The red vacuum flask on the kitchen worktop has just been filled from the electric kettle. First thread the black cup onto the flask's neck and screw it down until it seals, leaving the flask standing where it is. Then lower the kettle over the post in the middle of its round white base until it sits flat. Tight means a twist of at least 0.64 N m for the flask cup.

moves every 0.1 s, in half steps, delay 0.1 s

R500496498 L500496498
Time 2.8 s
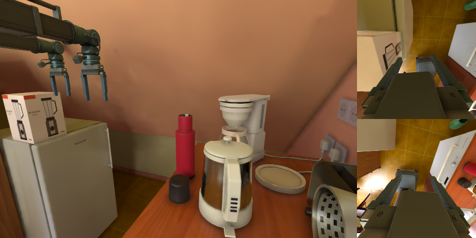C513 R412524438500600500597500474080e405461413 L339524494500600500597500474080e332461469

R503496494500502498500 L507496493500502498500
R511496489500506498500 L520496485499506494500
R522496479501514494500 L545494472500514486500
R534496467501520490500 L571492457501522478500
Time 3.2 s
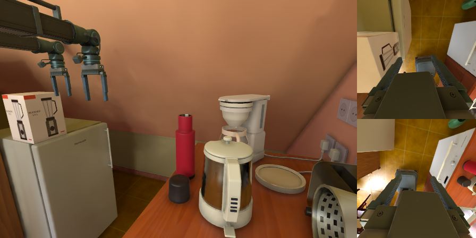C513 R414524437501600500596499472080e406461413 L342524492503600499596497471080e332461468

R545496458500526488500 L590488446502526471500
R549494457500528488500 L598486443502528469500
R549494457502530488500 L598482443504530469500
R549494457502530488500 L598478443506530469500
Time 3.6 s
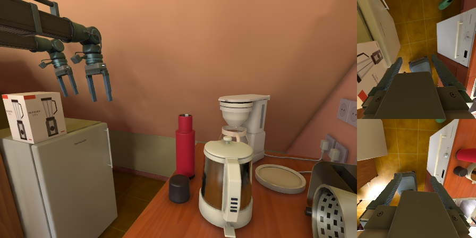C513 R423524429510600499588491454080e409461406 L361522481522597499586480453080e337461459

R549492456502528488500 L597474441508528467500
R549492456502528486500 L597470441508528467500
R549492456504528485500 L596468444510528468500
R549492457504528485500 L594466446512526468500
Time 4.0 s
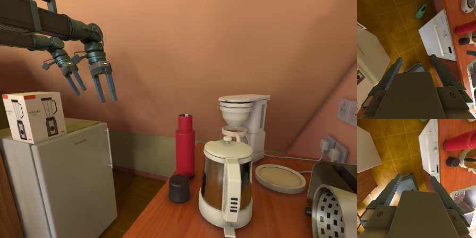C513 R434523421519598499576485436080e412461398 L381518470543590497568465435080e343461449

R549490457506528487500 L594462444512524468500
R549490456506528487500 L592460444514524468500
R547490456506528485500 L592458444516522470500
R547488458506528485500 L590454444516522470500
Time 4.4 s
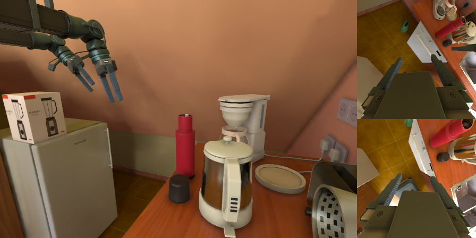C513 R444522412527596498560481422080e416461390 L401511459562579496547460421080e350461440

R547488458508528487500 L590452446516520470500
R547488456508526487500 L590450446518520469500
R547488456508526485500 L588448447518518469500
R549486456508526485500 L586446447520518469500
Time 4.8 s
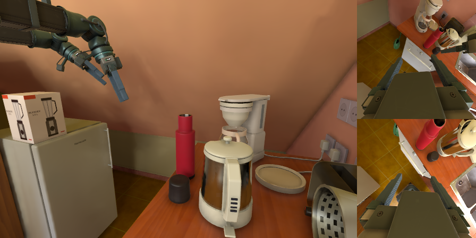C513 R455520403536593497541482411080e419461383 L421502448576565495526463411080e358461430

R547486458510526487500 L586444447520516469500
R547484458512526486500 L584442447520514469500
R547484458512526484500 L584442447522512469500
R547482458512526486500 L582440447522512469500
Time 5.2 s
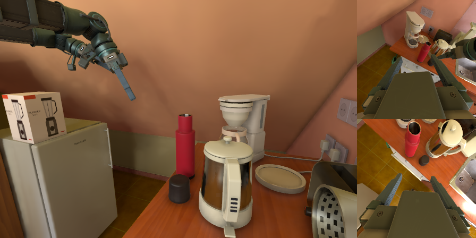C513 R465517395545589497522486403080e423461376 L439491437588547494508473404080e367461422

R547482458512524486500 L582440447522512469500
R545482456512524486500 L582438449522510469500
R541484458512524486500 L577442452523508471500
R538484465511520489500 L565448457521506475500
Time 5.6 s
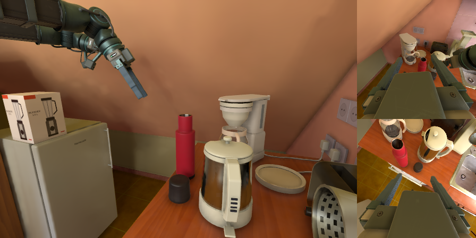C513 R475515386552585496503494400080e427461369 L457480427595529493496489401080e378461414

R529486472509516489500 L548458466516504480500
R518490482507510493500 L531470476510502487500
R507492489503504496500 L515482488505500491500
L503490494
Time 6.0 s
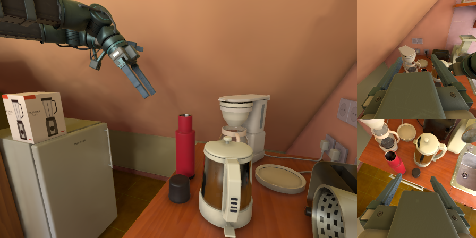C513 R481513381557582496493500400080e429461364 L467473421598518493493500400080e386461408

R498496498
hold
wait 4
R494496497 L494496497
hold
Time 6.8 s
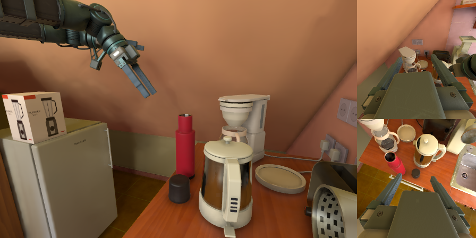C513 R481513381557582496493500400080e429461364 L467472421598517493493500400080e387461407

hold
hold
R498498498
R498502498 L498502498
R498510498e500512500 L496508499e500512502
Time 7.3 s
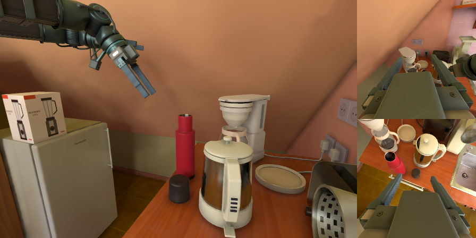C513 R481513381557582496493500400080e429461364 L467472420598517493493500400080e386461407

R498518498e500522500 L496518499e500522502
R498526498e500530500 L498526498e500530500
R498536496e500538500 L498536498e500538500
R498544498e500544500 L498544496e500544500
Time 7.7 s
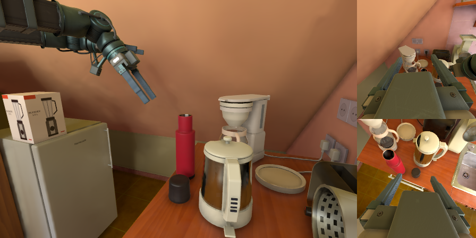C513 R481518381557582496493500400080e429465364 L467477420598517493493500400080e386465407

R498550498e504546501 L498550496e500546500
R496556499e506546501 L498556498e502546502
R496554499e506546501 L498554498e502546502
R498550498e502546502 L496548499e500546502
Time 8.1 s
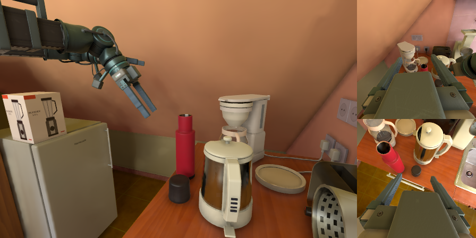C513 R481528381556583496493500400080e429475364 L467488420598519493493500400080e387475407

R498550498e502546502 L496548499e500546500
R498550498e502546500 L496546499e500546502
R498550498e500546502 L498546498e500546500
R498550498e500546500 L498546498e500546500
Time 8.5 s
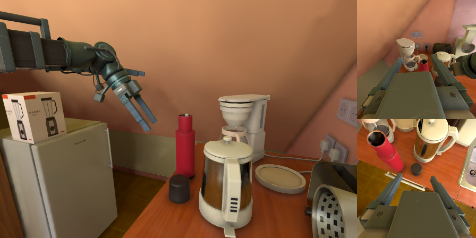C513 R481538381556583496493500400080e430485364 L467498420598519493493500400080e386485407

R498550498e500546500 L498548498e500546500
R498550498e500546500 L498548496e500546500
R498550498e500546500 L498548496e500546500
R498550498e500546500 L498546498e500546500
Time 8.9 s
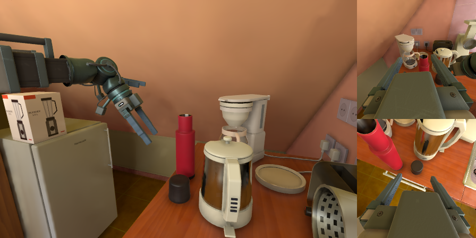C513 R481548381556583496493500400080e430495364 L467508420598519493493500400080e387495407

R498550498e500546500 L498546498e500546502
R498552498e502546502 L498550498e500546502
R496552499e502546500 L496550499e500546500
R496550499e500546500 L498546498e500546502
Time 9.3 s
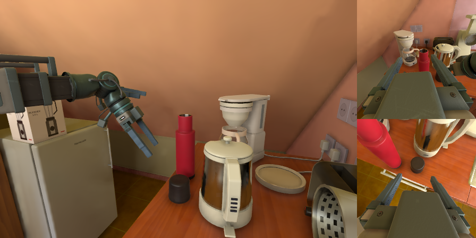C513 R481558381556583496493500400080e430505364 L467518420598519493493500400080e387505407

R498550498e500546502 L498546498e500546502
R498550498e502546502 L498548498e500546500
R498550498e500546502 L498548498e500546500
R498550498e500546502 L498548498e500546500
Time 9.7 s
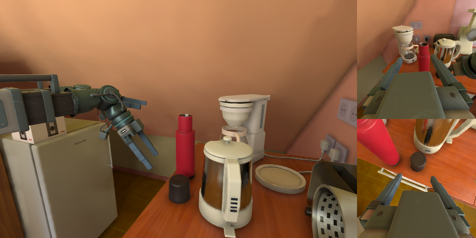C513 R481568381556583496493500400080e430515364 L467528420598519493493500400080e387515407

R498550498e502546502 L498548498e500546500
R498550498e500546502 L496546499e500546500
R498546498e500546502 L496544499e498546500
R498540498e496546501 L498538498e498546500
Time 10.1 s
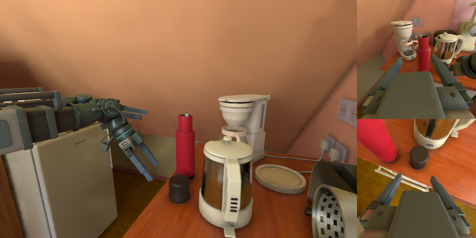C513 R481578381556583496493500400080e430525364 L467538420598519493493500400080e387525407

R498532498e494540501 L498530498e500540500
R498520498e498526502 L498520498e500526500
R498508498e500512502 L498508498e500512500
hold
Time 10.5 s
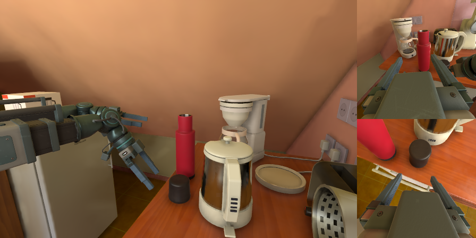C513 R481585381557582496493500400080e429533364 L467544420598517493493500400080e386533407

hold
hold
R508502497501502504500
R518508496501502508500
R533514494502500514500
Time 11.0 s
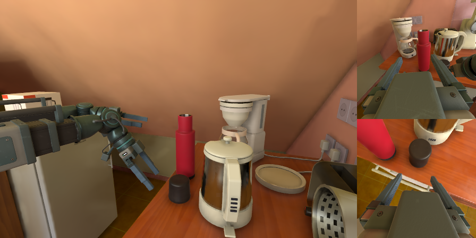C513 R481585381556582495492500400080e430533364 L467544420598517493493500400080e386533407

R547520492503500520500
R553526491504500528500
R550528494504500532500
R537524493502500532500
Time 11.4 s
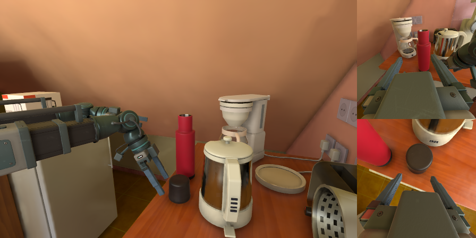C513 R490590380544590497492500400080e445533364 L467544420598517493493500400080e386533407

R530520494502500532500
R524516497502500534500
R524512497504500534500
R520506497504500530500
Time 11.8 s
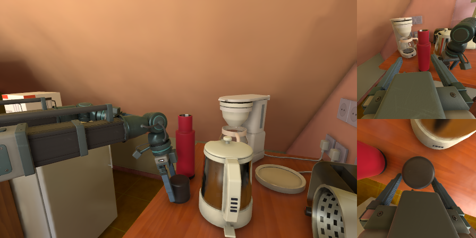C513 R498595379521598498492500400080e464533364 L467544420598517493493500400080e386533407

R516502496501500526500
R510500497500500518500
R506498499502500512500
R502496498
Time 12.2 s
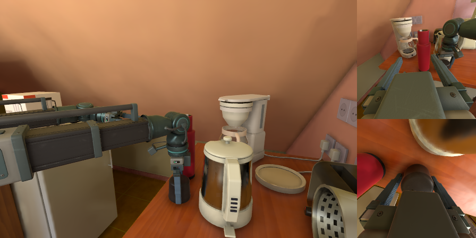C513 R502596378502600500492500400080e479533365 L467545420598517493493500400080e386533407

hold
hold
R498496498500500500460
R498496498500500500460
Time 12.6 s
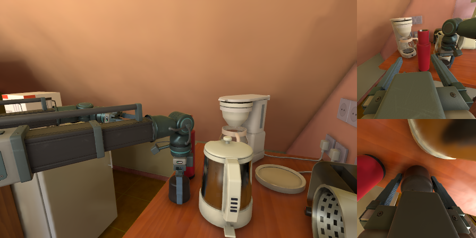C513 R502596378500600500492500400080e481533364 L467544420598517493493500400080e386533407

R498498500500500500460
hold
R496496499500500500490
R496496499500500498490
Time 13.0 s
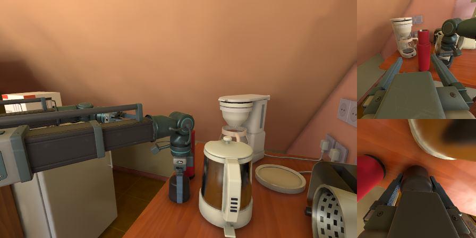C513 R503596378500600500492500400073e481533365 L467544420598517493493500400080e386533407

R498496498500500498490
hold
hold
hold
hold
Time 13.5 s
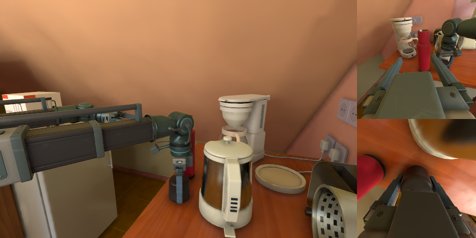C513 R502596378500600500492500400073e481533365 L467544420598517493493500400080e386533407

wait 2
R498494498 L496494499
R498488498 L496488499
R496478499e500482500 L498478498e500482500
R496468499e502472500 L498468496e500472500
R498458498e502462500 L498458496e500462500
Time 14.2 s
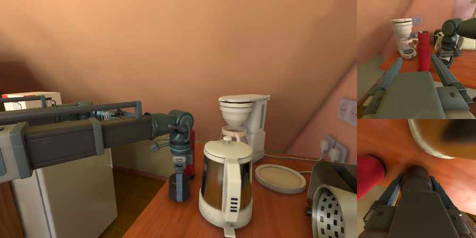C513 R502593378500600500492500400073e480530364 L467541420598517493493500400080e386530407

R498448498e502456500 L496448499e498456500
R498440498e502454500 L496440499e498454502
R498438498e502454500 L496438499e498454502
R498438498e502454500 L498442498e500454500
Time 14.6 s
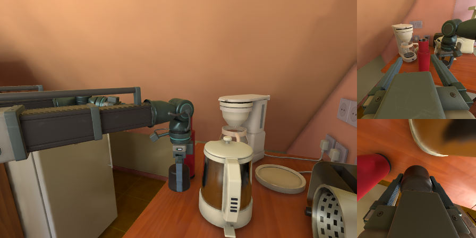C513 R502585378500600500492500400073e481523364 L467532420598516493493500400080e386523407

R496436499e502454500 L498444498e500454502
R496438501e502454500 L496446499e500454500
R498438500e502454502 L496446499e500454500
R498436498e502454500 L496444499e500454502
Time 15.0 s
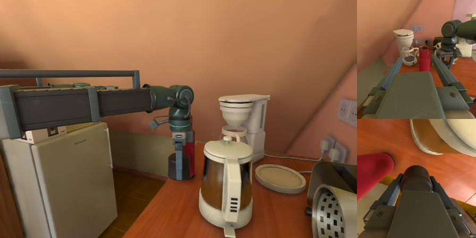C513 R502575378500600500492500400073e481513364 L467522420599516493493500400080e386513407

R498436498e502454500 L498444498e500454500
R496436499e502454500 L498444498e500454500
R496436499e502454500 L496444499e500454500
R496436499e502454500 L496446497e500454500
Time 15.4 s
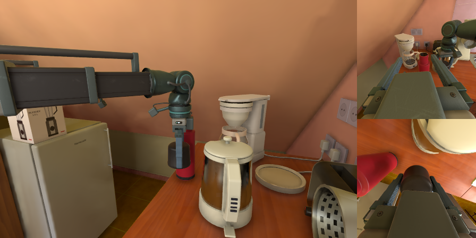C513 R502563378500600500492500400073e481500365 L467510421599515493493500400080e386500407

R498438498e502454500 L496448497e500454500
R498436498e502454500 L498446498e500454500
R498436498e502454500 L498444498e500454502
R498436498e502454500 L496444499e500454502
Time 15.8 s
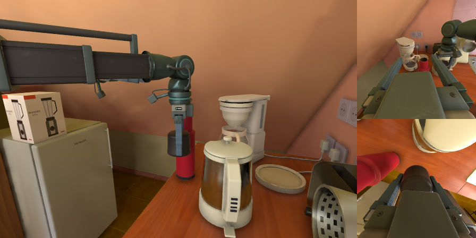C513 R503555378500600500492500400073e481493365 L467502420599516493493500400080e386493407

R498438498e502454500 L496446499e500454500
R496436499e502454500 L496446499e500454502
R496438499e500454500 L496446499e500454500
R496440499e502454500 L496448497e500454500
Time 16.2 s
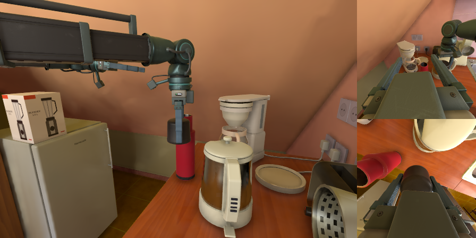C513 R503545378500600500492500400073e481483365 L467492420599516493493500400080e386483407

R498446498e502454500 L496454497e500454500
R498456498e502462500 L498464498e502462502
R498472498e502476500 L498474498e502476502
R496488499
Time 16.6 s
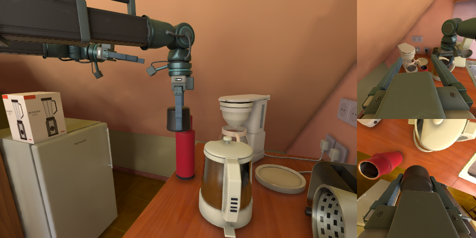C513 R503536378500600500492500400073e481473365 L467484420598517493493500400080e386473407

hold
R496496499
hold
hold
R496496501502488500500
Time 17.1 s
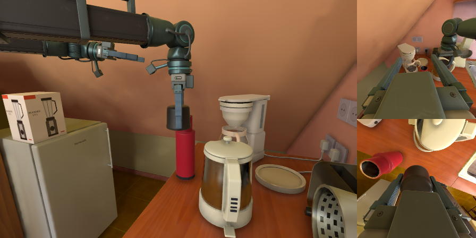C513 R502535378500600500492500400073e481472365 L467483420598517493493500400080e386472407

R494496503502472498500
R493496507503450494500
R489496511505428489500
R488494514504416487500
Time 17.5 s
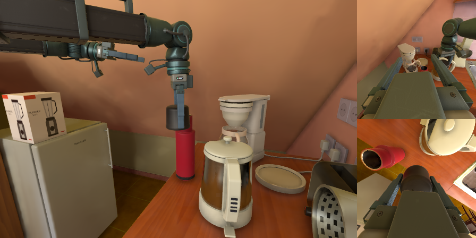C513 R502535380503600502518501402073e479472365 L467483420598517493493500400080e386472407

R488494514504410487500 L496496499
R488494514502410486500
R488492514500410484500
R486492514497410480500
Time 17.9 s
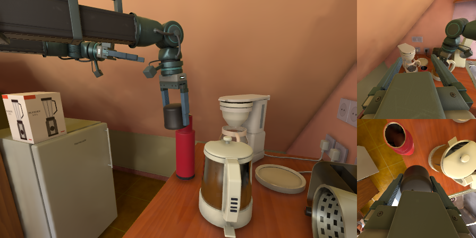C513 R500535383509599508573499432073e474472364 L467483420598517493493500400080e386472407

R486492514497408480500
R486490514495410478500
R487490512495410478500
R485490512493410477500
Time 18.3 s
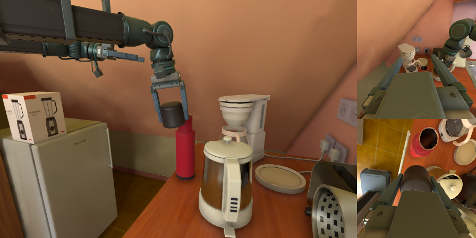C513 R498534386517598514598484491073e467472363 L467483420598517493493500400080e386472407

R485490512491412475500
R485488512489412473500
R487488510488412471500
R487486510486412470500
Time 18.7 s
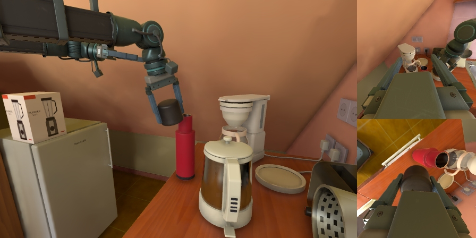C513 R495532389523595520580470552073e461472361 L467483420598517493493500400080e386472407

R487486512484414470500
R487486512484416468500
R489486509482416468500
R489484509480416466500
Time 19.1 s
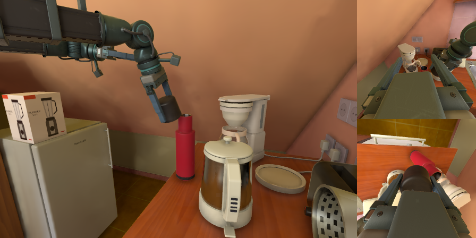C513 R493530392531591526519467592073e454472360 L467483420598517493493500400080e386472407

R489484509479418464500
R489484509480426466500
R491486507482436472500
R493490505487454479500
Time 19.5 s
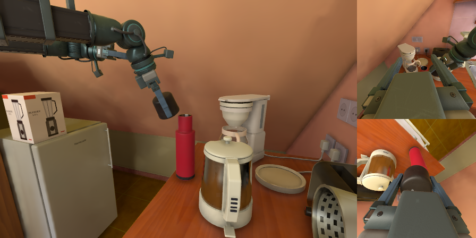C513 R492528394536588531468481593073e450472358 L467483420598517493493500400080e386472407

R494492503492472487500
R496494501497488492500
hold
R498496498500500500500
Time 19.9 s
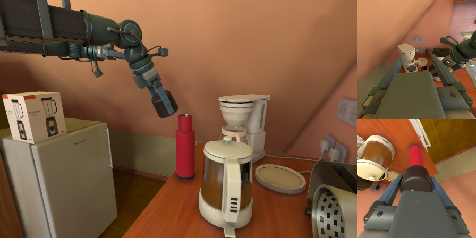C513 R491527395538586533450489586073e448472358 L467483420598517493493500400080e386472407

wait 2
R502498504498500500500
R511500511
R527502525497498504500
R541506535495498507500
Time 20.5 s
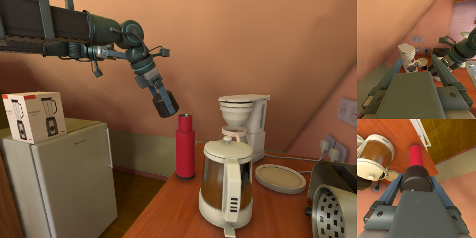C513 R493527397537587532450490586073e452472361 L467483420598517493493500400080e386472407

R548508542493500507500
R548508542493500509500
R541512537490500513500
R532516528484498518500
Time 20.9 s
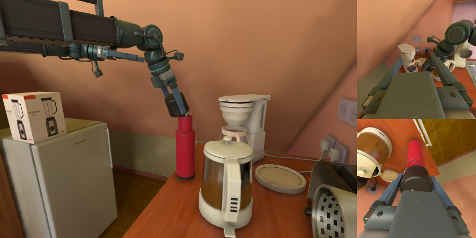C513 R502529405532590528450491586073e462472370 L467483421598517493493500400080e386472407

R516518516480500521500
R505516505479500523500
R500512500479500525500
R500508500479500525500
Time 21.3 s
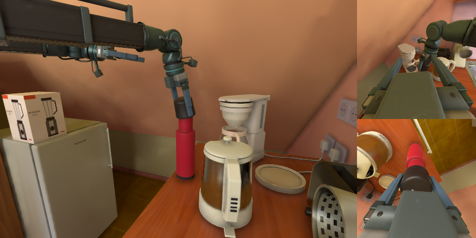C513 R507534409516598514451496587073e479472385 L467483420598517493493500400080e386472407

R500504500482500520500
R498500500486500516500
R498496500491500511500
R498496500495500507500
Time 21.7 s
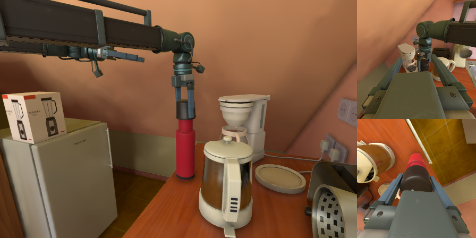C513 R507535409502600501451500587073e487472392 L467483420598517493493500400080e386472407

hold
hold
hold
R498506498e500510500 L496506499e500510502
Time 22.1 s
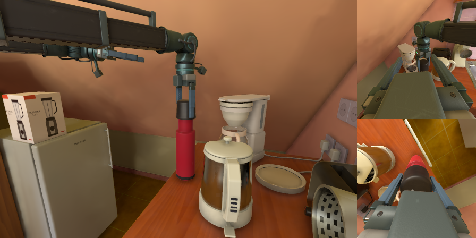C513 R507535409500600500451500587073e488472393 L467483420598517493493500400080e386472407

R498522498e500526500 L498522498e500526502
R498536498e500540500 L498536498e500540502
R498538498e500542500 L498538498e500542502
R498530498e500534502 L496530499e500534500
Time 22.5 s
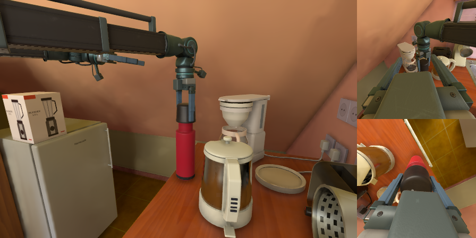C513 R507541409500600500451500587073e488479393 L467489420598517493493500400080e386479407

hold
hold
hold
hold
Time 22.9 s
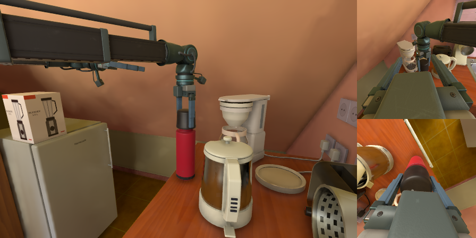C513 R507544409500600500451500587073e488481393 L467492420598517493493500400080e386481407

hold
L498498498
R498498498
R498500498 L498500496
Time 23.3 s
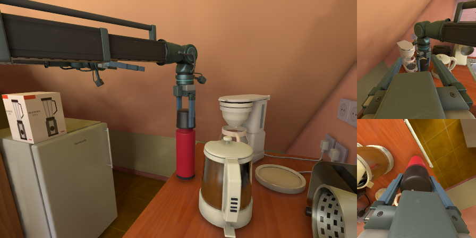C513 R507544409500600500451500587073e488481393 L467492421598517493493500400080e386481407

R498502498 L498502498
R498502500 L496504499
R498504500 L496504499
R498502498 L496504499
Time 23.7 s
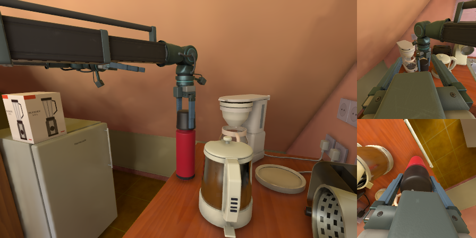C513 R508545409500600500451500587073e488482393 L467493420598517493493500400080e386482407

R498502498 L498502498
hold
hold
hold
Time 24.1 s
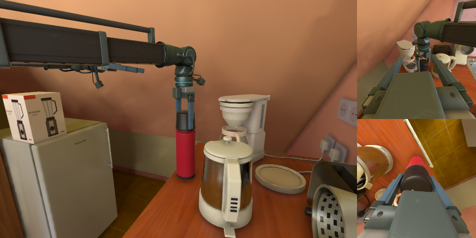C513 R507546409501600500451500587073e487483393 L466494420598517493493500400080e386483407

R502500500498524502500
R502500502498550502500
R502500502500576502500
R502500502500592502500
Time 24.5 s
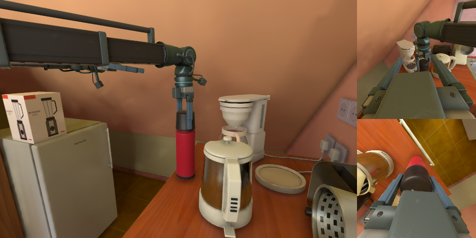C513 R507546409501600500466500594073e487483393 L466494420598517493493500400080e386483407

R502500502500598502500
R502500502500600502500
R504500501500602502500
R504500501500602502500
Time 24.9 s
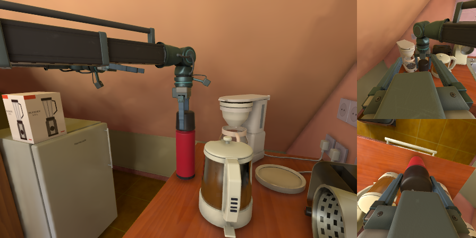C513 R507546410501600500532500595073e487483394 L466494420598517493493500400080e386483407

R504500499500602502500
R504500499500602502500
R506498499500600502500
R506498497500600502500
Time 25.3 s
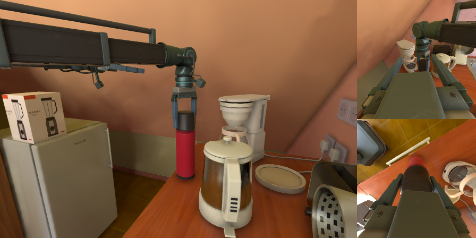C513 R507546411501600499587500549073e488483395 L466494420598517493493500400080e386483407

R506498497500602500500
R504498498500602500500
R503498496500602500500
R503498496502598500500
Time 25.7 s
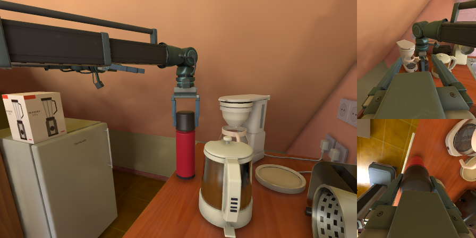C513 R508546411500600499598500480073e489483395 L466494420598517493493500400080e386483407

R503498496502586500500
R501498496500566500500
R501498496500538500500
hold
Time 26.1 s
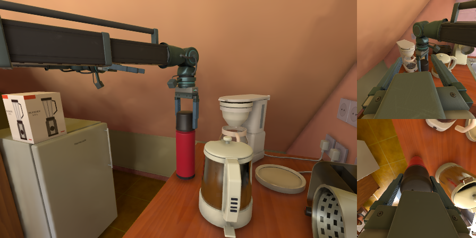C513 R509546410500600500570500428073e489483394 L466494420598517493493500400080e386483407

R500498498500504500500
hold
hold
hold
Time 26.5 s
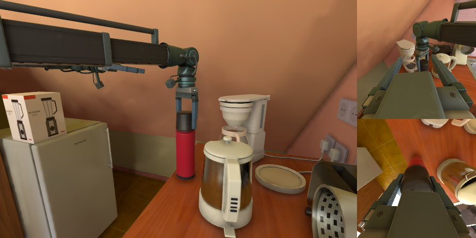C513 R509546410500600500565500424073e489483394 L467494420598517493493500400080e386483407

L498498498
R499500496 L498500498
hold
hold
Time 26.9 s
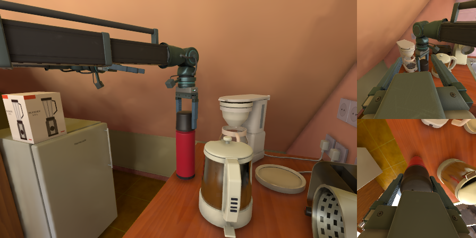C513 R509546410500600500565500424073e489483394 L466494420598517493493500400080e386483407

R500500498
hold
hold
R499500496500524500500
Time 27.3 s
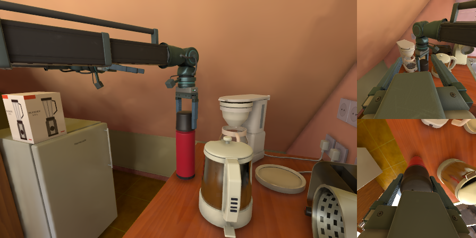C513 R509546410500600500565500424073e490484394 L466494420598517493493500400080e386484407

R501500496500550500500
R501500496500574500500
R501500494500590500500
R499500494500600500500
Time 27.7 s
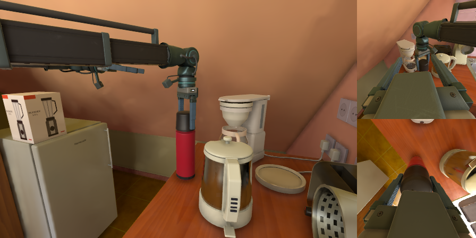C513 R509546410500600500531500405073e490484394 L466494420598517493493500400080e386484407

R499500494500600500500
R499498496500600500500
R498498496500600500500
R498498496500602500500
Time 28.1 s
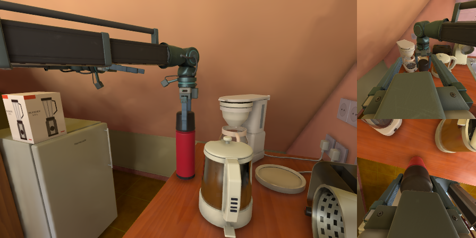C513 R509546409500600500469500405073e490484393 L466494420598517493493500400080e386484407

R498498496498602500500
R498498498498600500500
R498498498498600500500
R498498498498600500500
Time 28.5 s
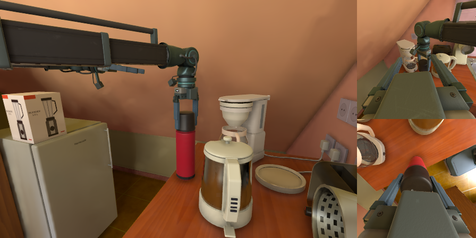C513 R509546409500600500414500449073e489484392 L466495420598517493493500400080e386484407

R496498499498600500500
R496498499498600500500
R496498499498598500500
R498498500498586500500
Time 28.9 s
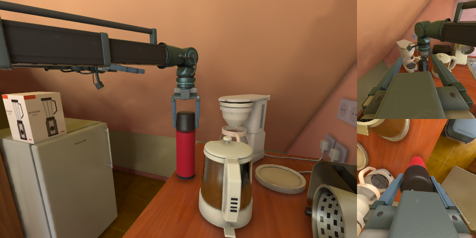C513 R508546409500600500401500517073e488484392 L466495420598517493493500400080e386484407

R498496500498566500500
R498496498500538500500
hold
R498496498500504500500
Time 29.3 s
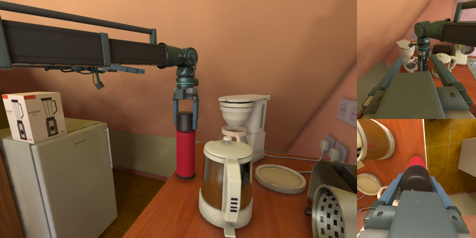C513 R508546409500600500421500561073e488484392 L467495420598517493493500400080e386484407

hold
hold
hold
hold
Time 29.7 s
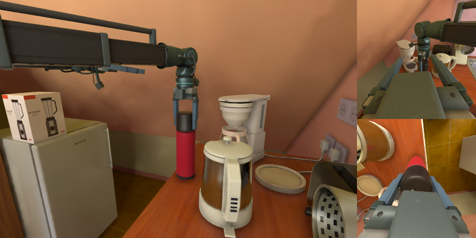C513 R508546409500600500421500561073e488484392 L467495420598517493493500400080e386484407

hold
hold
R498496498500500500510
hold
hold
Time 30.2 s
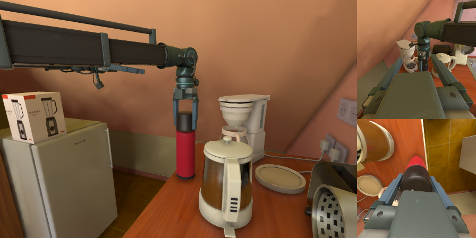C513 R508546409500600500421500561073e488484392 L467495420598517493493500400080e386484407

hold
hold
R493494493504500498500 L498494496
R488494487507500493500 L501494496
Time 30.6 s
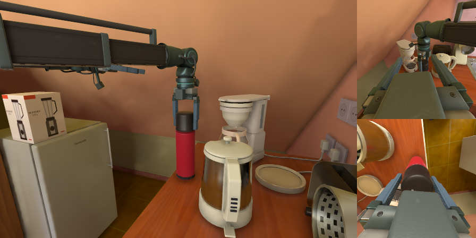C513 R508547409500600501421500561080e488484392 L467495420598517493493500400080e386484407

R479494474513500488500 L509494495500500498500
R471490463520500483500 L513492492
R464486454526498479500 L515492490
R462480454527492476500 L517490490500500498500
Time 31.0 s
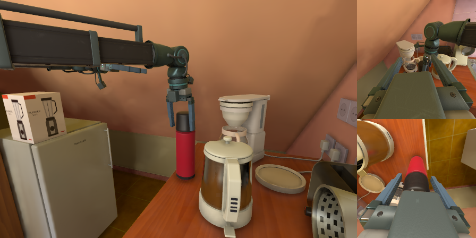C513 R503546402511598514421500561080e475484377 L470494419598516493493500400080e389484406

R467476460523476473500 L519490490
R476476469516456470500 L519490492500500498500
R483476480506438467500 L517492492502500498500
R490478487497428462500 L517492492502500498500
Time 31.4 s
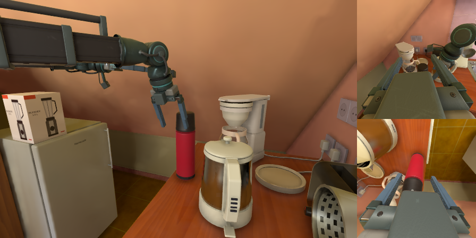C513 R498542396523593530410509542080e464484364 L474493418599515493493500400080e392484406

R493480491491424459500 L517492490500500498500
R491480491489422457500 L517490490500500498500
R491478491489424457500 L517490490499500496500
R493476491486426455500 L517490490
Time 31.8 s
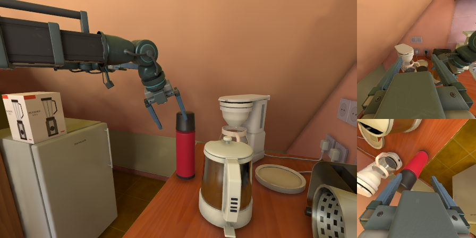C513 R497538394531587539408537489080e457484356 L478492416599513493493500400080e396484405

R493476493484426452500 L517492490
R493476495484426450500 L517492490500500498500
R496474499481428448500 L517490492
R500474500479430446500 L517490492502500498500
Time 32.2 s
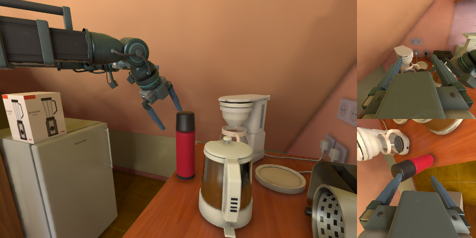C513 R496534393537580548444560443080e452484349 L482491415599511493493500400080e399484403

R503476506477430444500 L517490492501500496500
R505476509475430445500 L517492490
R505476511475432443500 L517492490
R507476509474434441500 L517492490500502498500
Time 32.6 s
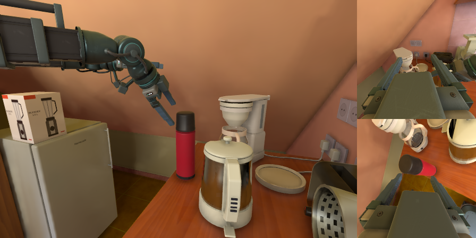C513 R497530395541573554504558419080e450483347 L487490413599510493493500400080e403483402

R507474509472436439500 L517492490499500496500
R505474509470436437500 L517492492
R505476509472442441500 L515490492500500498500
R505478507475452449500 L513492492
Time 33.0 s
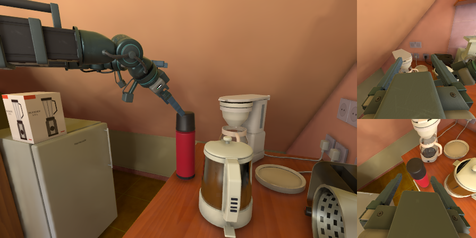C513 R499525397545566560561527425080e449484345 L491489412599508493493500400080e407484401

R503482506481466462500 L509492493500500498500
R501486504489478473500 L505494495
R498490500494488487500
hold
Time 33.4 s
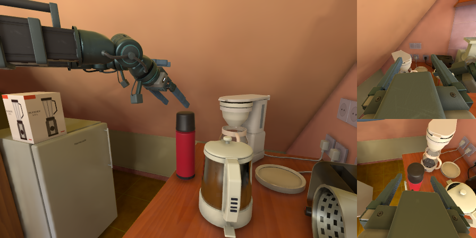C513 R500523399547562563580501439080e449484345 L493488411600507493493500400080e410484401

R496496499
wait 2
R498500498 L496500499
R498510498e500512500 L496508499e500512500
R498522498e500524500 L496520499e500524500
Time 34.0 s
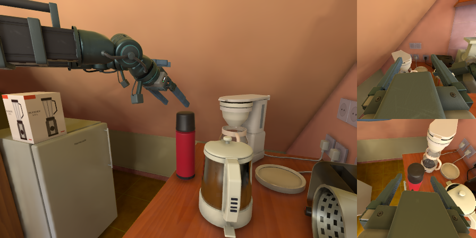C513 R500523399547561563580501440080e449484345 L493489411600507493493500400080e410484401

R496532499e500536500 L498532498e500536500
R496542499e500542500 L498542498e500542500
R496550499e502546504 L498550498e500546500
R498556498e505546505 L496556499e500546500
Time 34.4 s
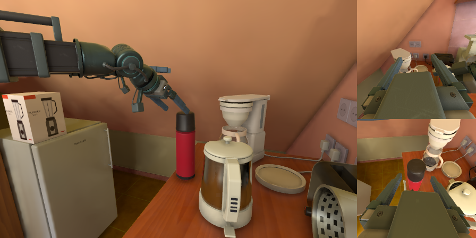C513 R500530398547562563580501440080e449491345 L493495411600507493493500400080e410491401

R498554498e504546503 L496554499e500546500
R498550498e502546502 L496548499e500546500
R496546499e500546500 L496544499e500546500
R496548499e500546502 L496548499e500546500
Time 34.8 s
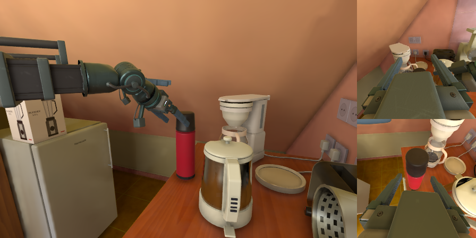C513 R500540398546563562580501440080e450501345 L493507411599509493493500400080e410501401

R496548499e500546502 L496548499e500546500
R498548498e500546502 L498546498e500546500
R498550498e502546502 L498548498e500546500
R498548498e502546502 L498548498e500546500
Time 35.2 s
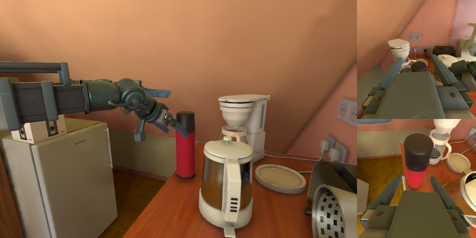C513 R500552398546563562580501440080e450513345 L493518411599509493493500400080e410513401

R496548499e500546502 L496548497e500546500
R496548499e500546502 L496546497e500546500
R498548498e500546502 L496546499e500546500
R498548500e502546502 L498548500e500546502
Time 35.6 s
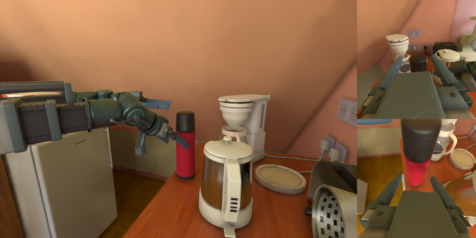C513 R500562398546563562580501440080e450523345 L493528410599509493493500400080e410523401

R498548500e500546502 L498546498e500546502
R496544499e500546500 L498542498e500546500
R496538499e498546496 L496536499e500546500
R498526498e498536496 L496526499e500536500
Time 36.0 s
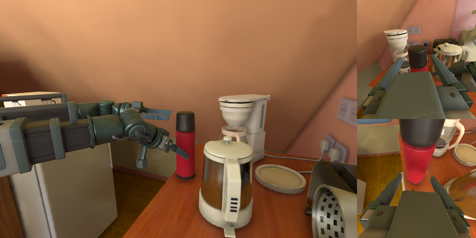C513 R500570399546563563580501440080e450531345 L493536411599508493493500400080e410531401

R498512498e500518498 L496512499e500518500
hold
hold
hold
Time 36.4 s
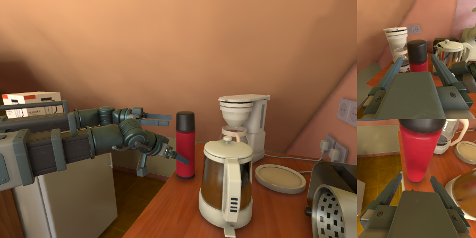C513 R500574398547561563580501440080e449536345 L493540411600507493493500400080e410536401

hold
R502496504 L506496497
R507496511 L518496496
R515498524 L536496495
R522498533 L550498496
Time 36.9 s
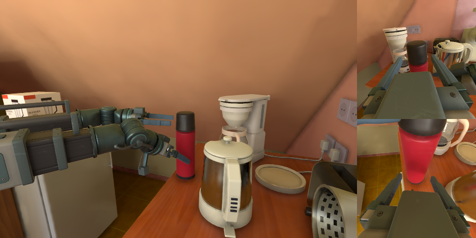C513 R501574400547562563580501440080e450535346 L496540410600507493493500400080e412535400

R527496539500500498500 L560498494
R525496539 L562496492
R523496535 L556494493
R520496530 L546496494
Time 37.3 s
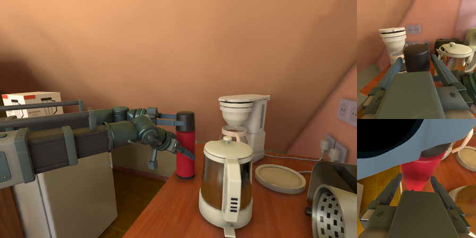C513 R507574408547562563580500440080e456535353 L509540409600507493493500400080e423535400

R515496520 L533496494
R508496513 L520496496
hold
L500496498
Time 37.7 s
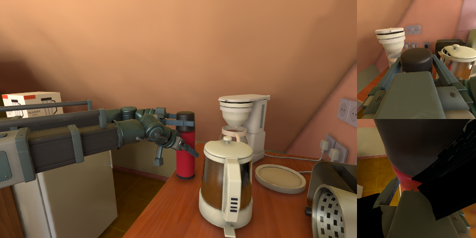C513 R510574413547562563580500440080e460535358 L516540409599507493493500400080e431535400

R498496498500500500460 L498496498500500500460
R498496498500500500460 L498496498500500500460
R498496498500500500460 L496496501500500500460
hold
R498496498500500498460 L498496498502500500460
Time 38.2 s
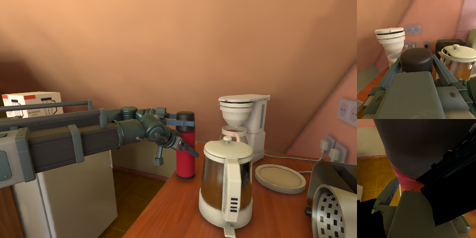C513 R510574413547562563580500440079e460535358 L516540408599507493493500400073e431535400

R498496498500500498490 L498496500502500500490
R498496498500500498490 L498496500500500500490
R498496498500500498490 L498496500500500500490
hold
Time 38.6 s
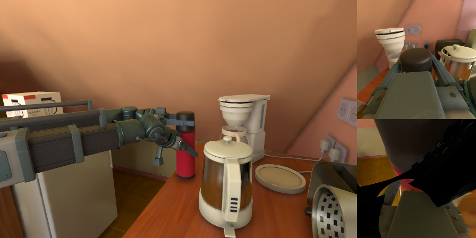C513 R510574413547562563580500440073e460535358 L516540409599507493493500400073e431535400

hold
hold
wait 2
L498496496502510500500
L495496495502522500500
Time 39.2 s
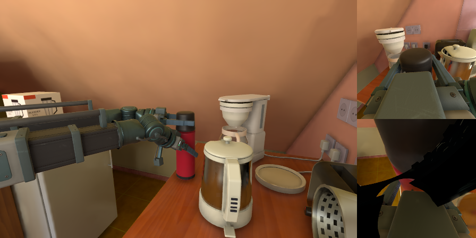C513 R510574413547562563580500440073e460535358 L516540409599507493493500400073e431535400

L495496493500528498500
R498496498 L495496493500528500500
L495496491502528500500
L495496493500526500500
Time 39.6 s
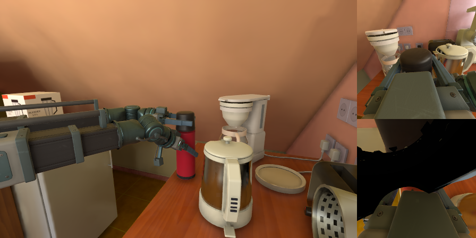C513 R510574413548561563580499440073e460536358 L516540407597507476476500403073e433536409

L495496495500520500500
L495496495500514500500
L496496497502510500500
L496496497500510500500
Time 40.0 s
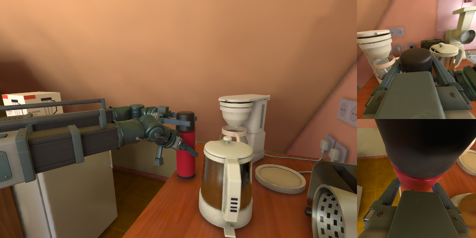C513 R510574413548561563580500440073e460536358 L515540406592507463462500407073e436536416

L496496497500510500500
L496496497500510500500
L496496497500510500500
L496496497500510500500
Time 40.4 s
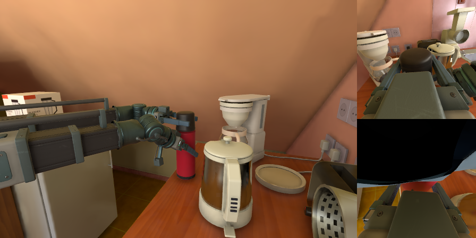C513 R510574413548561563580500440073e460536358 L515540406590507456456500410073e438536419

L496496497500510500500
L496496497500510500500
L496496497502510500500
R498496498500500500500 L498496498500500500500
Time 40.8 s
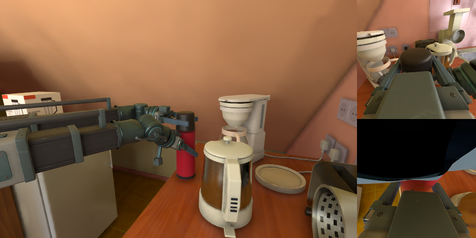C513 R510574413549561562579500438073e459536359 L515540405588507452452500412073e439536421

hold
hold
hold
hold
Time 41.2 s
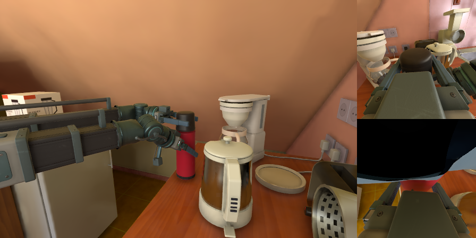C513 R510574413549561562579500438073e459536359 L515540405588507453452500412073e439536421

L498496496500508500500
L495496495500516500500
hold
hold
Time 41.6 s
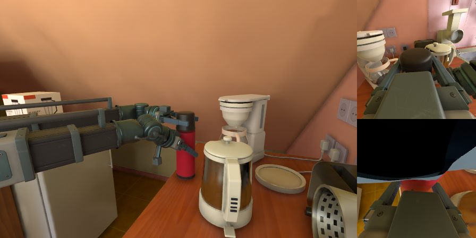C513 R510574413550561561577500436073e459536359 L515540405586507450450499413073e440536423

hold
R498496498500492500510 L496496497500510500510
hold
L498496496
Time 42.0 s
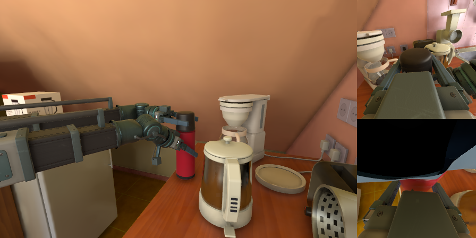C513 R510574413551561561577500436073e458536360 L515540405586507449449499414073e440536423

hold
L498492496500506498500
hold
hold
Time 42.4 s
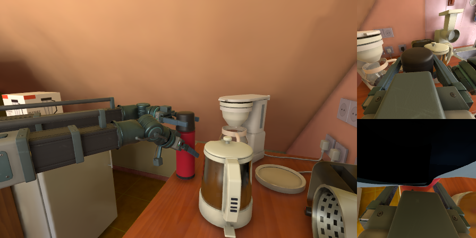C513 R511575413549561562579500438080e459536359 L515541405584507447446500416080e441536424

hold
L496496499
R493496493 L488496503
R486496486 L475496511
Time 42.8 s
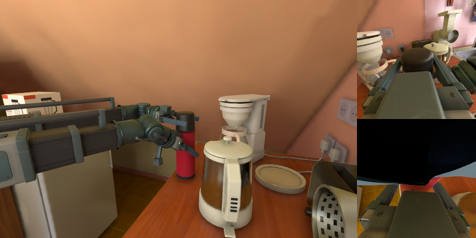C513 R510575413549561562579500439080e459536358 L515541405584507446446500416080e441536425

R474494471 L455496524
R465494460 L436496534
R458496453 L425496542
R458496453 L422496540
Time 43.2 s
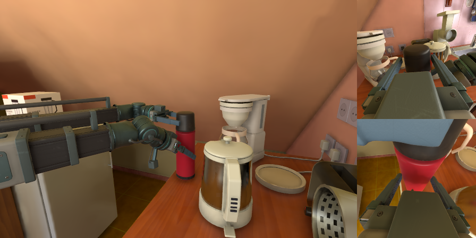C513 R506574408549561562579500439080e455536354 L507541410584507446446500416080e433536429

R462496456 L430496537
R467496462 L440496534
R476496473 L457496524502500500500
R484496482 L471496514
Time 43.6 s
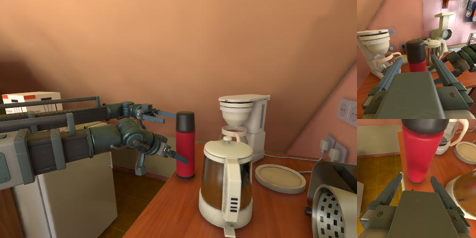C513 R498574399549561562579500439080e447536345 L492540418584507446446500416080e420536435

L486496504
hold
hold
hold
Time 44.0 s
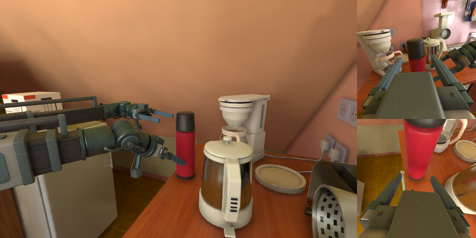C513 R497574397549561562579500439080e445536343 L489541420584507446446500416080e417536437

hold
hold
L498494498500500500500
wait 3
R498492498 L496492497
R498478498e500482500 L496478497e500482500
R498460498e498466500 L496460499e500466500
R496446497e498456498 L498446498e500456500
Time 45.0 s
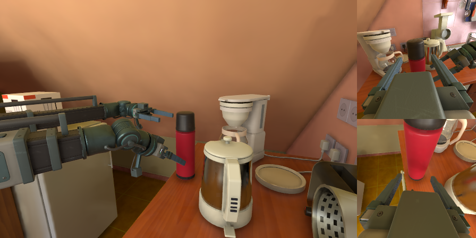C513 R497573397549561562579500439080e445534343 L489539420584507446446500416080e417534437

R498440498e496452497 L498440498e500452500
R498440498e498454496 L498440498e500454500
R498446498e500454500 L498446498e500454500
R498460498e500460502 L496460499e500460500
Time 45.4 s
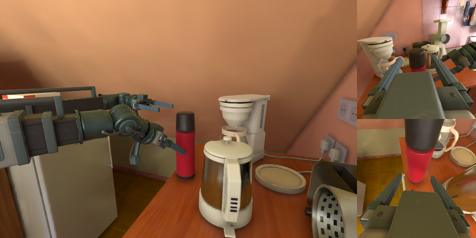C513 R497563397549560563579500439080e445524343 L489529420584506446446500416080e417524437

R498478498 L496478499
hold
hold
hold
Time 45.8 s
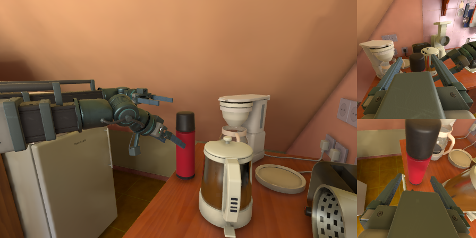C513 R497558397549561562579500439080e445519343 L489524420584507446446500416080e417519437

hold
R498496484
R500498466498498500500
R504502437496494502500
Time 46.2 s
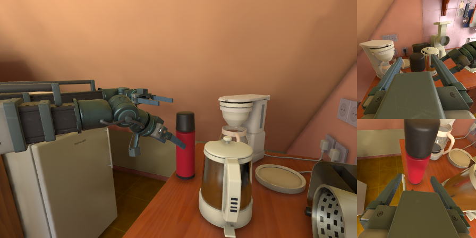C513 R497558395548561562579500439080e445519342 L489524420584507446446500416080e417519437

R508506416497490504500
R508508402495488505500
R509508396494488503500
R509508394492488503500
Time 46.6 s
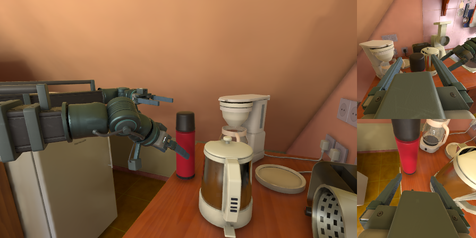C513 R499560377542565564583500445080e449519329 L489524420584507446446500416080e417519437

R509508394493488505500
R509510394493488505500
R511510394492488503500
R513510396492488503500
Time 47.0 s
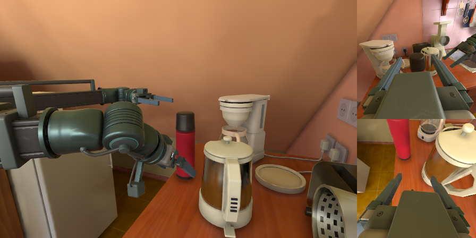C513 R502562355534569564588500452080e454519312 L489524420584507446446500416080e417519437

R519512397492486503500
R534516405491482505500
R554520417487478506500
R573522436485474506500
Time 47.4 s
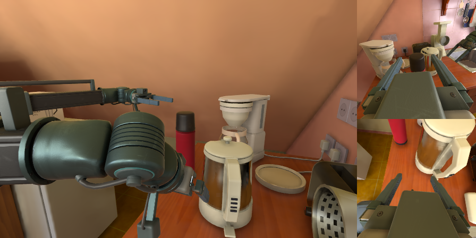C513 R508565335525574563593500463080e464519296 L489524420584507446446500416080e417519437

R581522455484474504500
R581520474484474504500
R573518487486478502500
R554512495490484501500
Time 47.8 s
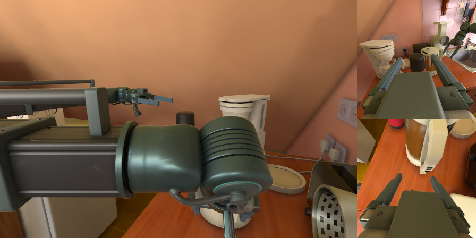C513 R525570326511581557598500481080e489519291 L489524420584507446446500416080e417519437

R530506498494490501500
R512500498
hold
hold
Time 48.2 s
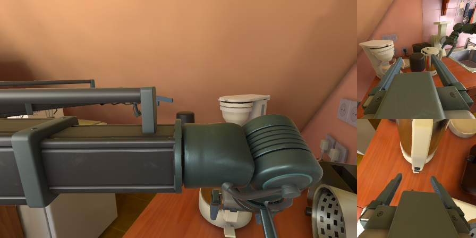C513 R531572326506584554599500488080e501519293 L489524420584507446446500416080e417519437

R501498506500500498473 L498496498
R504498518
R506496533
R506496546
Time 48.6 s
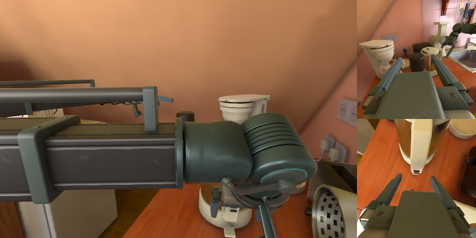C513 R532572329507584554599500488080e501519294 L489524420584507446446500416080e417519437

R506496550
R506496546
R502496534
R501496520
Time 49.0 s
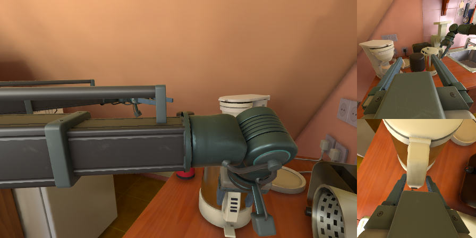C513 R533572339507584554599500488053e503519302 L489524420584507446446500416080e417519437

R499496508
hold
hold
R498496498502502500460
R498496498502502500460
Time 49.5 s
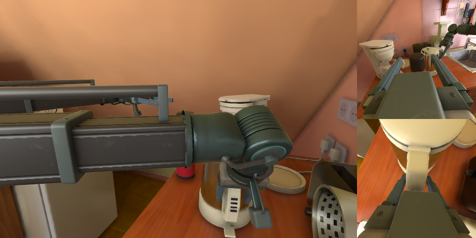C513 R534572340507584554599500487053e503519305 L489524420584507446446500416080e417519437

R498496498502500500460
hold
R498498498500500500460
hold
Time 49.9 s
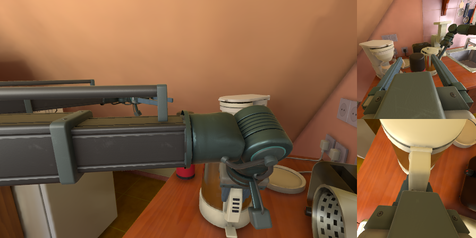C513 R533572340507584554599500487028e503519305 L489524420584507446446500416080e417519437

hold
hold
hold
hold
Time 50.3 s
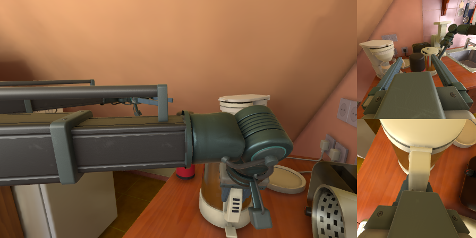C513 R533572340507584554599500487028e503519305 L489524420584507446446500416080e417519437

hold
hold
R498492498 L498492498
R498480498e500484500 L498478498e500484500
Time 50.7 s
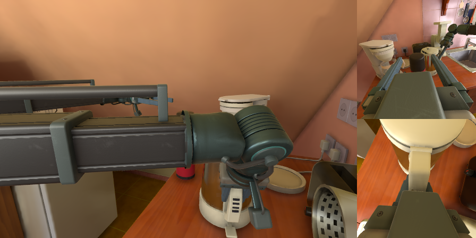C513 R533572340507584554599500487028e503519305 L489524420584507446446500416080e417519437

R498460498e500466500 L496460499e500466500
R496444499e499456494 L494446499e500456500
R496436499e497452490 L494442497e500452500
R496442499e499456490 L496450497e502456500
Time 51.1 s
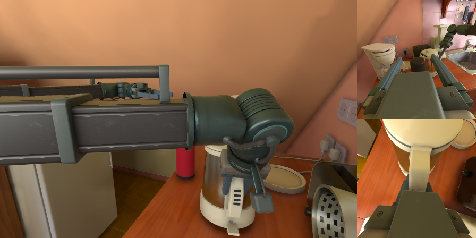C513 R534566340507585552599500487028e504513306 L489517420584507446446500416080e417513437

R496450497e501470490 L496466499e502470500
Re501490490 Le502490502
L496494499500500498500
R496486499510500499500
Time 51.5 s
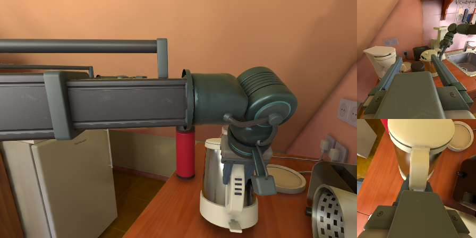C513 R534560340507585552599500487028e503506306 L489511420584508446446500416080e417506437

hold
hold
R505486507508502497500
R516486516508506497500
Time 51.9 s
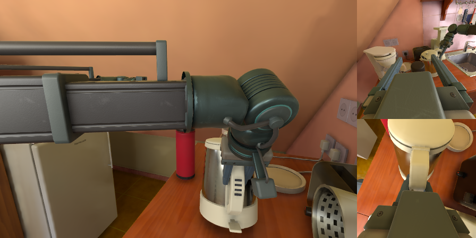C513 R534560340507584553599500487028e503507305 L489512420584507446446500416080e417507437

R534488530506514499500
R547488538504518501500
R557488549506520499500
R559486553506522499500
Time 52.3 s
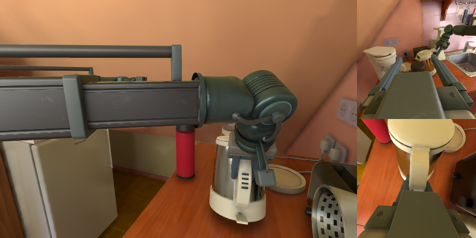C513 R544561349514585551597500474028e509507313 L489512420584507446446500416080e417507437

R559488553506522499500
R561488553504522499500
R561488553504522499500
R563490554502524498500
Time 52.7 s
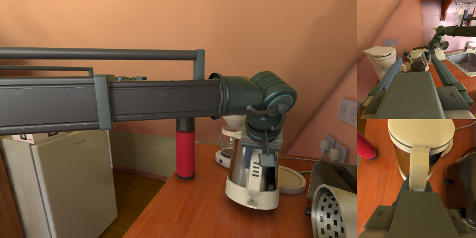C513 R557561360521585548591501459028e518507325 L489512420584507446446500416080e417507437

R563492554502522498500
R563494554500522500500
R572496561500524498500
R568498560498524498500
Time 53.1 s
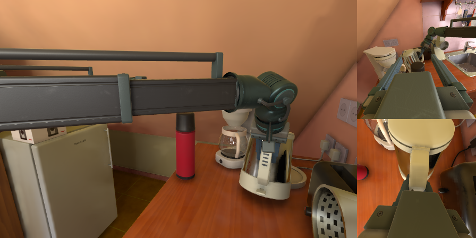C513 R569561371527585545584502446028e526507335 L489511420584507446446501416080e417507437

R561498553498520500500 L498496498
R552498544498518500500
R538498531496514501500
R525500519496508499500
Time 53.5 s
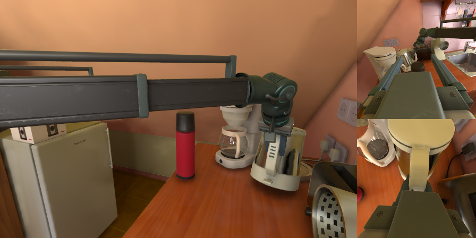C513 R582561383533585541575502434028e537507349 L489511420584507446446500416080e417507437

R509498507496504501500
hold
hold
R493496491498500496500
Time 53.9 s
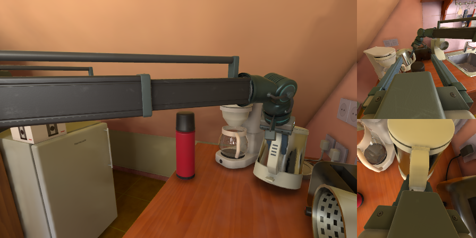C513 R583561384533585540574502433028e538507351 L489511420584507446446501416080e417507437

R484492482499498494500
R467482466505494489500
R450472454510488487500
R436466454514482484500
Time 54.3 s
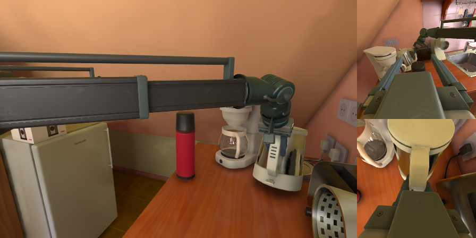C513 R580561380535584541576500435028e534507347 L490512420584507446446500416080e417507437

R430466456514478486500
R428468461515476488500
R430468460515474488500
R433470462515474488500
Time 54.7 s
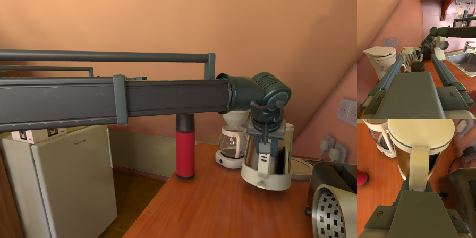C513 R566557371532578553586499450028e522507333 L489512420584507446446500416080e417507437

R435470466515474490500
R442472471515476492500
R450474474513480494500
R464478482511486495500
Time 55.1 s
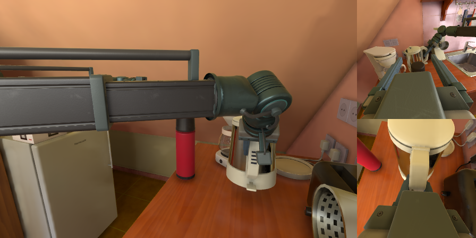C513 R554554364524574563594498467028e513507321 L489512420584507446446500416080e417507437

R476480489512492497500
R487482496510496497500
R494482497
hold
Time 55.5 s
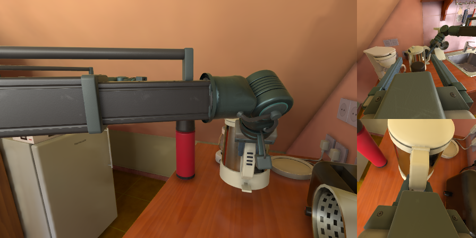C513 R550553362520573566596498472028e511507317 L489512420584507446446500416080e417507437

R498482498510502497500
hold
hold
R504484503
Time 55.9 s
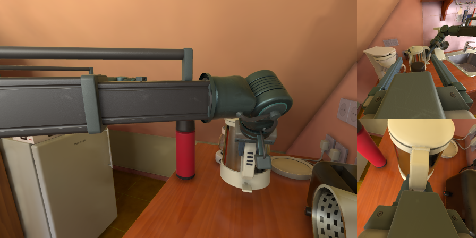C513 R550553362521572566596498472028e511507317 L489512420584507446446500416080e417507437

R519484510510504497500
R543482521510508497500
R560482529512512497500
R571482535512514497500
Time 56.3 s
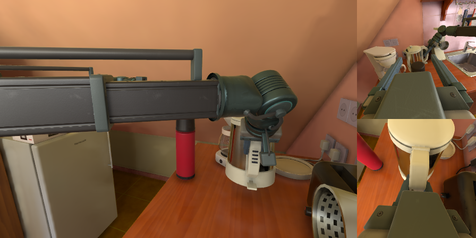C513 R556553366524572565595498468028e515507320 L489512420584507446446500416080e417507437

R573482535512514497500
R573480535512514497500
R571480537512514497500
R572480539510516497500
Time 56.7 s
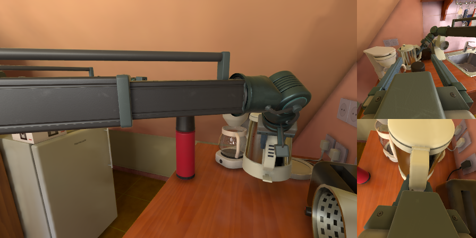C513 R573553374530572563591499458028e527507328 L489512420584507446446500416080e417507437

R568482544510518497500
R563480550512522497500
R558478557511526495500
R552478564509532495500
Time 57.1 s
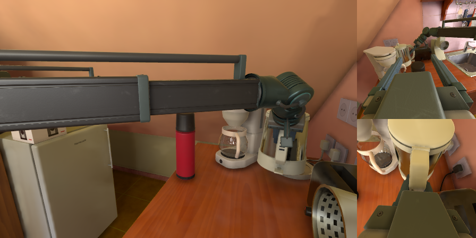C513 R588552384539571558583500444028e537507339 L489512420584507446446500416080e417507437

R547478569509536495500
R541478571509536495500
R537476572509536493500
R535476568509532493500
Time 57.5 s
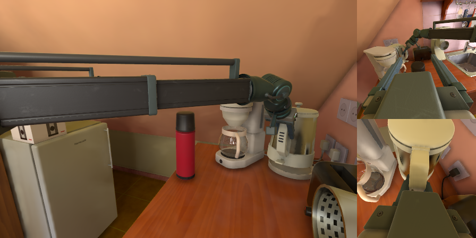C513 R599552401555571544562500421028e540507364 L489512420584507446446500416080e417507437

R530476561509528493500
R519478540507518493500
R509478523505512491500
R501478508
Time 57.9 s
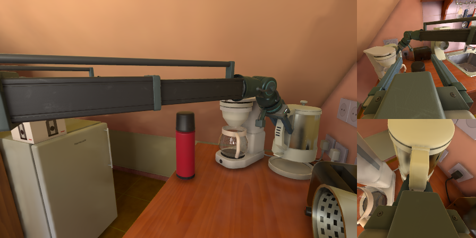C513 R605552410562570536549501413028e542507376 L489512420584507446446500416080e417507437

hold
hold
R496478497503500490500
hold
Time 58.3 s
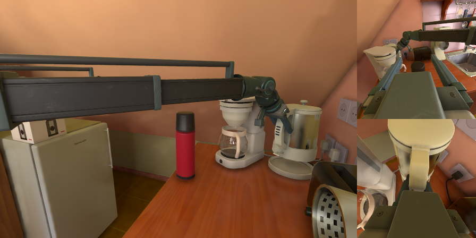C513 R605552411562570535548501412028e542507378 L489512420584507446446500416080e417507437

R496480499503500490500
hold
hold
hold
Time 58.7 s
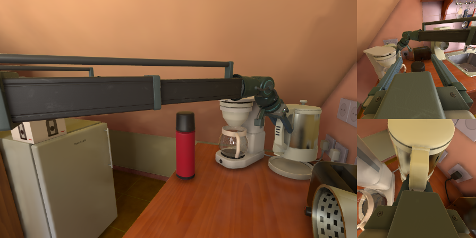C513 R605552411563570534548500412028e542507379 L489512420584507446446500416080e417507437

R496490499e498510498 L496504499e504510501
R496506497e496526499 L496520499e504526501
R496520497e498538498 L496532499e504538501
R496520499e500538500 L496532497e504538501
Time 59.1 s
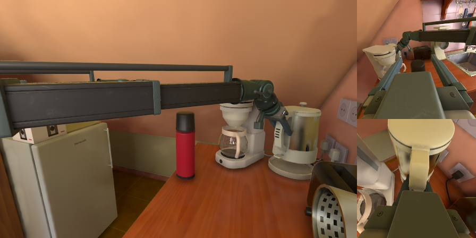C513 R605555411563569534548500412028e541510378 L489515420584506446446500416080e417510437

R496510499e504528501 L496522497e504528501
Re504512501 Le504512501
hold
hold
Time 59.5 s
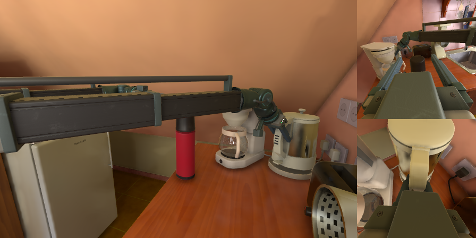C513 R605561411563570534548500412028e542516378 L489520420584506446446500416080e417516437

hold
hold
R494480497
R489480495
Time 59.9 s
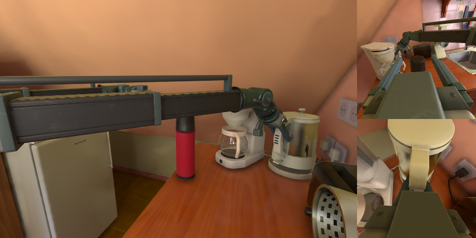C513 R605560411563570534548500412028e541516378 L489520420584506446446500416080e417516437

hold
hold
hold
hold
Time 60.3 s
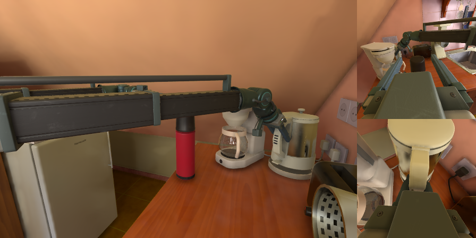C513 R604560411563570534548500412028e541516378 L489520420584506446446500416080e417516437

L496494499
R496480497
R496482497 L494496497
R496484497 L494498497
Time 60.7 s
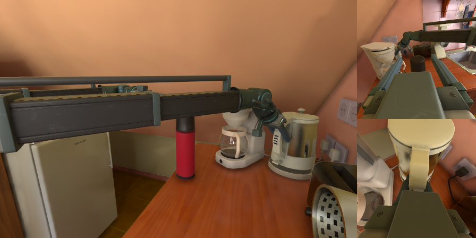C513 R604560411563569534548500412028e541516378 L489521420584506446446500416080e417516437

R496486499 L496500499
R496486499 L496500499
R496488499 L496500497
R496488499 L496500497
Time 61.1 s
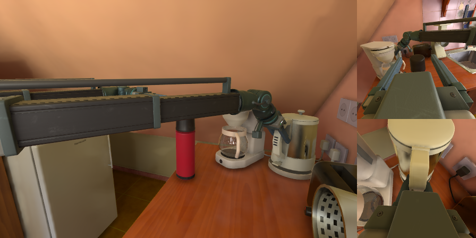C513 R604562411563569534548500412028e540518378 L489522420584506446446500416080e417518437

R496488499 L496502499
R496488499 L496502499
R496488497 L496502497
R496488497 L496502497
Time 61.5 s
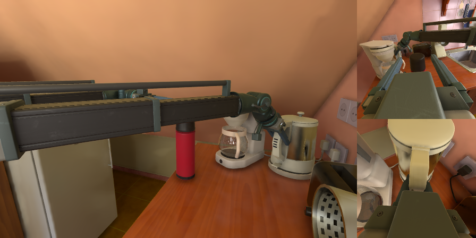C513 R604564411563569534548500412028e540519378 L489524420584506446446500416080e417519437

R498488496 L496502497
R498490498 L496500499
R498492498 L498500498
R498492500 L498500498
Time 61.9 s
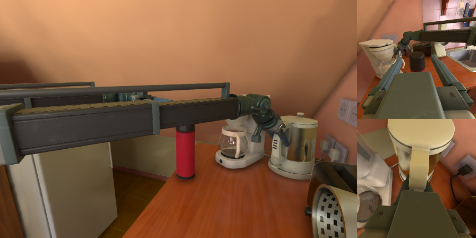C513 R604565411564568535548500412028e540521377 L489526420584506446446500416080e417521437

R496486499503500494500e500498500 L496494499e502498502
Re506494501 Le502494502
L496490499
hold
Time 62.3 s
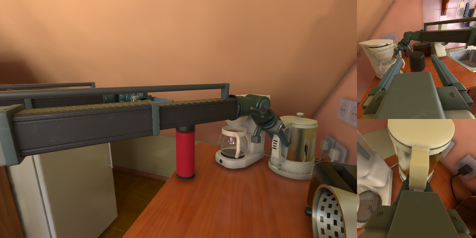C513 R603565411564568535548500412028e540521377 L489526420584506446446500416080e417521437

hold
hold
R498488498 L498494498
R498490498 L498498498
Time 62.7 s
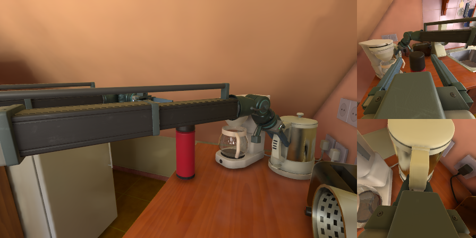C513 R603565411564568535548500412028e540521377 L489526420584506446446500416080e417521437

hold
R498490498
hold
hold
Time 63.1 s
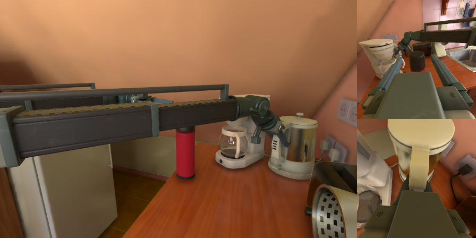C513 R603565410565568535548500412028e539522377 L489527420584506446446500416080e417522437

R493488495
R487488490
R475488479
R466486470 L494492497
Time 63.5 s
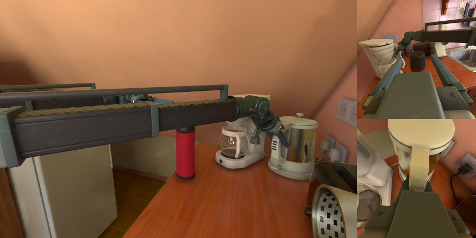C513 R602566410565568535548500412028e539522377 L489527420584506446446500416080e417522437

R457486465
R457486463
R455488463
R457490463
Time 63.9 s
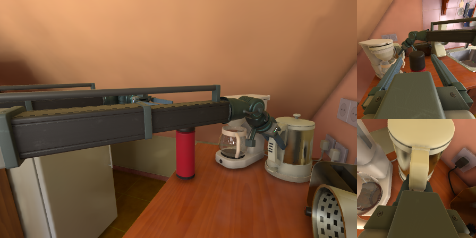C513 R596565404565567536549500413028e532522371 L489527420584506446446500416080e417522437

R455492461
R455494461
R455494461
R457494463
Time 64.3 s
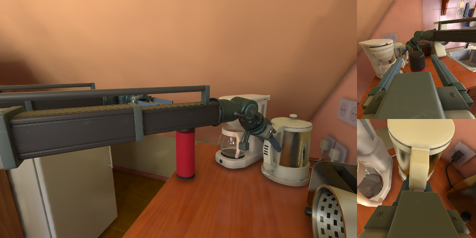C513 R588564397565566536548500412028e524522365 L489527420584506446446500416080e417522437

R459494465
R464496468
R471496477
R480496484
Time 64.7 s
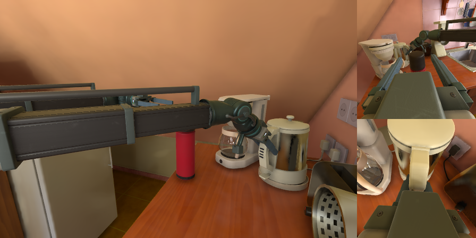C513 R582564391566566536548500412028e517522359 L489526420584506446446500416080e417522437

L498494498
hold
hold
R498496496
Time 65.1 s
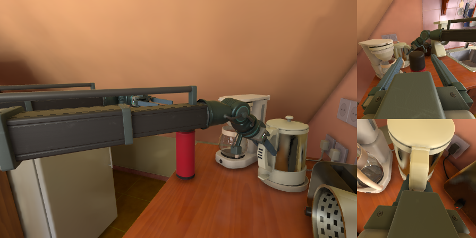C513 R580564391565566536548500412028e516522358 L489526420584506446446500416080e417522437

R502496500
R506496501
R506494503
hold
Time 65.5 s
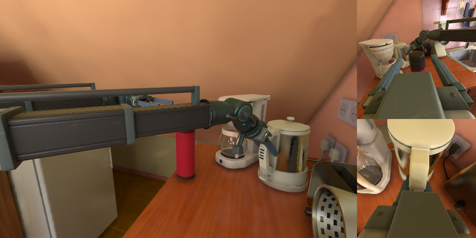C513 R582565391565568535548500412028e517522358 L489527420584506446446500416080e417522437

hold
hold
R500488500
R504488501
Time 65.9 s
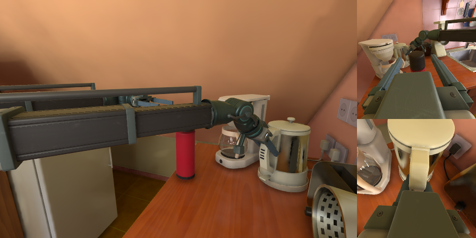C513 R583565392564568535548500412028e518522359 L489527420584506446446500416080e417522437

R504488501
hold
hold
R496488499503500494500 L498496498500500500500
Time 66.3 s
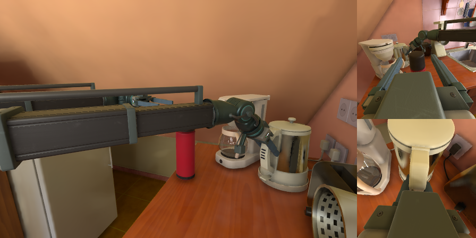C513 R583565392564568535548500412028e519522359 L489526420584506446446500416080e417522437

hold
hold
hold
R496486497
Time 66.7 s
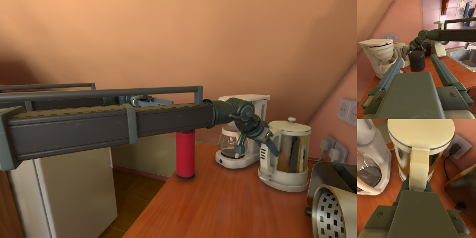C513 R583566392564568535548500412028e519522359 L489527420584506446446500416080e417522437

hold
hold
hold
R496492499500500500527
hold
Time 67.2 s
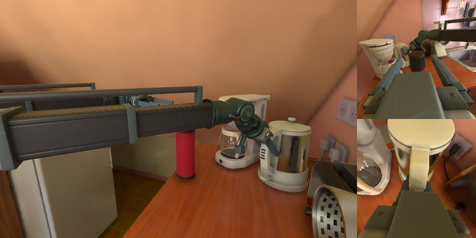C513 R583566392564568535548500412028e519522359 L489527420584506446446500416080e417522437

hold
hold
hold
hold
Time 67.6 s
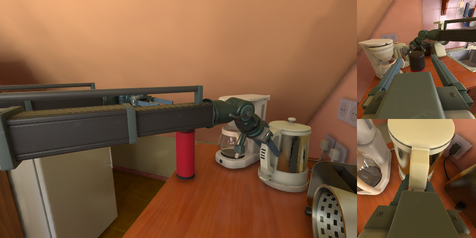C513 R583565392564568535548500412042e519522360 L489526420584506446446500416080e417522437

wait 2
R498494498
R491496495
R483496490
R463496480
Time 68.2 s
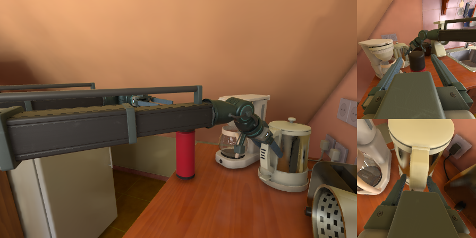C513 R583565391564568535548500412055e519522359 L489526420584506446446500416080e417522437

R446494471
R435494464
R435494464
R441496467
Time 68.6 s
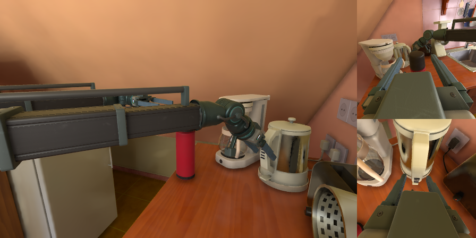C513 R573565386564568535548500412055e509522354 L489526420584506446446500416080e417522437

R450496472
R463496480
R476496489
R489496493
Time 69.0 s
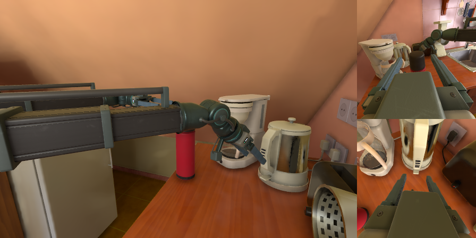C513 R563565380564568535548500412055e498522348 L489526420584506446446500416080e417522437

hold
hold
hold
hold
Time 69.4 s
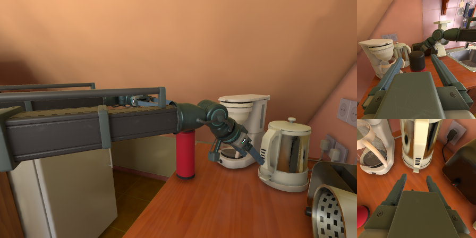C513 R562565380564568535548500412055e498522348 L489526420584506446446500416080e417522437

hold
hold
hold
hold
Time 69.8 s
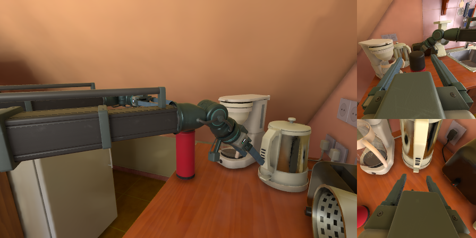C513 R562565380564568535548500412055e498522348 L489526420584506446446500416080e417522437

hold
hold
hold
hold
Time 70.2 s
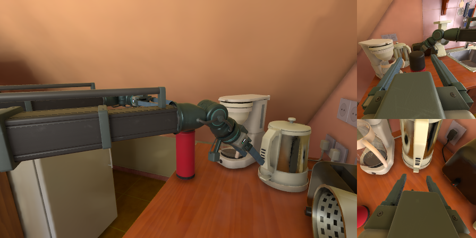C513 R562565380564568535548500412055e498522348 L489526420584506446446500416080e417522437

done
